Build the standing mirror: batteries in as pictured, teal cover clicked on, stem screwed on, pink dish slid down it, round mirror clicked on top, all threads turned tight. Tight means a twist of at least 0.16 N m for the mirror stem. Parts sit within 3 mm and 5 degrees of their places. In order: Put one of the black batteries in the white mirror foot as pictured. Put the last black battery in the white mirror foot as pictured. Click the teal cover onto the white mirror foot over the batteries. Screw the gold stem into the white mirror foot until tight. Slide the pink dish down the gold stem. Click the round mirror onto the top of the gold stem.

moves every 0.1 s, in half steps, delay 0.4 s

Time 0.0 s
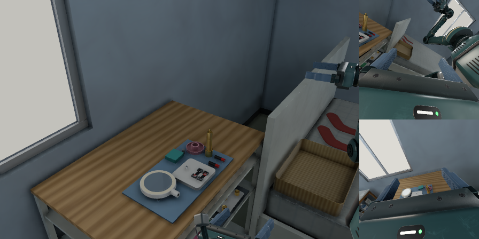C532 R605601493414507551552508585110e659671476 L541652386563507577575467442110e550690298

hold
B503502500
B512506500
B525511500
B537516500
B547521500
B553524500
B557526500
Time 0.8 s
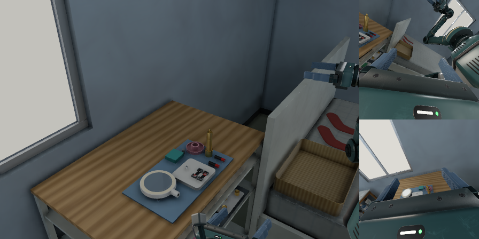C532 R598600494414506551552508585110e654671476 L533651387563507577575467442110e545690299

B559526500
B556525500
B552523501
B544520501
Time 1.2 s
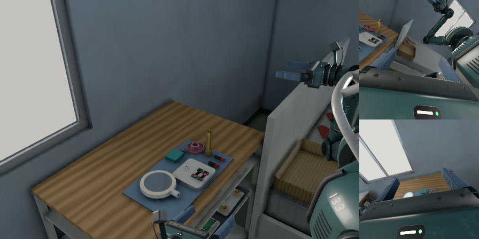C532 R576600496414506551552508585110e630671479 L512652389563507577575467442110e521690301

B534516500
B522511500
B510505500
hold
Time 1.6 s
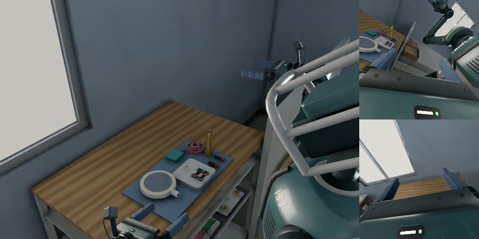C532 R548601499414507551552508585110e606671482 L484652391563507577575467442110e496690304

hold
R496532525492500489500 B501500500
R485566551486502476500
R482596567481502464500
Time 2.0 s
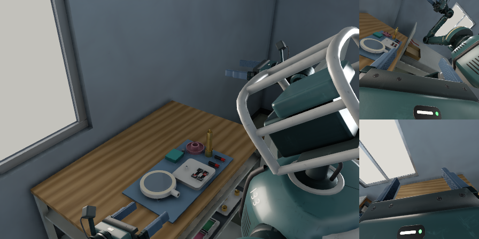C532 R544601499414507551552508585110e599671482 L480652392563507577575467442110e490690304

R485614573476502459500
R488626571473504455500
R487632565473504452500
R492634552473504452500
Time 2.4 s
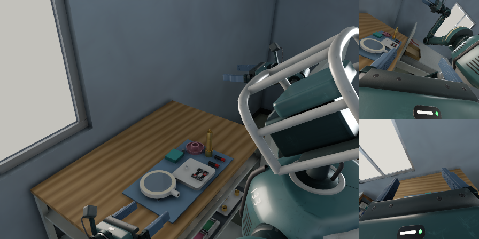C532 R541613508417524551553507584110e602673480 L480652392563507577575467442110e489690304

R496636543475502455480e520494497
R499626531481502466500e512510488
R499618522487502478464e511522478
R500612514489502483500e510528472
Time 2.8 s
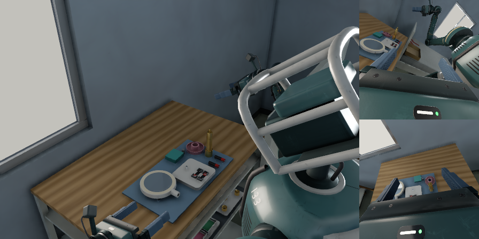C532 R539644523436564542558504582110e609672479 L480652392563507577575467442110e489690304

R501610508491502483463e510528470
R502616500491500483500
R503616493492500485463
R506616487490502485500
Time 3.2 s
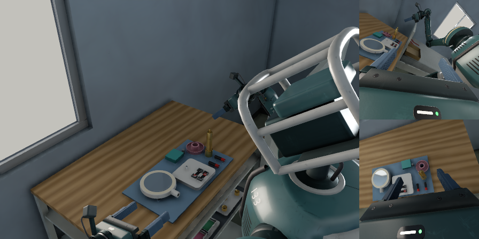C532 R538669527448578536559502581075e611676475 L480652392563507577575467442110e489690304

R508608485492502485473
R506584485494500489500e502520475
R504560487495500493500
R503530493
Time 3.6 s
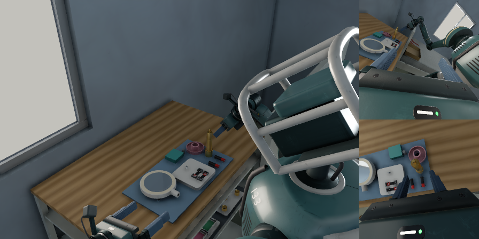C532 R539691526457584531560501580044e614682468 L480652392563507577575467442110e489690304

R502508498500500498500
hold
hold
hold
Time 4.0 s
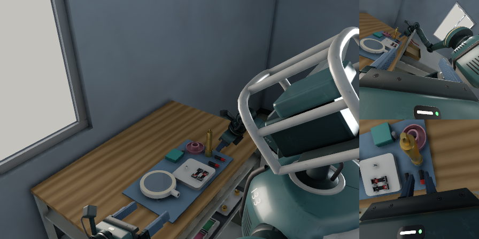C532 R540705524462588528560500580026e615685464 L480652392563507577575467442110e489690304

R500520502500502500500
R501540504500504498500
R501550504
R500546502
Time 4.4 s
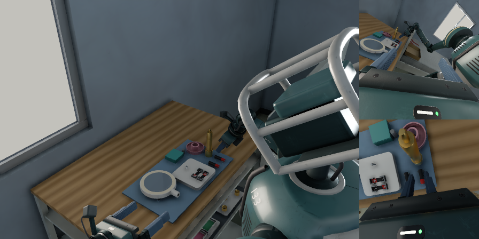C532 R540705524462588528560500580026e615685464 L480652392563507577575467442110e489690304

R500538498
R500526500
R502514500
hold
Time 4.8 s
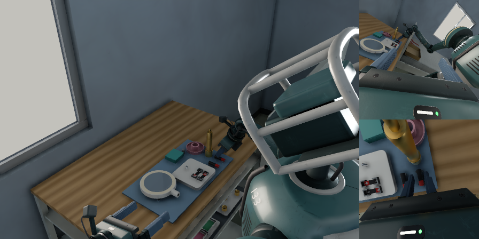C532 R540715525464589529561499579026e615686462 L480652392563507577575467442110e489690304

hold
hold
R500500500500500500481
hold
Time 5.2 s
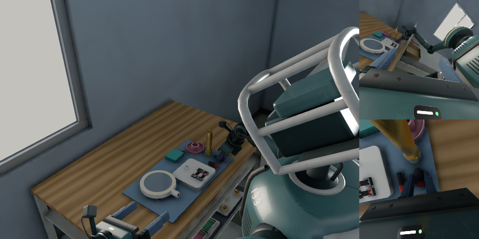C532 R540717525464589529561499579026e615687460 L480652392563507577575467442110e489690304

hold
hold
hold
hold
hold
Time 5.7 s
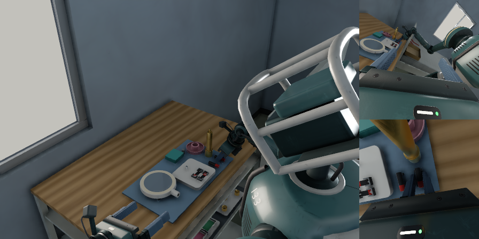C532 R540717525464589529561499579013e615687460 L480652392563507577575467442110e489690304

hold
R498482498
R495466497500496498500
R490466485499480494500e497486519
R481478470499458490500e496480527
R468478448496428484500e494468543
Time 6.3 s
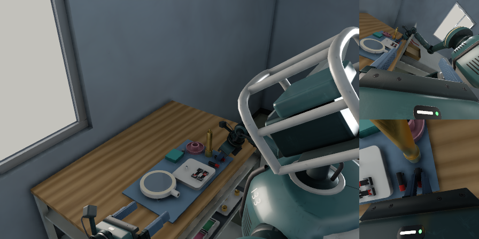C532 R540716524464589529561499579013e615687461 L480652392563507577575467442110e489690304

R459476431493402483500e487456559
R457476430492386489500e476456556
R462484433490384498500e466466545
R456492424489388508500e456484531
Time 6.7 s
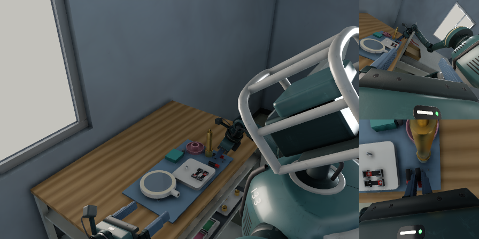C532 R536710518464592517535497594013e614682467 L480652392563507577575467442110e489690304

R449500415488396514500e448498520
R455508430490420516500e453506509
R469510454494446513500e466508501
R486508476495472509500
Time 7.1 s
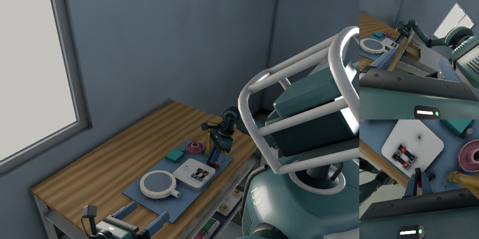C532 R527707503468593481454502589013e608675477 L480652392563507577575467442110e489690304

R497504492
hold
R498500500500500500500
hold
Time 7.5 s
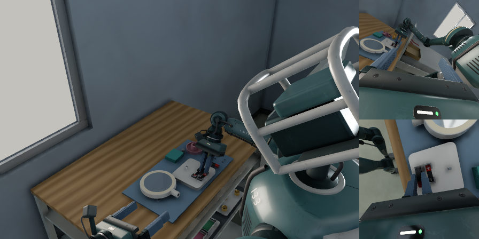C532 R520709491473589463420501560013e600677478 L480652392563507577575467442110e489690304

hold
hold
R500506502506500497500
R501512504511500494500
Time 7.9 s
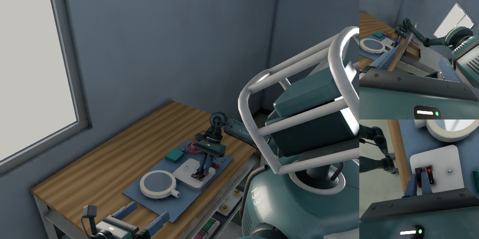C532 R520709491473589463420501560013e600677477 L480652392563507577575467442110e489690304

R499514504510500497500
R498512502
R500510498
R499508496
R497508496496500503500
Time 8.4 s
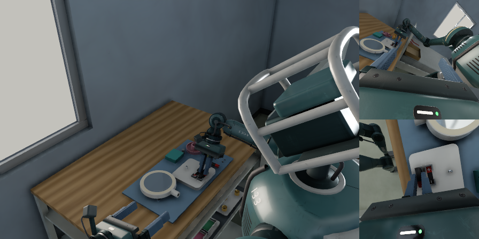C532 R520710492475591467420500560013e600676478 L480652392563507577575467442110e489690304

R498510500491500505500
R500512500493500505500
R500516500
hold
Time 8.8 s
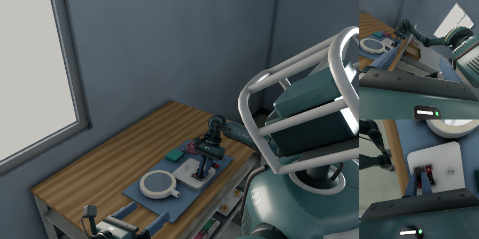C532 R520712492475591467420499560013e600677477 L480652392563507577575467442110e489690304

hold
R500512500
hold
hold
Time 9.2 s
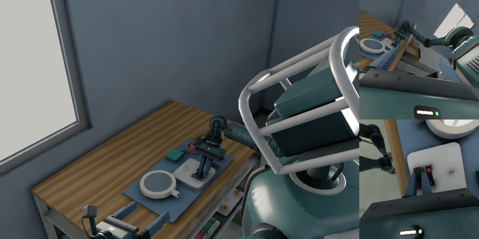C532 R520713492472589464420499560013e600678477 L480652392563507577575467442110e490690304

R500506500
R500500500500500498510
R500500500500500498507
hold
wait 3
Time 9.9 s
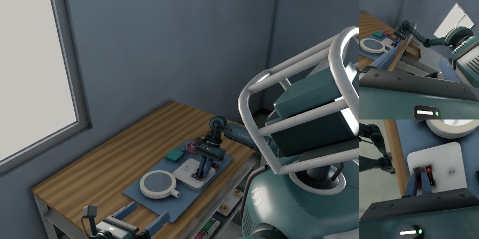C532 R520713492472589463420500560019e600677477 L480652392563507577575467442110e489690304

R502482502
R503468504500502500500
R506470511503520495500
R511482521506544489503e518500497
R518492536508574487500e530506487
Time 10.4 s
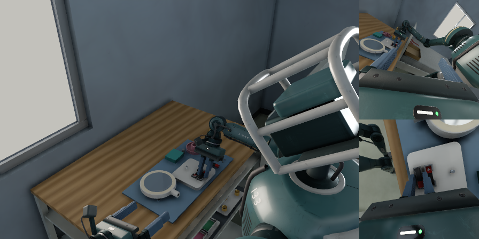C532 R520712492473589464420500560020e600677477 L480652392563507577575467442110e489690304

R523496547510598486500e537510480
R528498552509610493500e540516472
R528500554508614501503e533526463
R531502556505610509500e525534454
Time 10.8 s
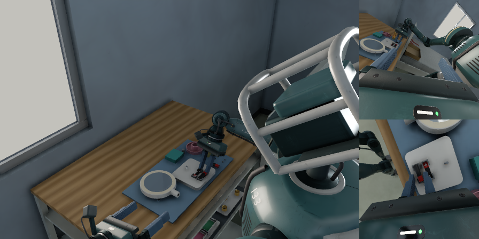C532 R522708496469592477443501582023e604677477 L480652392563507577575467442110e489690304

R531504556504602516500e515538449
R527504545504580516500
R519504532504556514500
R508502515501528508500
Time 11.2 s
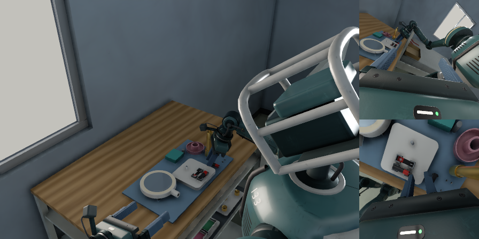C532 R528707508463592511520497598026e611682469 L480652392563507577575467442110e489690304

hold
hold
hold
hold
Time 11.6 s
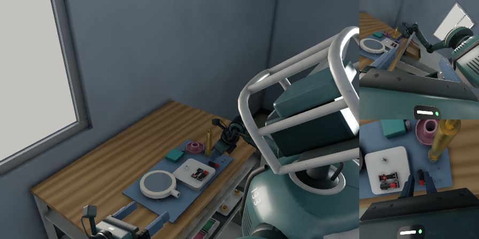C532 R533708515463588529560499580026e613687462 L480652392563507577575467442110e489690304

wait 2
R502524498
R502546498
R502548498
R502536500
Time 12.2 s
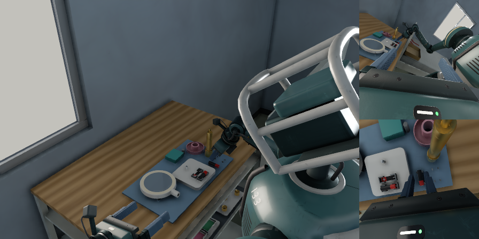C532 R532708515463588529560499580026e613687462 L480652392563507577575467442110e489690304

R500518500
hold
R500500500
R500500500500500498481
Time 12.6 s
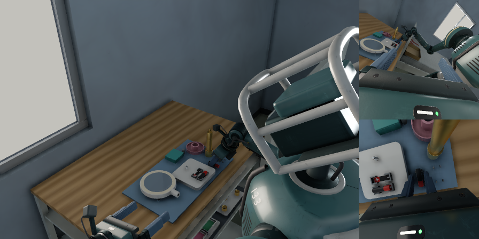C532 R533717515463588529560499580026e614688459 L480652392563507577575467442110e489690304

hold
R500500500500500500500
hold
hold
hold
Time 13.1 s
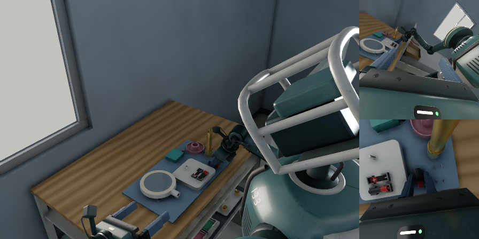C532 R533717515464589529560499580014e614688459 L480652392563507577575467442110e489690304

R500484498
R495470497500502500500
R486466488498508498500
R472470472495518497500e460512506
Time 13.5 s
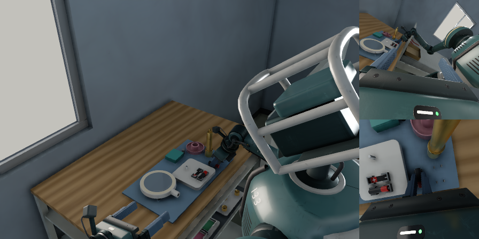C532 R533717514463589529560499580012e614688459 L480652392563507577575467442110e489690304

R448470451491536495500e438508517
R432470437489554494500e425490542
R446480449489578492500e425474556
R471494468489596492500e425468554
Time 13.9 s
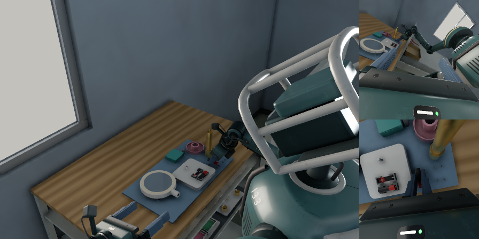C532 R530711512466589530565499576012e610689461 L480652392563507577575467442110e489690304

R483502480495606493500e424468544
R486506486503606493500e422468536
R486506488509594495500e436452544
R488508490512582496500e448426558
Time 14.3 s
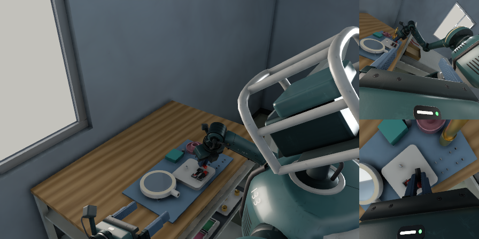C532 R519707501488593535595500533012e594685470 L480652392563507577575467442110e489690304

R493506493514568498500e458422555
R497506496514554498500e465438538
R500504498510534499500e475462520
R500502500504514499500
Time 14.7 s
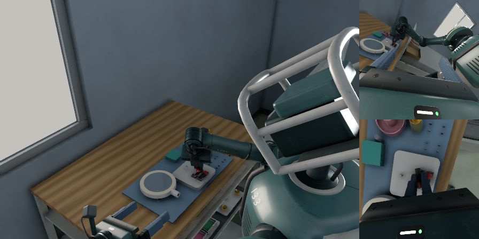C532 R516708498518591538593497464012e580674480 L480652392563507577575467442110e489690304

hold
hold
hold
R500500498
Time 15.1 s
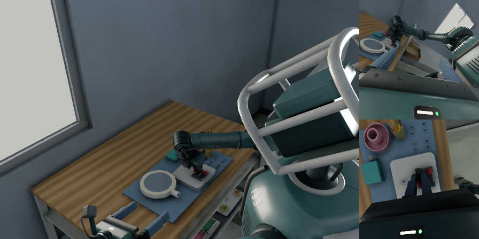C532 R516709498529588538580499440012e574665485 L480652392563507577575467442110e489690304

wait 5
R500500498
hold
hold
hold
R497504496495502505500e505494503
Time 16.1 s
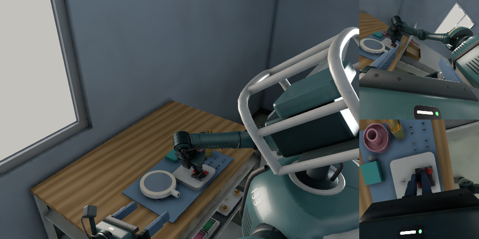C532 R516709498529588538580499440012e574665485 L480652392563507577575467442110e489690304

R495508495491504509500
R497512496e507492505
R500514498e503490506
R501510504e503488508
R503508504e503490506
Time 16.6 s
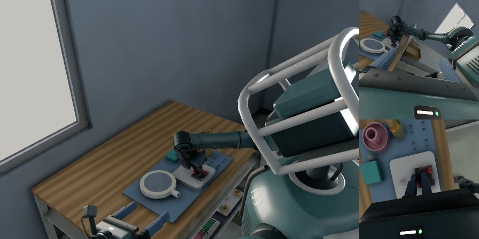C532 R515710497526590535580500439012e575665485 L480652392563507577575467442110e489690304

R503510504504500497500e496494503
R502514502507500493500e488496500
R500514500e488496500
R500516498504500497500e494496501
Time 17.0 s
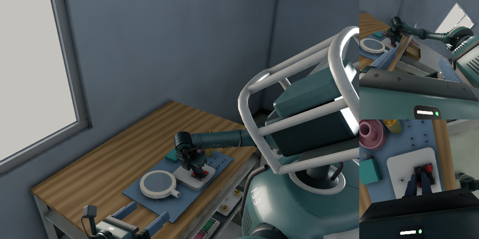C532 R515712497526590534579500439012e575663487 L480652392563507577575467442110e490690304

R500518498
hold
hold
hold
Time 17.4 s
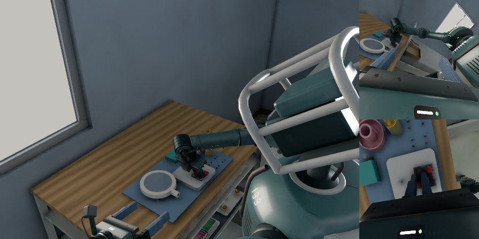C532 R515713497528588537579500439012e574661487 L480652392563507577575467442110e490690304

R500504498
R500492498e499488506
R500482498e498478510
R500474498e497480509
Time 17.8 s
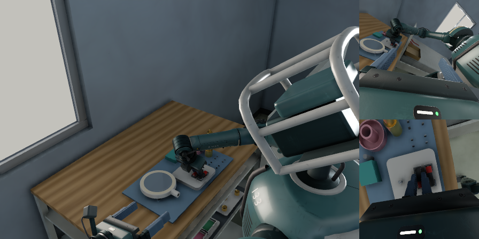C532 R515713497528588538579501439013e574661487 L480652392563507577575467442110e490690304

R500482500e499488504
hold
hold
hold
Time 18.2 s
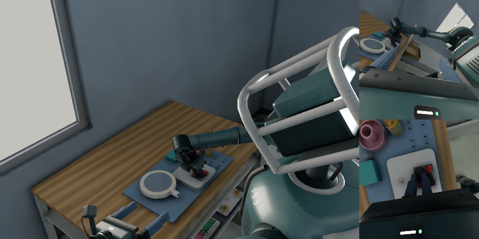C532 R515710497528588538579500439013e573658489 L480652392563507577575467442110e489690304

hold
R500504502496500503500
R500508502493500505500
R500510502495500505500
R500512500
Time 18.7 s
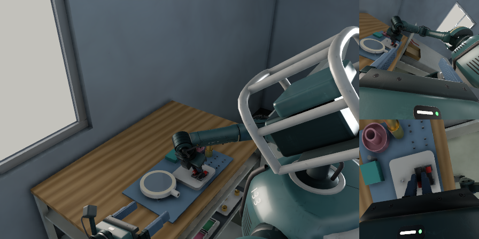C532 R515709497529588538579500439013e573657489 L480652392563507577575467442110e489690304

R502510502
R503510504
R501508504504500497500
R500510502507500493500
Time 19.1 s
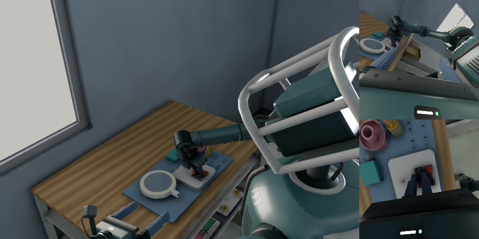C532 R515711497526590535579500439013e575658489 L480652392563507577575467442110e489690304

R500512500507500495500
R500516500
hold
hold
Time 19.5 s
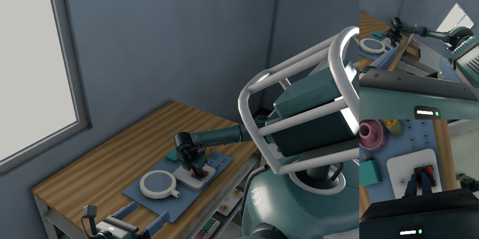C532 R515713498528589537579500439013e574658489 L480652392563507577575467442110e489690304

hold
R500508500
R500504500496500501510e501492504
R500502500498500500507e501488506
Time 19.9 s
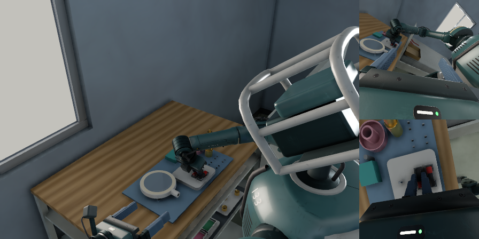C532 R515713498529587539579501439013e573659488 L480652391563507577575467442110e490690304

Re500496502
R500498498
hold
hold
hold
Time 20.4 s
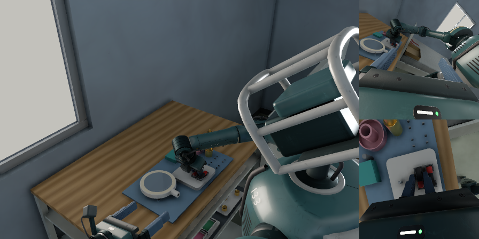C532 R515713498529588538579501439020e573657489 L480652392563507577575467442110e489690304

R498482502
R497466505498496500509e500476510
R488468516494480503500
R478482528490458503527
R462490546487426506500
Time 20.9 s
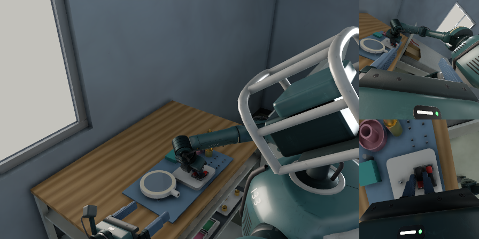C532 R515713497529588538579500439020e573657489 L480652392563507577575467442110e489690304

R449492562485400508526
R440494572493386509500
R436496574504382512520
R433502579514384512500
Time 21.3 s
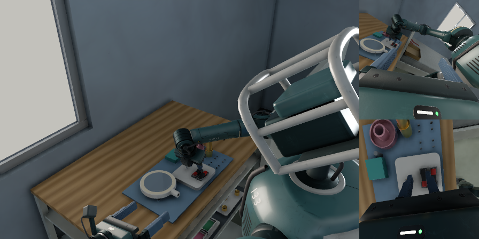C532 R510707503514591539594500466047e576651492 L480652392563507577575467442110e489690304

R435504580520392513509e517484506
R449506564522416511500e507488503
R464502546520444509500e500494502
R481502523511472506500
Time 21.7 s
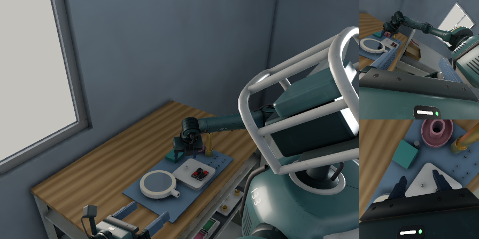C532 R499706517481591537592504539075e584647494 L480652392563507577575467442110e489690304

R493500509505490503500
hold
hold
hold
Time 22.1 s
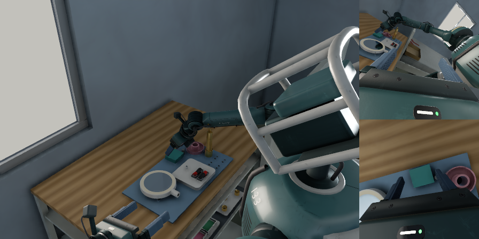C532 R489707529456584532559500581081e585646495 L480652392563507577575467442110e489690304

R495526505500498500500
R489550508
R487552508
R491536505
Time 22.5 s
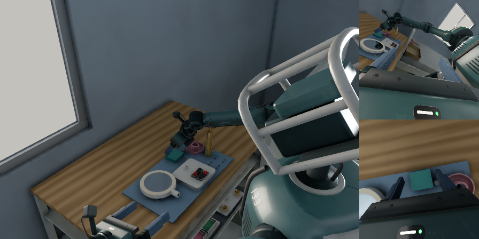C532 R489707529455584532557500582081e585646495 L480652392563507577575467442110e489690304

R496518503
hold
hold
R498500500500500500474
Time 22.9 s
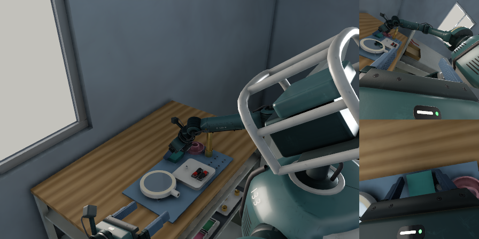C532 R487717531455584531557500582081e581650493 L480652392563507577575467442110e489690304

hold
R500500500
hold
hold
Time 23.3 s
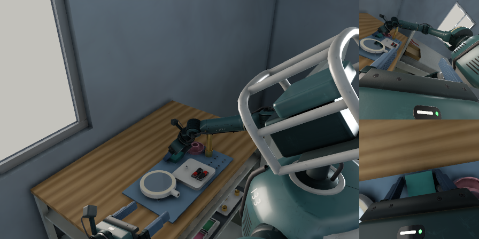C532 R487717531455584531557500582072e580650493 L480652392563507577575467442110e489690304

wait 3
R500484500
R502468498
R507464491
R515468480
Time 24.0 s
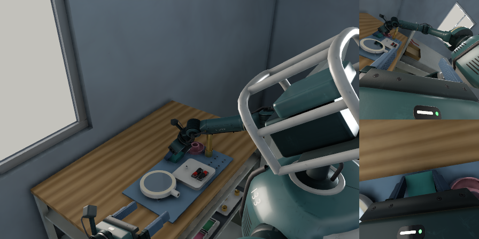C532 R487717531455584531557500582065e580650493 L480652392563507577575467442110e489690304

R534472456
R553474433500502498500
R568482415500504498500
R573492406
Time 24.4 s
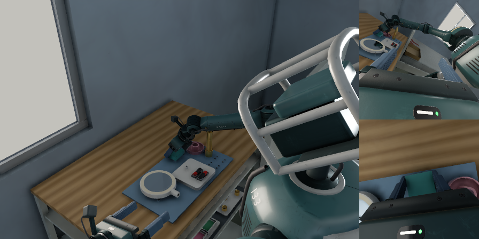C532 R488710529455584531557500582065e584647494 L480652392563507577575467442110e489690304

R571502408498502500500
R566506415498502500500
R551508434
R536508454500502498500
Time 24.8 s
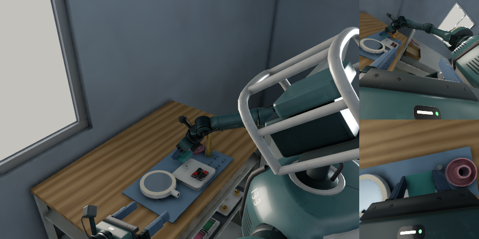C532 R499706515456583533558499581065e599643495 L480652392563507577575467442110e489690304

R518506475
hold
R500502500
hold
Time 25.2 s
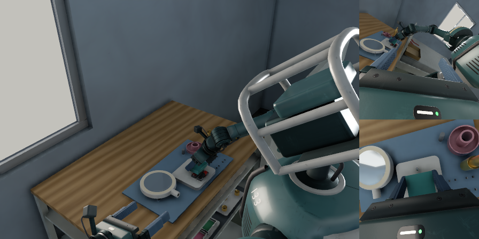C532 R512707499456583533559500581065e607641493 L480652392563507577575467442110e489690304

hold
hold
hold
R500506502498500500500
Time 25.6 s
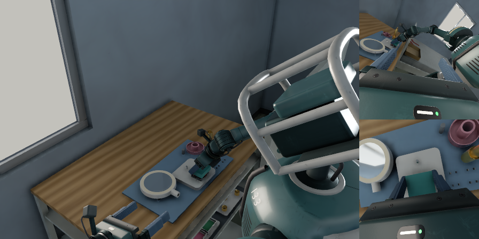C532 R513707498456584533560499580065e608641493 L480652392563507577575467442110e489690304

R500512502
R500518502
R500522500
R500522500
R500520500
R500518500e492500501
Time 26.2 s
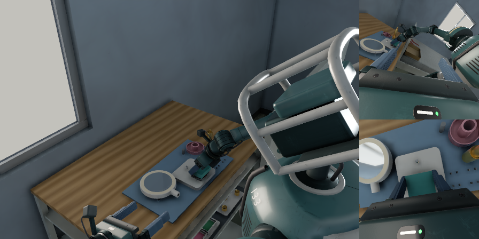C532 R513709498456584532559500580065e607642493 L480652392563507577575467442110e489690304

R500520500
R500528500
R500534500
hold
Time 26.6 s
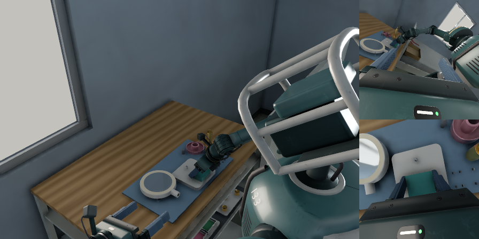C532 R513713498456583533559500580065e607642493 L480652392563507577575467442110e489690304

R500532500
hold
hold
R500516500
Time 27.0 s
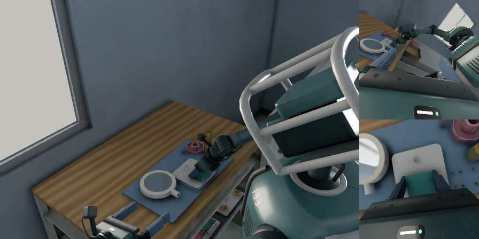C532 R513713498455583533559500580065e606642493 L480652391563507577575467442110e490690304

R500504500497500496513
R500500500
hold
R500498500498500498500
hold
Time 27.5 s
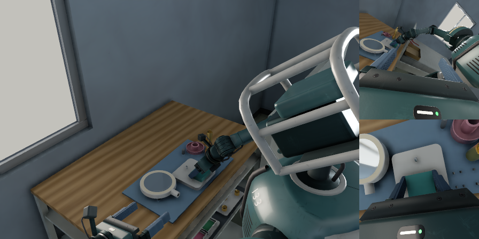C532 R513713498455583533560500580066e607642493 L480652392563507577575467442110e489690304

hold
hold
R503482495
R507466495
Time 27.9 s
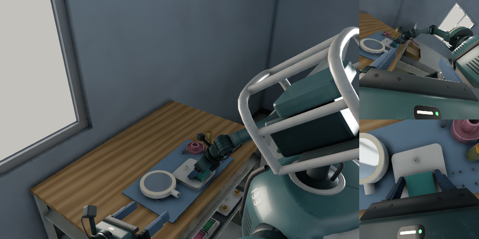C532 R513713498456584532560500580078e606642493 L480652392563507577575467442110e489690304

R508458501502498498500
R508460511503490493492
R504460528507466479500
R505460544511444464485
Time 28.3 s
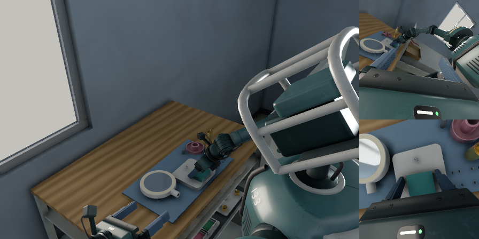C532 R514708497457584532559500580078e608641493 L480652392563507577575467442110e489690304

R503458550512428458500
R503458550510422458500
R508458551508418458492
R514458554504414461500
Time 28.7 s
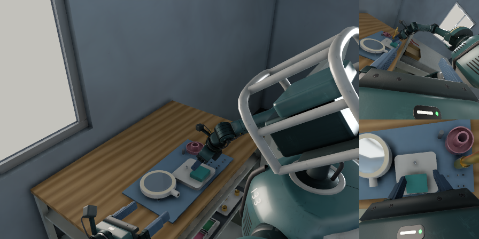C532 R515701503463589528540488591061e609637494 L480652392563507577575467442110e489690304

R523460557501412464495
R534460566497412466500
R546458578493410469500
R549466570492422475500
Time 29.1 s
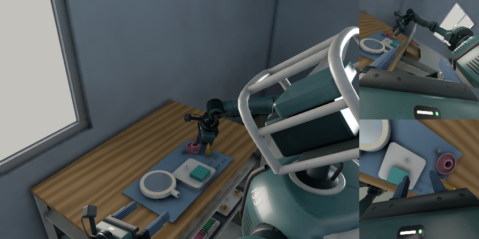C532 R517692514479597515477480595052e603635495 L480652392563507577575467442110e489690304

R542478550493440481500
R527490530496464488500
R510496513497484496497
R503500504500496500497
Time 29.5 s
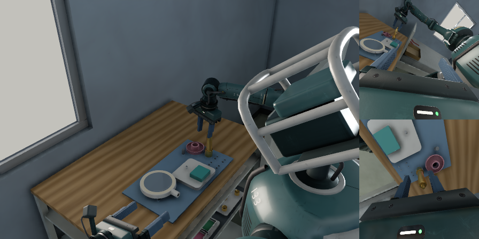C532 R527683530497600501420497560047e596633496 L480652392563507577575467442110e489690304

R500500500
hold
hold
R500526500502502500500
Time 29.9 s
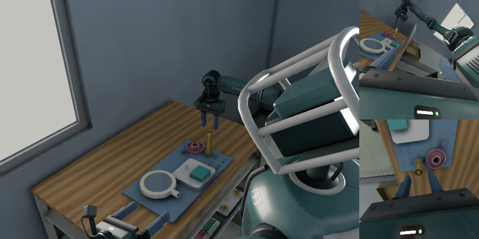C532 R529682532500600500414500550044e595633496 L480652392563507577575467442110e489690304

R502552498504502499500
R502566498e504506499
R500564500e504508497
R500550500
R500536498
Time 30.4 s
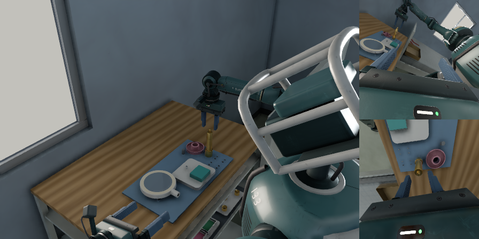C532 R529687532500600501414500551044e595634496 L480652392563507577575467442110e489690304

R500516500
hold
hold
R500500500500500500471
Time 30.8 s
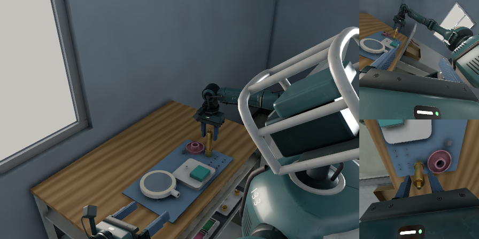C532 R529697532500600501414500551044e595636496 L480652392563507577575467442110e489690304

hold
hold
hold
hold
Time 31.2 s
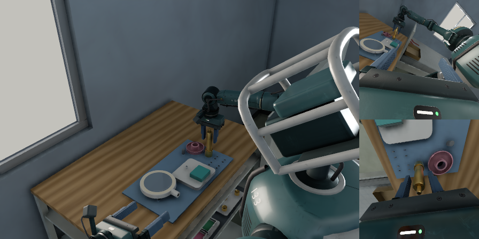C532 R529699532500600502414499551043e595636496 L480652392563507577575467442110e489690304

hold
hold
hold
R500484498
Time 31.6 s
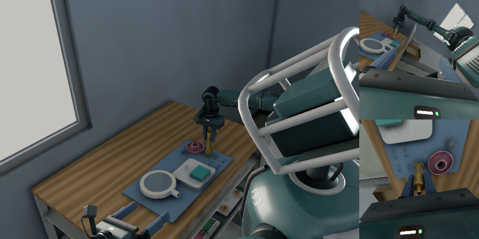C532 R529699532500600502414499551024e595636496 L480652392563507577575467442110e489690304

R497468496500496500500
R488466488500480500500
R476472475500456500500
R459476458500424500500
R447474445500398500500
R445476442500386498500
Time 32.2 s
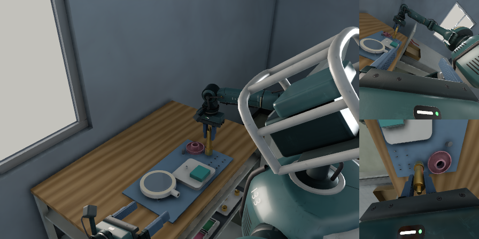C532 R528693530500600502409500542024e595635496 L480652392563507577575467442110e489690304

R449482445500386498500
R442490440500390498500
R435494431500396500500
R444500440500418500500
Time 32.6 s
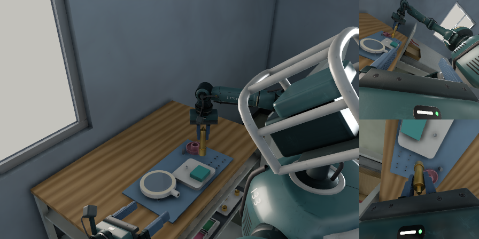C532 R518689520500600502402500480024e590634497 L480652392563507577575467442110e489690304

R462504459500446500500
R481504479500472500500
hold
hold
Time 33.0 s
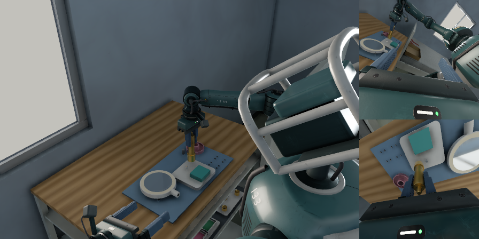C532 R506688507499600502440502420024e581635496 L480652392563507577575467442110e489690304

hold
hold
hold
hold
R502508500498500500500
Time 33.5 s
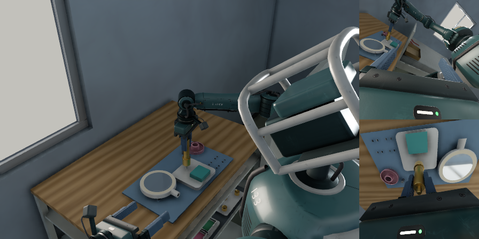C532 R504688504499600502451502413024e579636496 L480652392563507577575467442110e489690304

R502514500496500503500
R502520500
R500520500
R500518500
R500516500
hold
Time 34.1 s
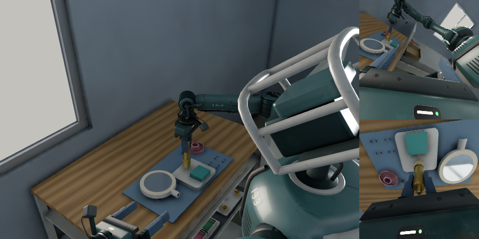C532 R504691504498600501451500413024e580637496 L480652392563507577575467442110e489690304

hold
hold
R500500500
hold
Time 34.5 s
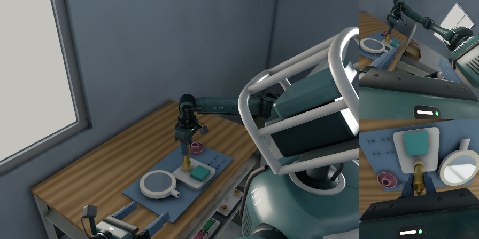C532 R504693504498600501451500413024e579638496 L480652392563507577575467442110e489690304

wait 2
R500504500498546500500
R500506500498592500500
R500506500498612500500
R500506500496616503500
R500506500496616503500
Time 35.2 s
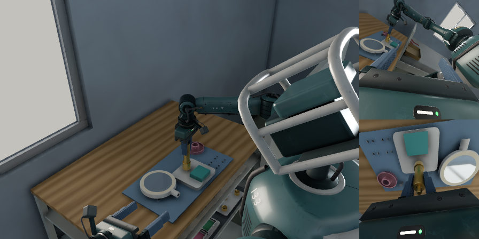C532 R504693504498600501440500420024e579638496 L480652392563507577575467442110e489690304

R500506500496616503500
R500506498497616505500
R500506498497616505500
R500506500497616505500
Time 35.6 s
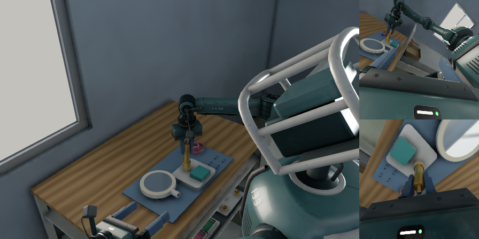C532 R504693504499600502400499500024e579639495 L480652392563507577575467442110e489690304

R500506500497616505500
R500506500499616504500
R500506500499616504500
R500506500499616504500e508500501
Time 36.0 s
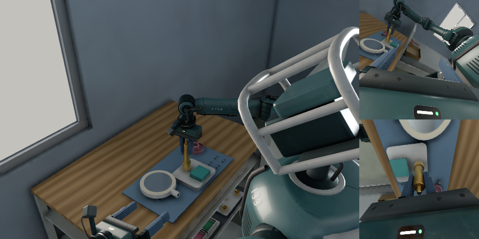C532 R504693504499600501426499567024e579640495 L480652392563507577575467442110e489690304

R500506500499616504500
R500506500499616504500
R500506500498616502500
R500506500498616502500
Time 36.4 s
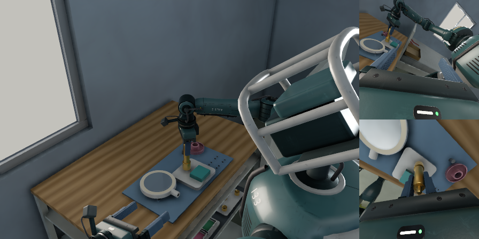C532 R504693504499600501501499600024e579641495 L480652392563507577575467442110e489690304

R500506500498616502500
R500506500498616502500
R500506500498616502500
R500506498498616502500
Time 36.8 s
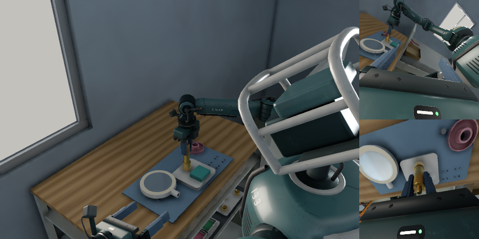C532 R504694504499600501575500566024e579642495 L480652392563507577575467442110e489690304

R500506498499616504500
R500506498499616504500
R500506498499616504500
R500506498499614504500
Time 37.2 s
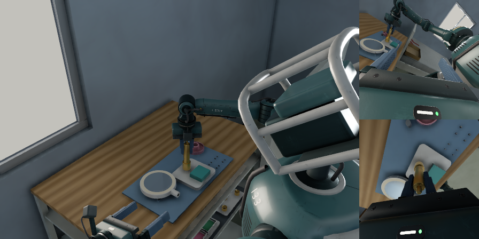C532 R504694504500600502599501488024e579643495 L480652392563507577575467442110e489690304

R500506498499608504500e506506499
R500506500499570504500
R500506500499528504500
hold
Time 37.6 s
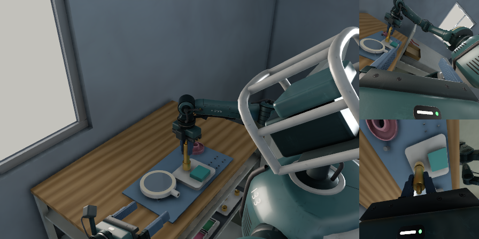C532 R504694504500600501557501418024e578645494 L480652392563507577575467442110e489690304

hold
R500506500500450502511
R500504500500400502500
R500502500500380502500
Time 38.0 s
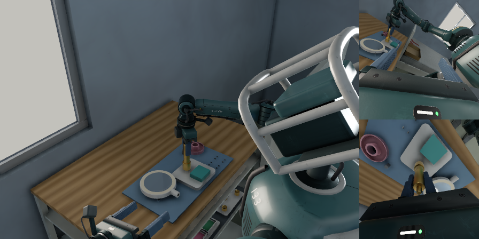C532 R504694504499600501529501404024e578645494 L480652392563507577575467442110e489690304

R500498500502380502500
R498500500502378502500
R500500500502378500500
R500500500502380500500
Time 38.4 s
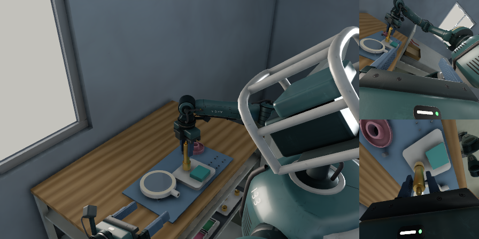C532 R504694504499600501583501444035e579644494 L480652392563507577575467442110e489690304

R500500500502378500500
R500500500502380500500
R500500500502378500500
R500500500502380500500
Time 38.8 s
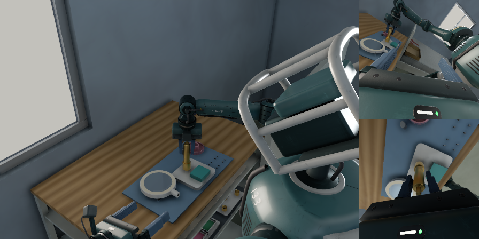C532 R504694504498600501598502518035e579643495 L480652392563507577575467442110e489690304

R500500500502378500500e505486503
R500500500502378500500
R500498500502378500500
R500500498502380500500
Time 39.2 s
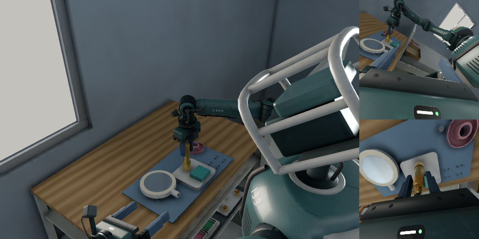C532 R504694504498600501538500593035e580642495 L480652392563507577575467442110e489690304

R500500500502378500500
R500500500502378500500
R500500500502378498500
R500500500502380498500
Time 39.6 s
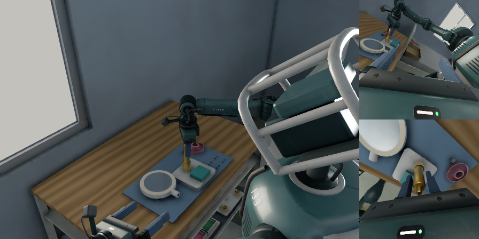C532 R504694504497600501452498588035e580640495 L480652392563507577575467442110e489690304

R500500500502378500500
R500500500502380500500
R500500500502378500500
R500500500502378500500
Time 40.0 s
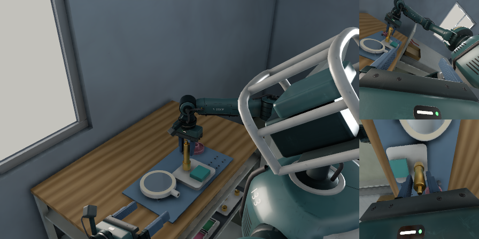C532 R504694504498600501404498528035e580639495 L480652392563507577575467442110e489690304

R500500500502394500483
R500500500500478500500
R500502500498568500500
R500502500498612500500
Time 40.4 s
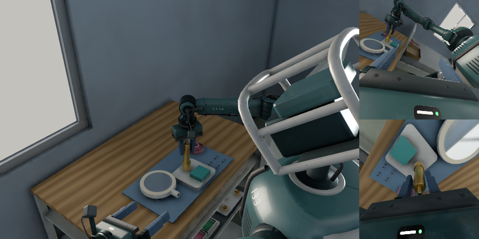C532 R504694504498600501417499444035e580639495 L480652392563507577575467442110e489690304

R500502500496620501500e500498500
R500502500496622501500
R500502500496622503490
R500502500496624503500
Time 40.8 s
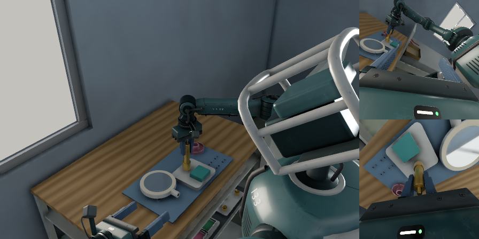C532 R504694504498600501406499465025e580639495 L480652392563507577575467442110e489690304

R500502500497622505500
R500502500497622505500
R500502500499624504500
R502502500499624504500
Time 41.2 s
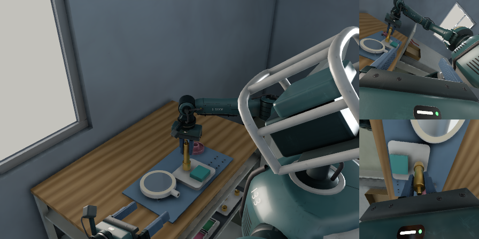C532 R504694504499600501421499561024e579640495 L480652392563507577575467442110e489690304

R502502500499620504500
R502502500499622504500
R502502500498622502500
R502502500498624502500
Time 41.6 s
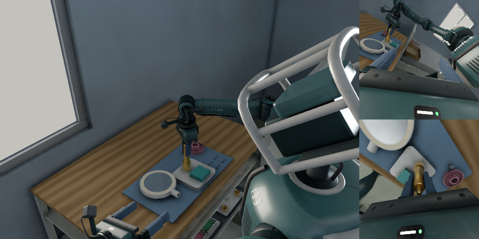C532 R504694504499600501486499599024e579641495 L480652392563507577575467442110e489690304

R502502498498622502500e506498501
R502502498498622502500
R502502498498622502500
R502502498498624502500
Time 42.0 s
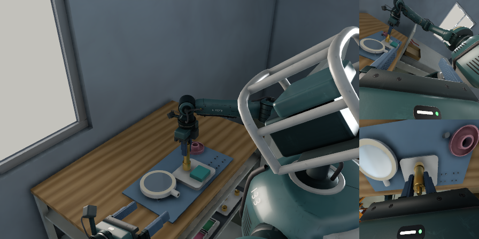C532 R504694505499600501569500573024e579642495 L480652392563507577575467442110e489690304

R500502498499622504500
R500502498499622504500
R500502498499622504500
R500502498499622504500
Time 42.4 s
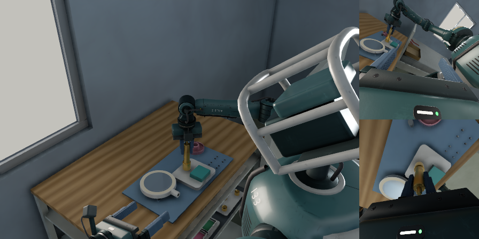C532 R504694505499600502600501492024e579643495 L480652392563507577575467442110e489690304

R498502498499614504500
R498502498499572504500
R498502498499528504500
hold
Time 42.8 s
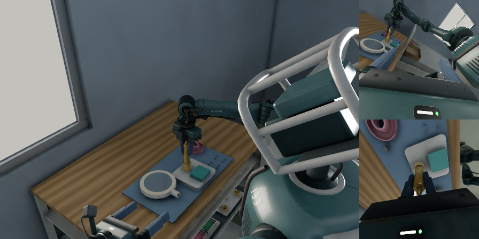C532 R504694505500600501556501417024e578644494 L480652392563507577575467442110e489690304

hold
R498500498501448504511
R498500498501400504500
R500498502500378502500
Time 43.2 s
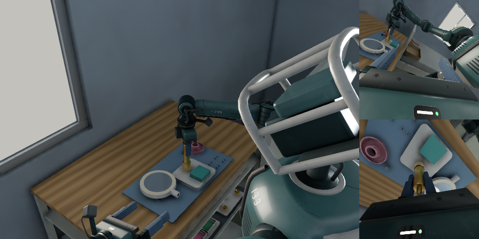C532 R504694504500600501526501404024e578645494 L480652392563507577575467442110e489690304

R500498502502378502500
R498500500502378502500
R500500498502378500500
R500500500502380500500
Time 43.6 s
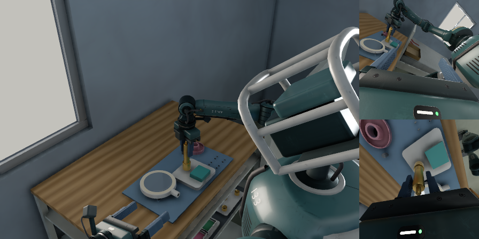C532 R504694504499600501575501434035e579644494 L480652392563507577575467442110e489690304

R500500502502378500500
R500500502502378500500
R500500500502380500500
R500500500502378500500
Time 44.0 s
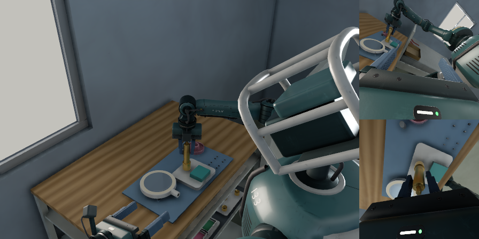C532 R504694504498600501599502517035e579643495 L480652392563507577575467442110e489690304

R500500500502380500500e500490502
R500500500502378500500
R500498500502378500500
R500500498502376500500
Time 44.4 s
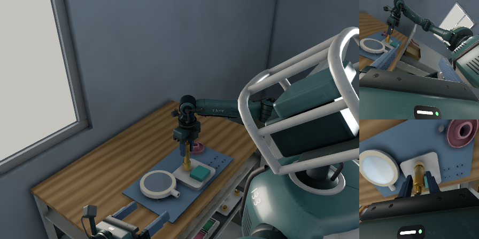C532 R504694504498600501549500587035e580642495 L480652392563507577575467442110e489690304

R500500500502380500500
R500500500502378500500
R500500500502378500500
R500500500502378500500
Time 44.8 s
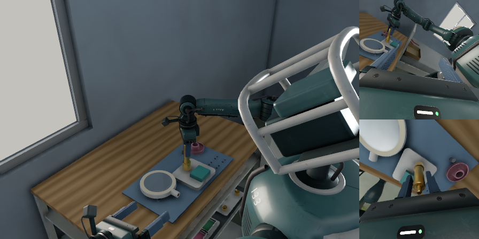C532 R504694504498600501463498593035e580641495 L480652392563507577575467442110e489690304

R500500500502378500500
R500500500502380500500
R500500500502380498500
R500500500502378498500
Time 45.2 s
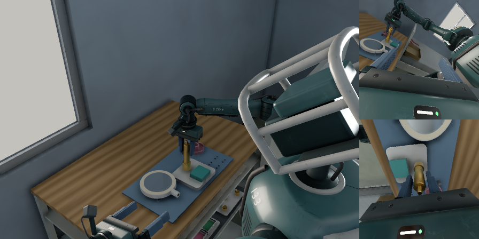C532 R504694504497600501402497518035e580640495 L480652392563507577575467442110e489690304

R500500500502392500483e500488502
R500500500500476500500
R500500500498568500500
R500500500498614500500
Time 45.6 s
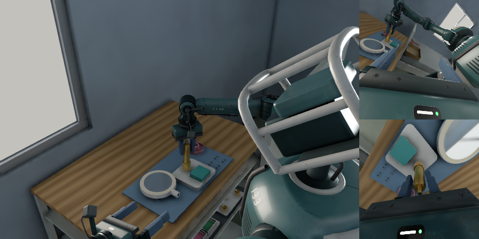C532 R504694504498600500423499436035e579639495 L480652392563507577575467442110e489690304

R500500500498622502500
R500500500498622502500
R500500500496622503490
R500500500496622503500
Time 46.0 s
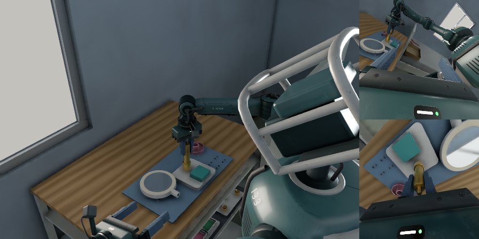C532 R504694504499600501403499476025e579638495 L480652392563507577575467442110e489690304

R500500500497620505500
R500500500497620505500
R500500500499624504500
R500500500499622504500
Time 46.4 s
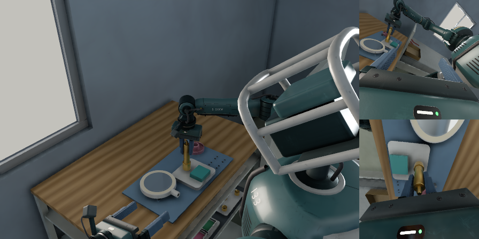C532 R504694504499600501415499552024e579640495 L480652392563507577575467442110e489690304

R500500500499620504500
R500500500499622504500
R500500500499624504500
R500500500498624502500e504502499
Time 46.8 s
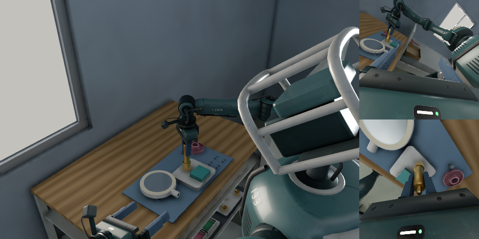C532 R504694504499600501497499600024e579641495 L480652392563507577575467442110e489690304

R500500500498622502500
R500500498498622502500
R500500498498622502500
R500500498499622504500
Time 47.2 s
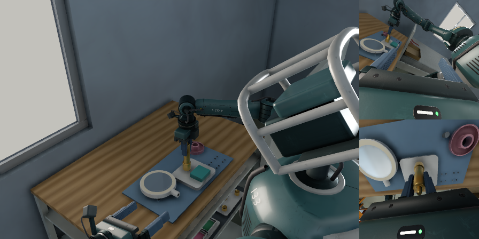C532 R504694504499600501569500573024e579642495 L480652392563507577575467442110e489690304

R500500498499622504500
R500500498499622504500
R500500498499620504500
R500500498499622504500e506500501
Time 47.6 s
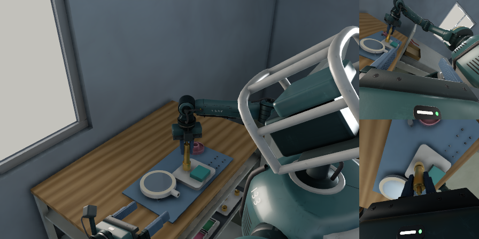C532 R504694505499600501600501492024e579643494 L480652392563507577575467442110e490690304

R498500498499614504500
R498500498499572504500
R498500498499528504500
hold
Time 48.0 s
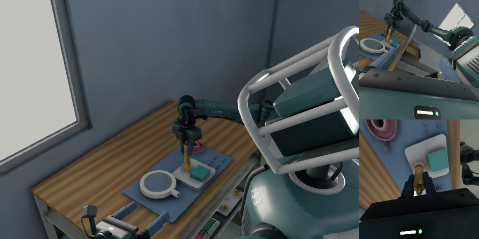C532 R504694504500600501556501417024e578645494 L480652392563507577575467442110e489690304

hold
R498500500501450504511
R498498500501400504500
R500498500500380502500
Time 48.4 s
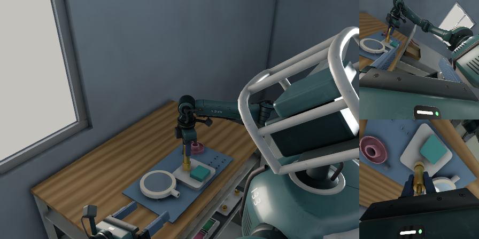C532 R504694504500600501527501404024e578645494 L480652392563507577575467442110e489690304

R500500500502380502500
R500500500502378502500
R500500500502378500500
R500500502502378500500
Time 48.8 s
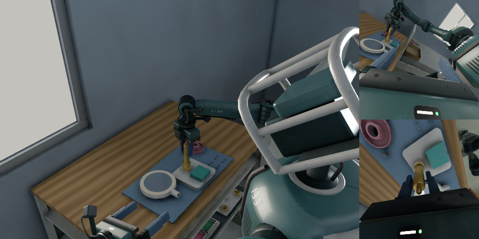C532 R504694504499600501574501433035e579644494 L480652392563507577575467442110e489690304

R500500500502378500500
R500500500502378500500
R500500500502376500500
R500500500502378500500
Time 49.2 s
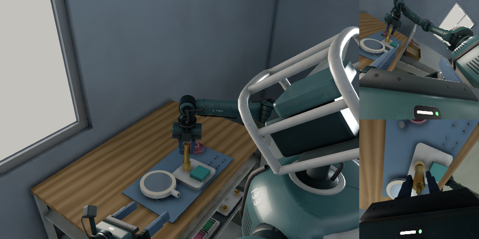C532 R504694504498600501599502517035e579643495 L480652392563507577575467442110e489690304

R502500500502378500500
R500500500502378500500
R500500500502378500500
R500500500502380500500
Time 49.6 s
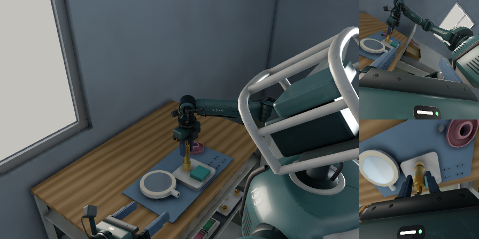C532 R504694504498600501549500587035e580642495 L480652392563507577575467442110e489690304

R500500500502378500500
R500500500502378500500e500490502
R500500500502378500500
R500500500502378500500
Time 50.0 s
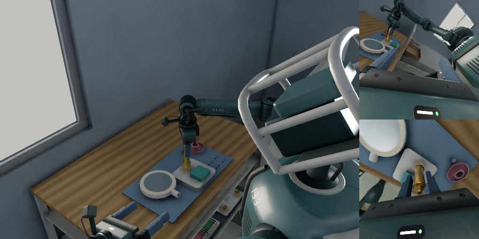C532 R504694504498600501463498593035e580641495 L480652392563507577575467442110e489690304

R500500500502378500500
R500500500502378500500
R500500500502378500500
R500500500502378498500
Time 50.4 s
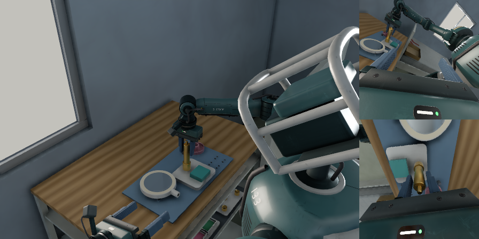C532 R504694504498600501404497529035e580639495 L480652392563507577575467442110e489690304

R500500500502396498483
R500500500500476500500
R500500500498566500500
R500500500498612500500
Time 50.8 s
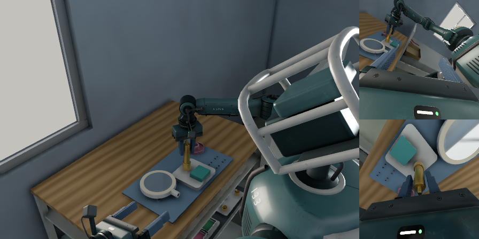C532 R504694504498600501417499444035e580639495 L480652392563507577575467442110e489690304

R500500500498622502500e504496501
R500500500496624503500
R500500500496622503490
R500500500496624503500
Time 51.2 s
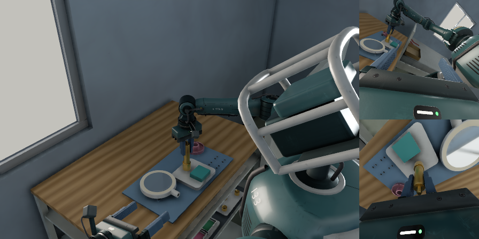C532 R504694504499600501403499476025e579639495 L480652392563507577575467442110e489690304

R500500500497622505500
R500500500499620504500
R500500500499622504500
R500500500499624504500
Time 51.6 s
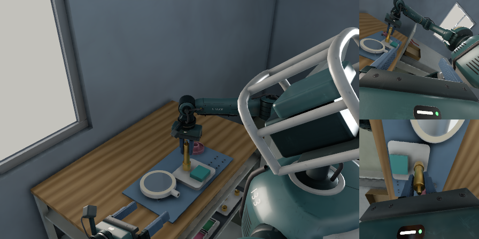C532 R504694504499600501421499561024e579639495 L480652392563507577575467442110e489690304

R500500500499622504500
R500500500499622504500
R500500500498622502500
R500500500498622502500
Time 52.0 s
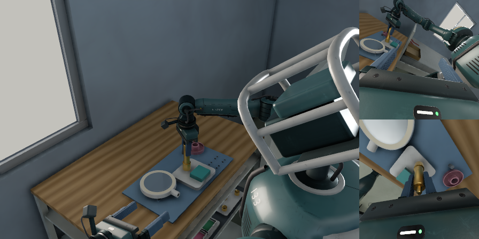C532 R504694504499600501487499599024e579641495 L480652392563507577575467442110e489690304

R500500500498622502500
R500500500498624502500
R500500498498622502500
R500500498499622504500
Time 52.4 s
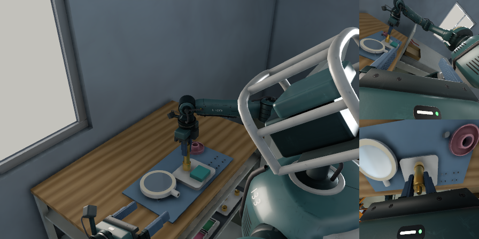C532 R504694504499600501568500573024e579642495 L480652392563507577575467442110e489690304

R500500498499622504500e502502500
R500500498499620504500
R500500498499622504500
R500500498499622504500
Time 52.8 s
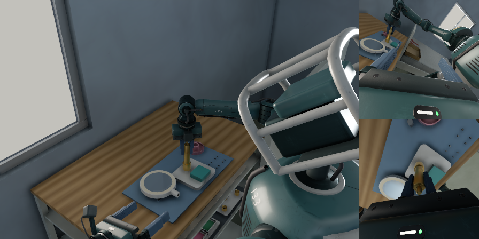C532 R504694504499600501600501491024e579644494 L480652392563507577575467442110e489690304

R498500498499614504500
R498500498499572504500
R498500500499528504500
hold
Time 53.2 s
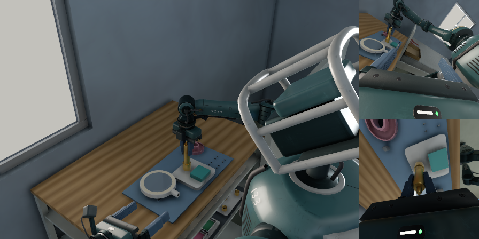C532 R504694504500600501556501417024e578645494 L480652392563507577575467442110e490690304

hold
hold
hold
hold
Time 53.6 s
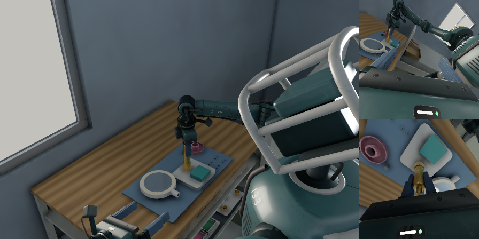C532 R504694504500600501527501404024e578645494 L480652392563507577575467442110e490690304

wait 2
R498498500501450504511
R498498500501402504500
R498498500502382502500
R500500500502378502500
R500500500502378500500
R500500500502378500500
R500500500502378500500
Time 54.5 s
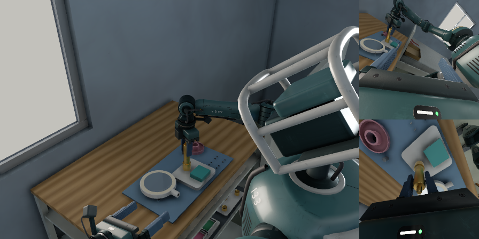C532 R504694504499600501574502432035e579644494 L480652392563507577575467442110e489690304

R500500502502378500500
R500500500502380500500e503486504
R500500500502380500500
R500498500502380500500
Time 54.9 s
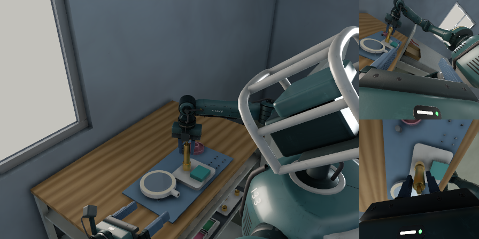C532 R504694504498600501599502515035e579643495 L480652392563507577575467442110e489690304

R500500500502378500500
R500500500502380500500
R500500500502378500500
R500500500502380500500
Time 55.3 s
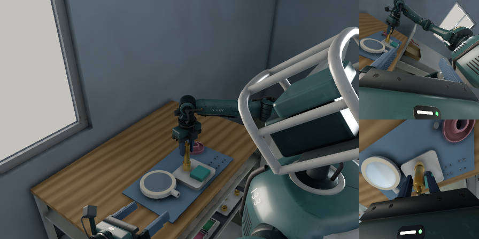C532 R504694505498600501560500580035e580641495 L480652392563507577575467442110e489690304

R500500500502380500500
R500500500502380500500
R500500500502378498500
R500500500502378498500
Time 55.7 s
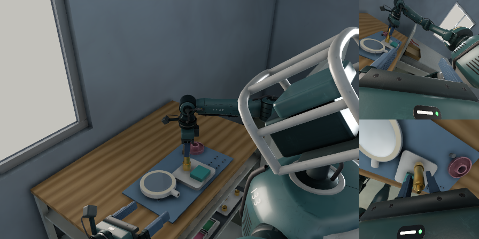C532 R504694505497600501475498597035e580640495 L480652392563507577575467442110e489690304

R500500500502378500500
R500500500502378500500
R500500500502396500483
R500500500500476500500
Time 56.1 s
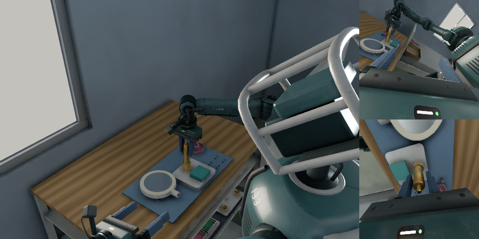C532 R504694505498600501410498543035e579640495 L480652392563507577575467442110e489690304

R500500500498562500500
R500500500498606500500e500498500
R500500500498614500500
R500500500498616502500
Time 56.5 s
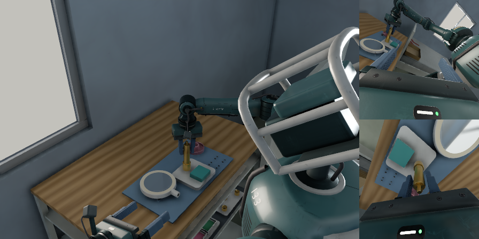C532 R504694504498600501405498468029e580639495 L480652392563507577575467442110e489690304

R498502500498614502490
R498502500498616502500
R498504500499616504500
R498504500499616504500
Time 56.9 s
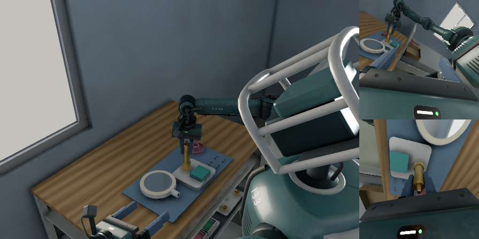C532 R504694505499600501409499540025e579639495 L480652392563507577575467442110e490690304

R498504500499616504500
R498506500499616504500
R498506500498616502500
R498506502498614502500
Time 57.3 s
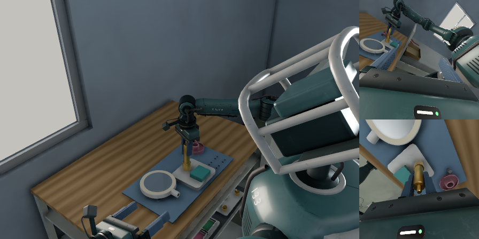C532 R504694504499600501469499595024e579641495 L480652392563507577575467442110e490690304

R498506502498614502500e506498501
R498506502498614502500
R498506502498616502500
R498506502499616504500
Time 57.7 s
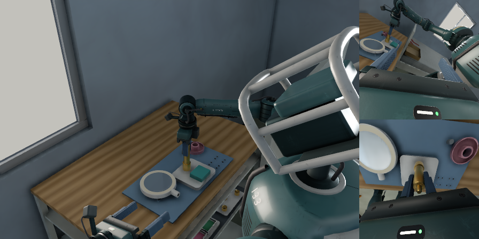C532 R504694504499600501560500580024e579642495 L480652392563507577575467442110e490690304

R498506502499612504500
R498506502498594502500
R498506502499574504500
R498506502499562504500
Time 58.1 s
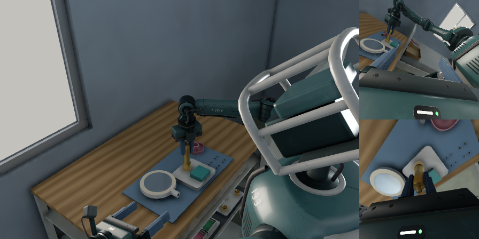C532 R504694504499600501598500519024e579642495 L480652392563507577575467442110e489690304

R498506502499560504500
R500506502499560504500
R500500500500498500500
hold
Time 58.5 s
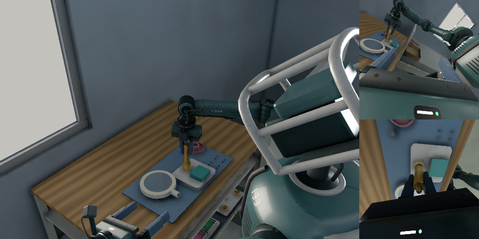C532 R504694504500600501588501452024e578643494 L480652392563507577575467442110e489690304

hold
hold
hold
R500504502500502500500
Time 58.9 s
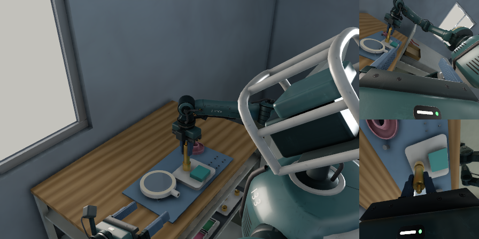C532 R504694504500600501582501442024e578644494 L480652392563507577575467442110e489690304

R500508500500506500500
R500508500500512500500
R500508500500516500500
R500508500500512500500
hold
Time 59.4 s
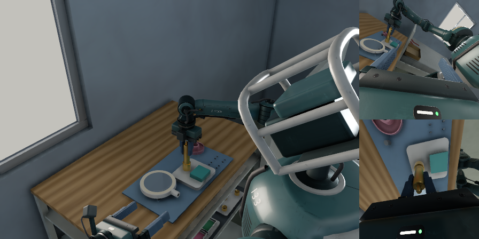C532 R504694504500600501582501442024e578644494 L480652392563507577575467442110e489690304

hold
R500500500500500500500
hold
hold
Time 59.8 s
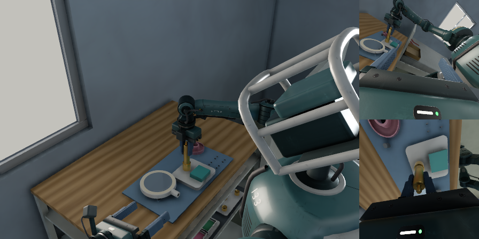C532 R504694504500600501578501437024e578644494 L480652392563507577575467442110e489690304

hold
R500500500500500500521
hold
hold
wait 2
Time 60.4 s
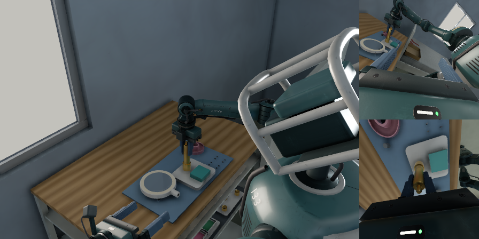C532 R504694504500600501578501437024e578644494 L480652392563507577575467442110e489690304

hold
R500472500500502500500
R501446504500500502505
R504434514503486506500
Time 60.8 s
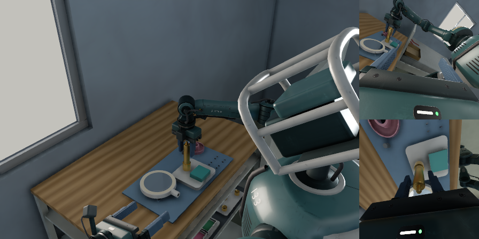C532 R504694504500600501578501437045e578644494 L480652392563507577575467442110e489690304

R508448527507466509513
R518490552515440516500
R523534571524418523516
R525552575532404524500
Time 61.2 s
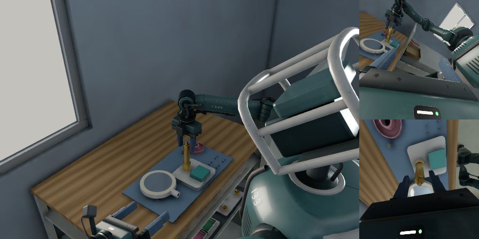C532 R505684506497600503582504442055e579641495 L480652392563507577575467442110e489690304

R521548570539400520515
R520548568547400517500
R523552571553402514514
R525554573556410512500
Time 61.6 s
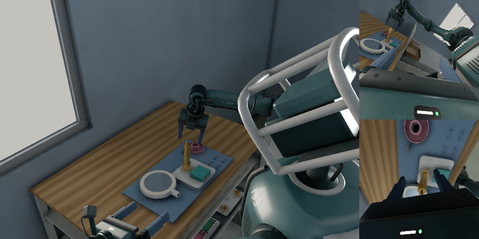C532 R508688519480597512597521491075e592640496 L480652392563507577575467442110e489690304

R525550569558418509506
R518538552549438505500
R512524537535460503500
R505512519518478501500
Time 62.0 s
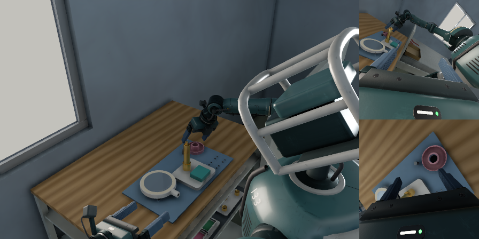C532 R514701536454585526569516570102e606640494 L480652392563507577575467442110e489690304

hold
hold
hold
hold
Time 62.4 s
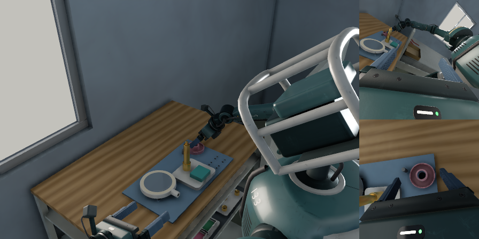C532 R516705542446578530548500588102e610640493 L480652392563507577575467442110e489690304

R494520503
R491538505
R489548506
R489544506
R489534506
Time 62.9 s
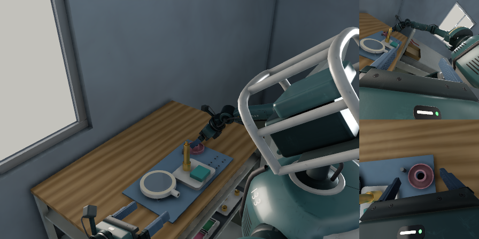C532 R516705542445578530548499588102e609641493 L480652392563507577575467442110e489690304

R493524505e482506503
R496512503e492500501
hold
hold
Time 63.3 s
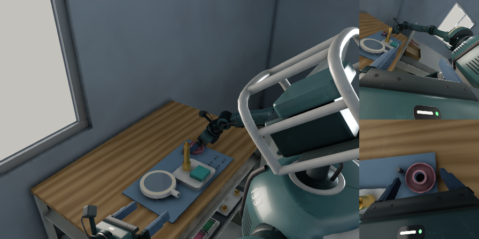C532 R513715543445578530548500588102e604646493 L480652392563507577575467442110e489690304

hold
R500500500500500500477
hold
hold
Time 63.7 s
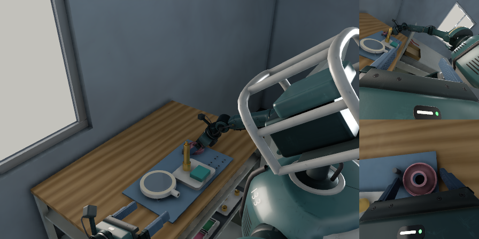C532 R513717544445578530548500588102e603646493 L480652392563507577575467442110e489690304

hold
hold
hold
R500500498500500500492
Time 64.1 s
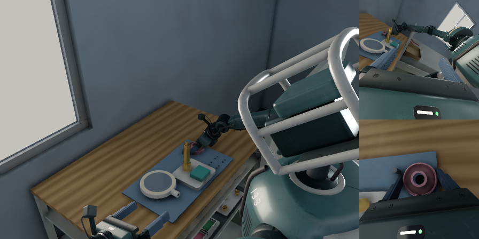C532 R513717544445578530548500588085e603646493 L480652392563507577575467442110e489690304

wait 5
R500482500
R500466500
R500456498
R497452492
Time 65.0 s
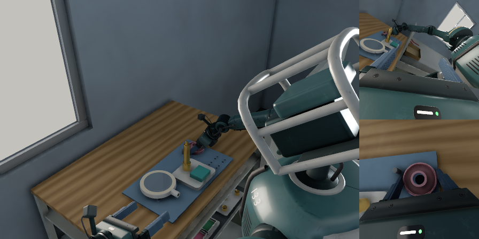C532 R513717544445578530548499588085e603646493 L480652392563507577575467442110e489690304

R493438479500504500500
R491420465500508500500
R487398451500510500500
R483388444500510500500
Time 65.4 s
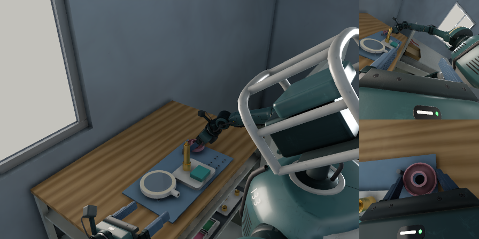C532 R513710543446578530548499588085e606642493 L480652392563507577575467442110e489690304

R479394430500512500500
R477408416500514500500
R473438403500512500500
R470466397500510500500
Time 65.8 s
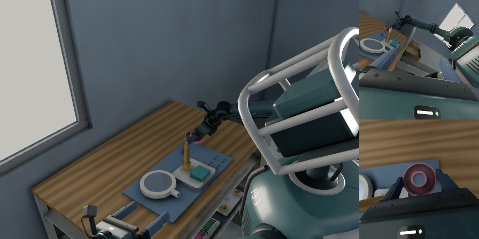C532 R510691535447578534553499585085e610636493 L480652392563507577575467442110e489690304

R475492415
R481506438498504500500e475504506
R491508469e484504502
R497502490e494502501
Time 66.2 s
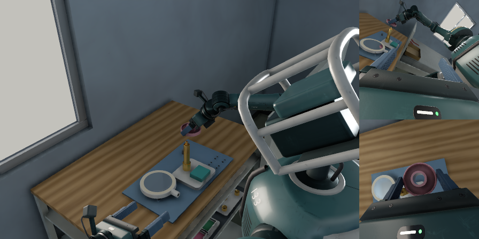C532 R506675516450578539561499579085e607636494 L480652392563507577575467442110e489690304

hold
hold
hold
hold
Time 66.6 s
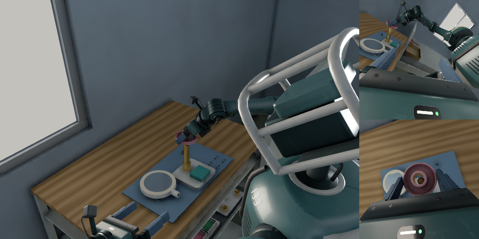C532 R502675505451578540563500578085e603637495 L480652392563507577575467442110e489690304

hold
R502506502
R502516502
R502526502
R502532500
R500532500
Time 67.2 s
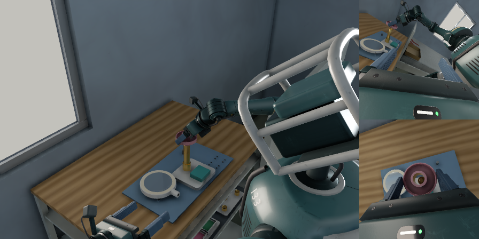C532 R502675506451578539563500578085e603637495 L480652392563507577575467442110e489690304

R500528498
R500516500
hold
hold
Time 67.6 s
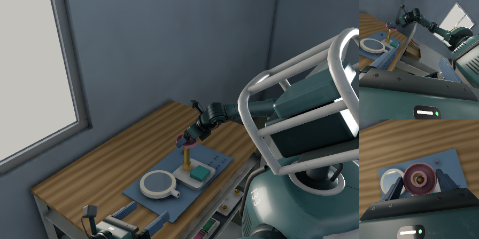C532 R503681506451578540563500578085e604639495 L480652392563507577575467442110e489690304

hold
R500526500
R500554500
R500572498
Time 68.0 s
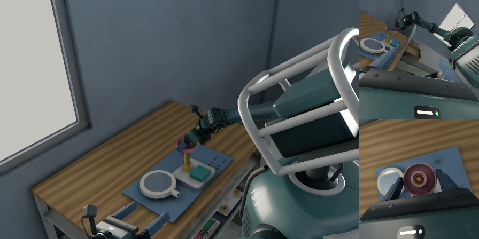C532 R503684506451578539563500578085e604639495 L480652392563507577575467442110e489690304

R500572498
R500558498
R502542500
R502528500
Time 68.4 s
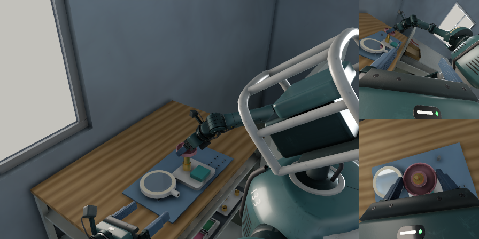C532 R503693506451578540563500578085e603642494 L480652392563507577575467442110e489690304

R500520500
hold
R500504500
hold
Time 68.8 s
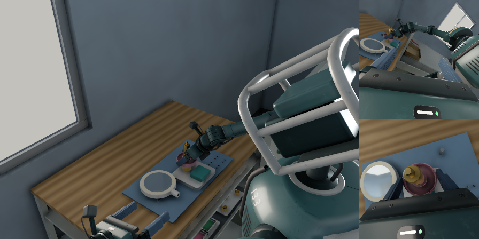C532 R503704506451578539563500578085e602645494 L480652392563507577575467442110e489690304

hold
R500502500
R500502500500500500515
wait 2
R500498500
hold
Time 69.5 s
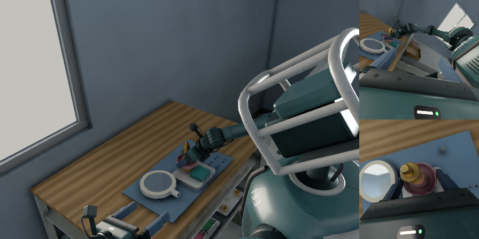C532 R503705506451578540563500578090e602646493 L480652392563507577575467442110e489690304

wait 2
R515476490
R529452475500500500497
R535442462500500498500
R533450451495500493482
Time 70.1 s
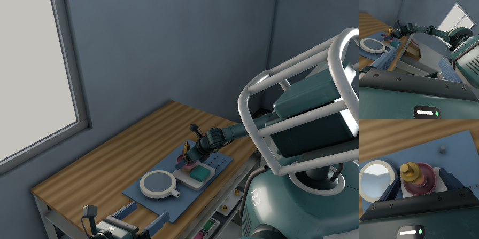C532 R503705506451578540563500578100e602646493 L480652392563507577575467442110e489690304

R522468430487498484500
R505488414480498475473e455506509
R478516408475496467500
R454534412472496464477
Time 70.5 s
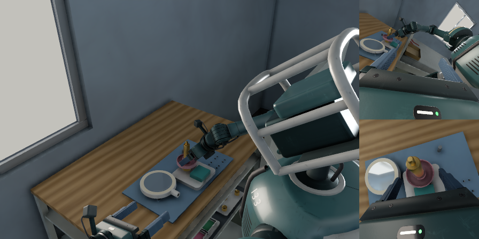C532 R508695500452578539563499578092e608641493 L480652392563507577575467442110e489690304

R437546418473496466500
R433548429477496469490
R443542446482498476500
R461528467488500486500
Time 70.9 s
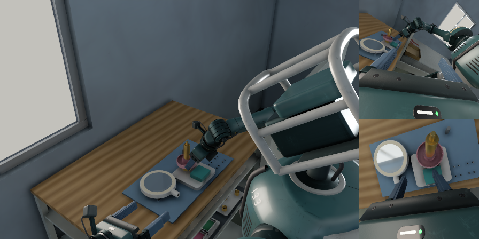C532 R507695482467591526561499579057e592646495 L480652392563507577575467442110e489690304

R480512485
R493504495
hold
hold
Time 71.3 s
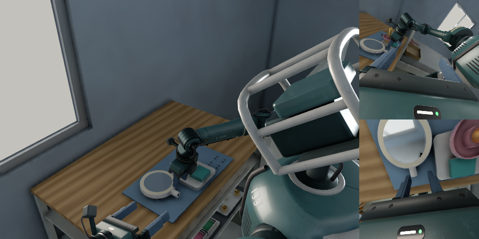C532 R494704468488599509560500580043e571653490 L480652392563507577575467442110e489690304

hold
R498518500
R494538503500500498500
R494546503
R496540503
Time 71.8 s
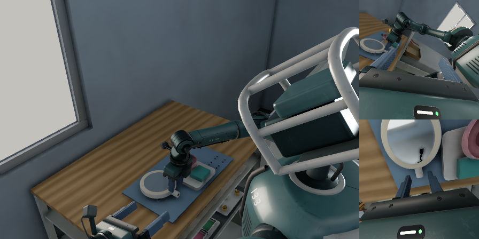C532 R493705468488599509560500580043e569653490 L480652392563507577575467442110e489690304

R498532500
R498524500
R500514500
hold
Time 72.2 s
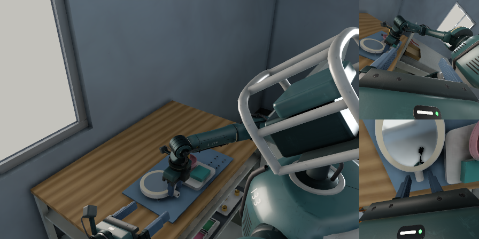C532 R492713468489599509560500580043e569657488 L480652392563507577575467442110e489690304

hold
R500498500500500500470
hold
hold
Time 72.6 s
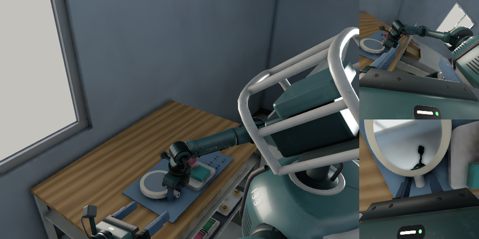C532 R492717468489599509560500580043e569658488 L480652392563507577575467442110e489690304

hold
hold
hold
hold
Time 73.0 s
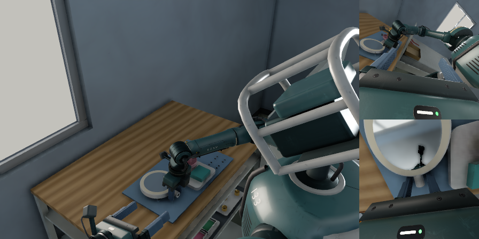C532 R492716468489599509560500580022e569658488 L480652392563507577575467442110e489690304

hold
Re499490504
Re497480509
Re495474509
R500496500
R500480502
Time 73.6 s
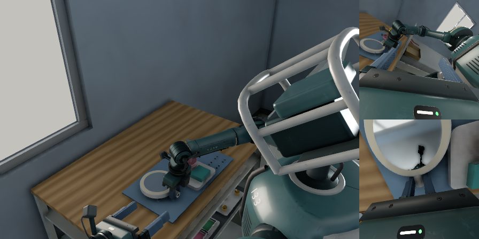C532 R492716468489599509560500580022e569657488 L480652392563507577575467442110e489690304

R501466504500500502500
R501462508500498510500
R502466516499494518500
R506456529497486531500
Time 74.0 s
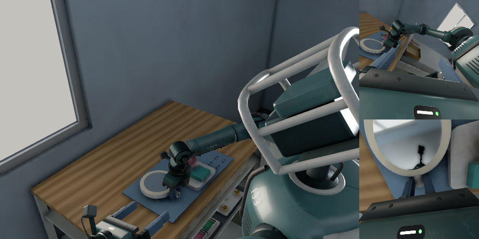C532 R492715468490599508560500580022e568653489 L480652392563507577575467442110e489690304

R510442541496482541500
R513434549495480549500
R511434547498482551500
R511436545500482551500
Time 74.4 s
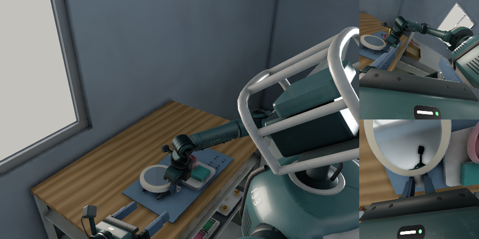C532 R493707472477597506555508583022e576650492 L480652392563507577575467442110e489690304

R510440539500482551500
R507446535500484551500
R504452530501486550500
R504462524502488542500
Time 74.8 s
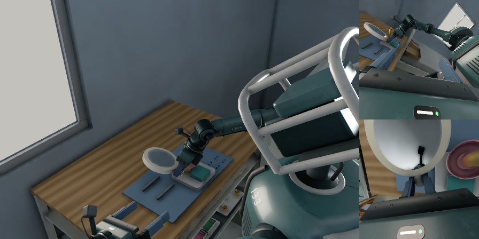C532 R495693482444583498536526590022e600642494 L480652392563507577575467442110e489690304

R503470520503490536500
R503472518503492534500
R504472526511504533500
R505470534519516534500
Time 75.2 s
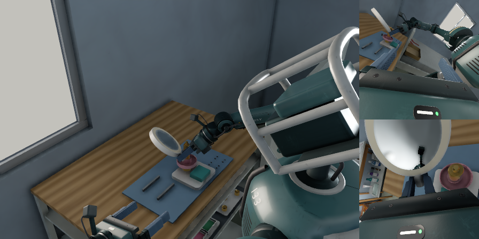C532 R497684487421561492517534593022e615635492 L480652392563507577575467442110e489690304

R503472520516514528500
R502482512511510517500e504486499 Le498500500
R501492510509510507500e498490502
R502492516511514506500e500492500
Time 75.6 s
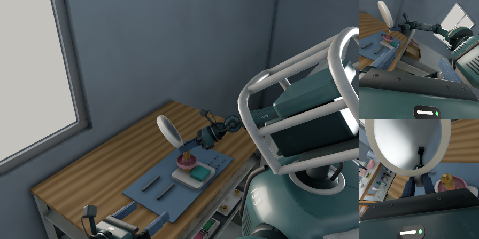C532 R498678492409541494508531595022e620632490 L480652392563507577575467442110e489690304

R504496516511514506500
R501496510509510507500
R501494508507508507500
R502490512512514510500
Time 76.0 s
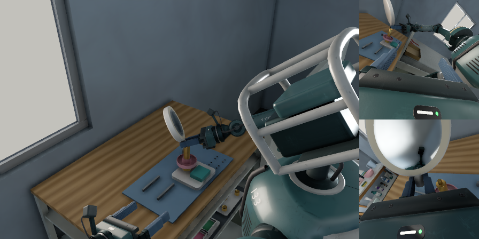C532 R498675495405531504512525596022e620630490 L480652392563507577575467442110e489690304

R505486521519526519500
R506486527526534522500
R506488527528536522500
R506492525528538522500
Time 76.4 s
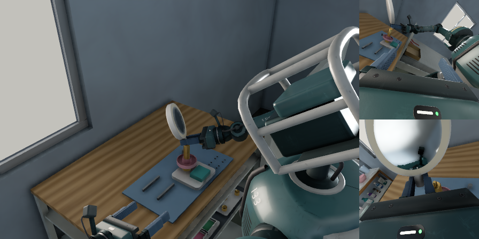C532 R499674498404525514519519596022e620631490 L480652392563507577575467442110e489690304

R505498521528540522500
R505498518523534517500e449532512
R504498514516526512500
R503496508511516508500
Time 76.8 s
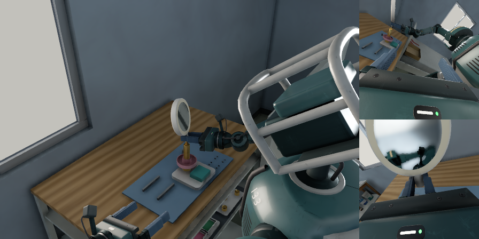C532 R500671503408505540540507591022e615635492 L480652392563507577575467442110e489690304

R502500502505508503500
hold
hold
hold
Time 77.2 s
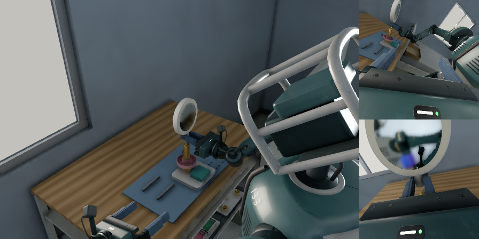C532 R501671507420488559559500581022e607641493 L480652392563507577575467442110e489690304

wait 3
R500508500502500502500
R502518498505498503500
R501526496
R502528498
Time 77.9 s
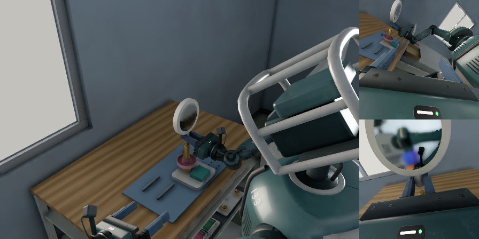C532 R501671507421487560561500579022e606641493 L480652392563507577575467442110e489690304

R500524498
R500520500
R500516500
R500516500
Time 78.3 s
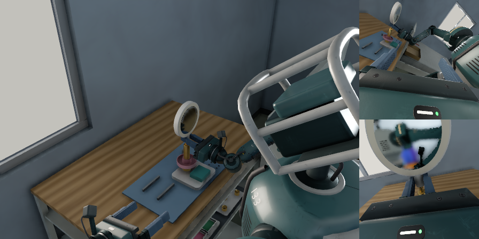C532 R501675506421484559560499580022e605644493 L480652392563507577575467442110e489690304

R500522500
R500528500
R502530500
hold
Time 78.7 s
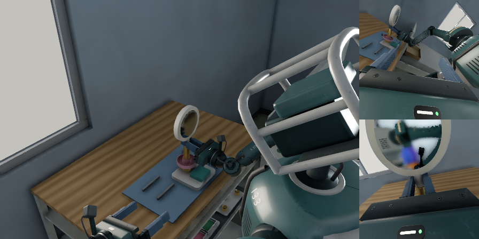C532 R501678506421483559560499580022e603646493 L480652392563507577575467442110e489690304

hold
R502534500
R502540500
R500540500
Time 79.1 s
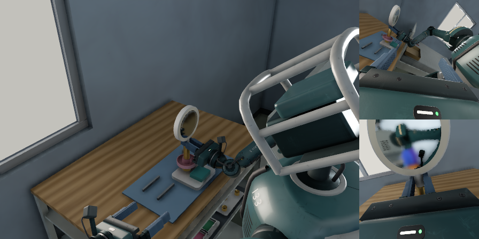C532 R501678506422481559560499580022e603646493 L480652391563507577575467442110e489690304

hold
hold
R500522500
R500506500492498489524
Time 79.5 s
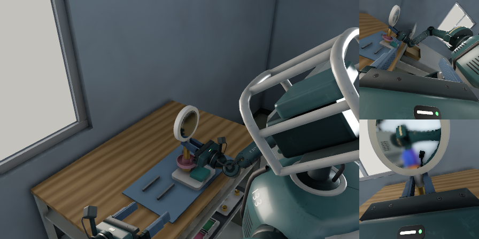C532 R501679506422479559560500580022e602647493 L480652391563507577575467442110e489690304

R500502500
R500492500500500498500
hold
hold
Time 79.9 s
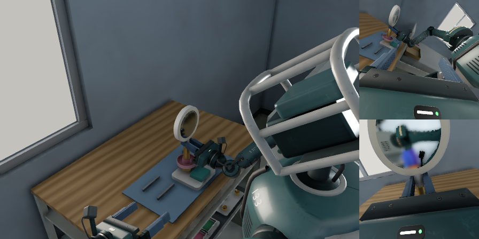C532 R501680506421483559560499580027e603646493 L480652392563507577575467442110e489690304

hold
hold
hold
R524506482
R549510464500500500510
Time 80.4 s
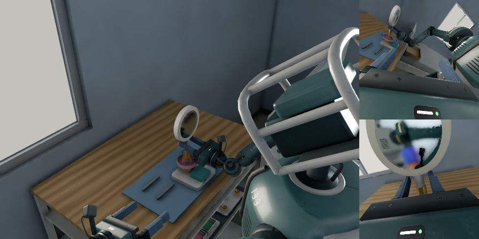C532 R501679506421484559560499580046e604646493 L480652392563507577575467442110e489690304

R564512454
R564510452500500500514
R556510457
R544508467
R524504482
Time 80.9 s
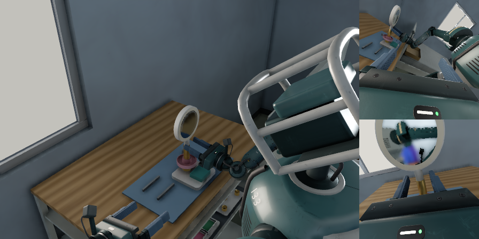C532 R510680500421484559560499580056e608645492 L480652392563507577575467442110e489690304

hold
hold
hold
hold
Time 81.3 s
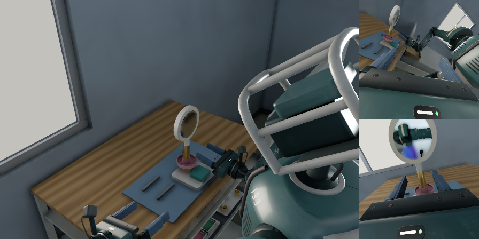C532 R519682493421484559560499580065e613644491 L480652392563507577575467442110e489690304

hold
hold
hold
hold
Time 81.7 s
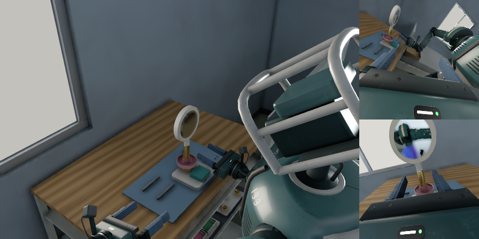C532 R519682493421484559560499580065e613644491 L480652392563507577575467442110e489690304

hold
hold
hold
hold
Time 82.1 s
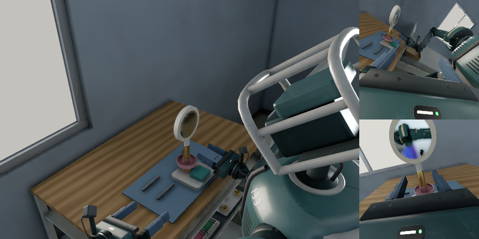C532 R519682493421484559560499580065e613644491 L480652392563507577575467442110e489690304

done
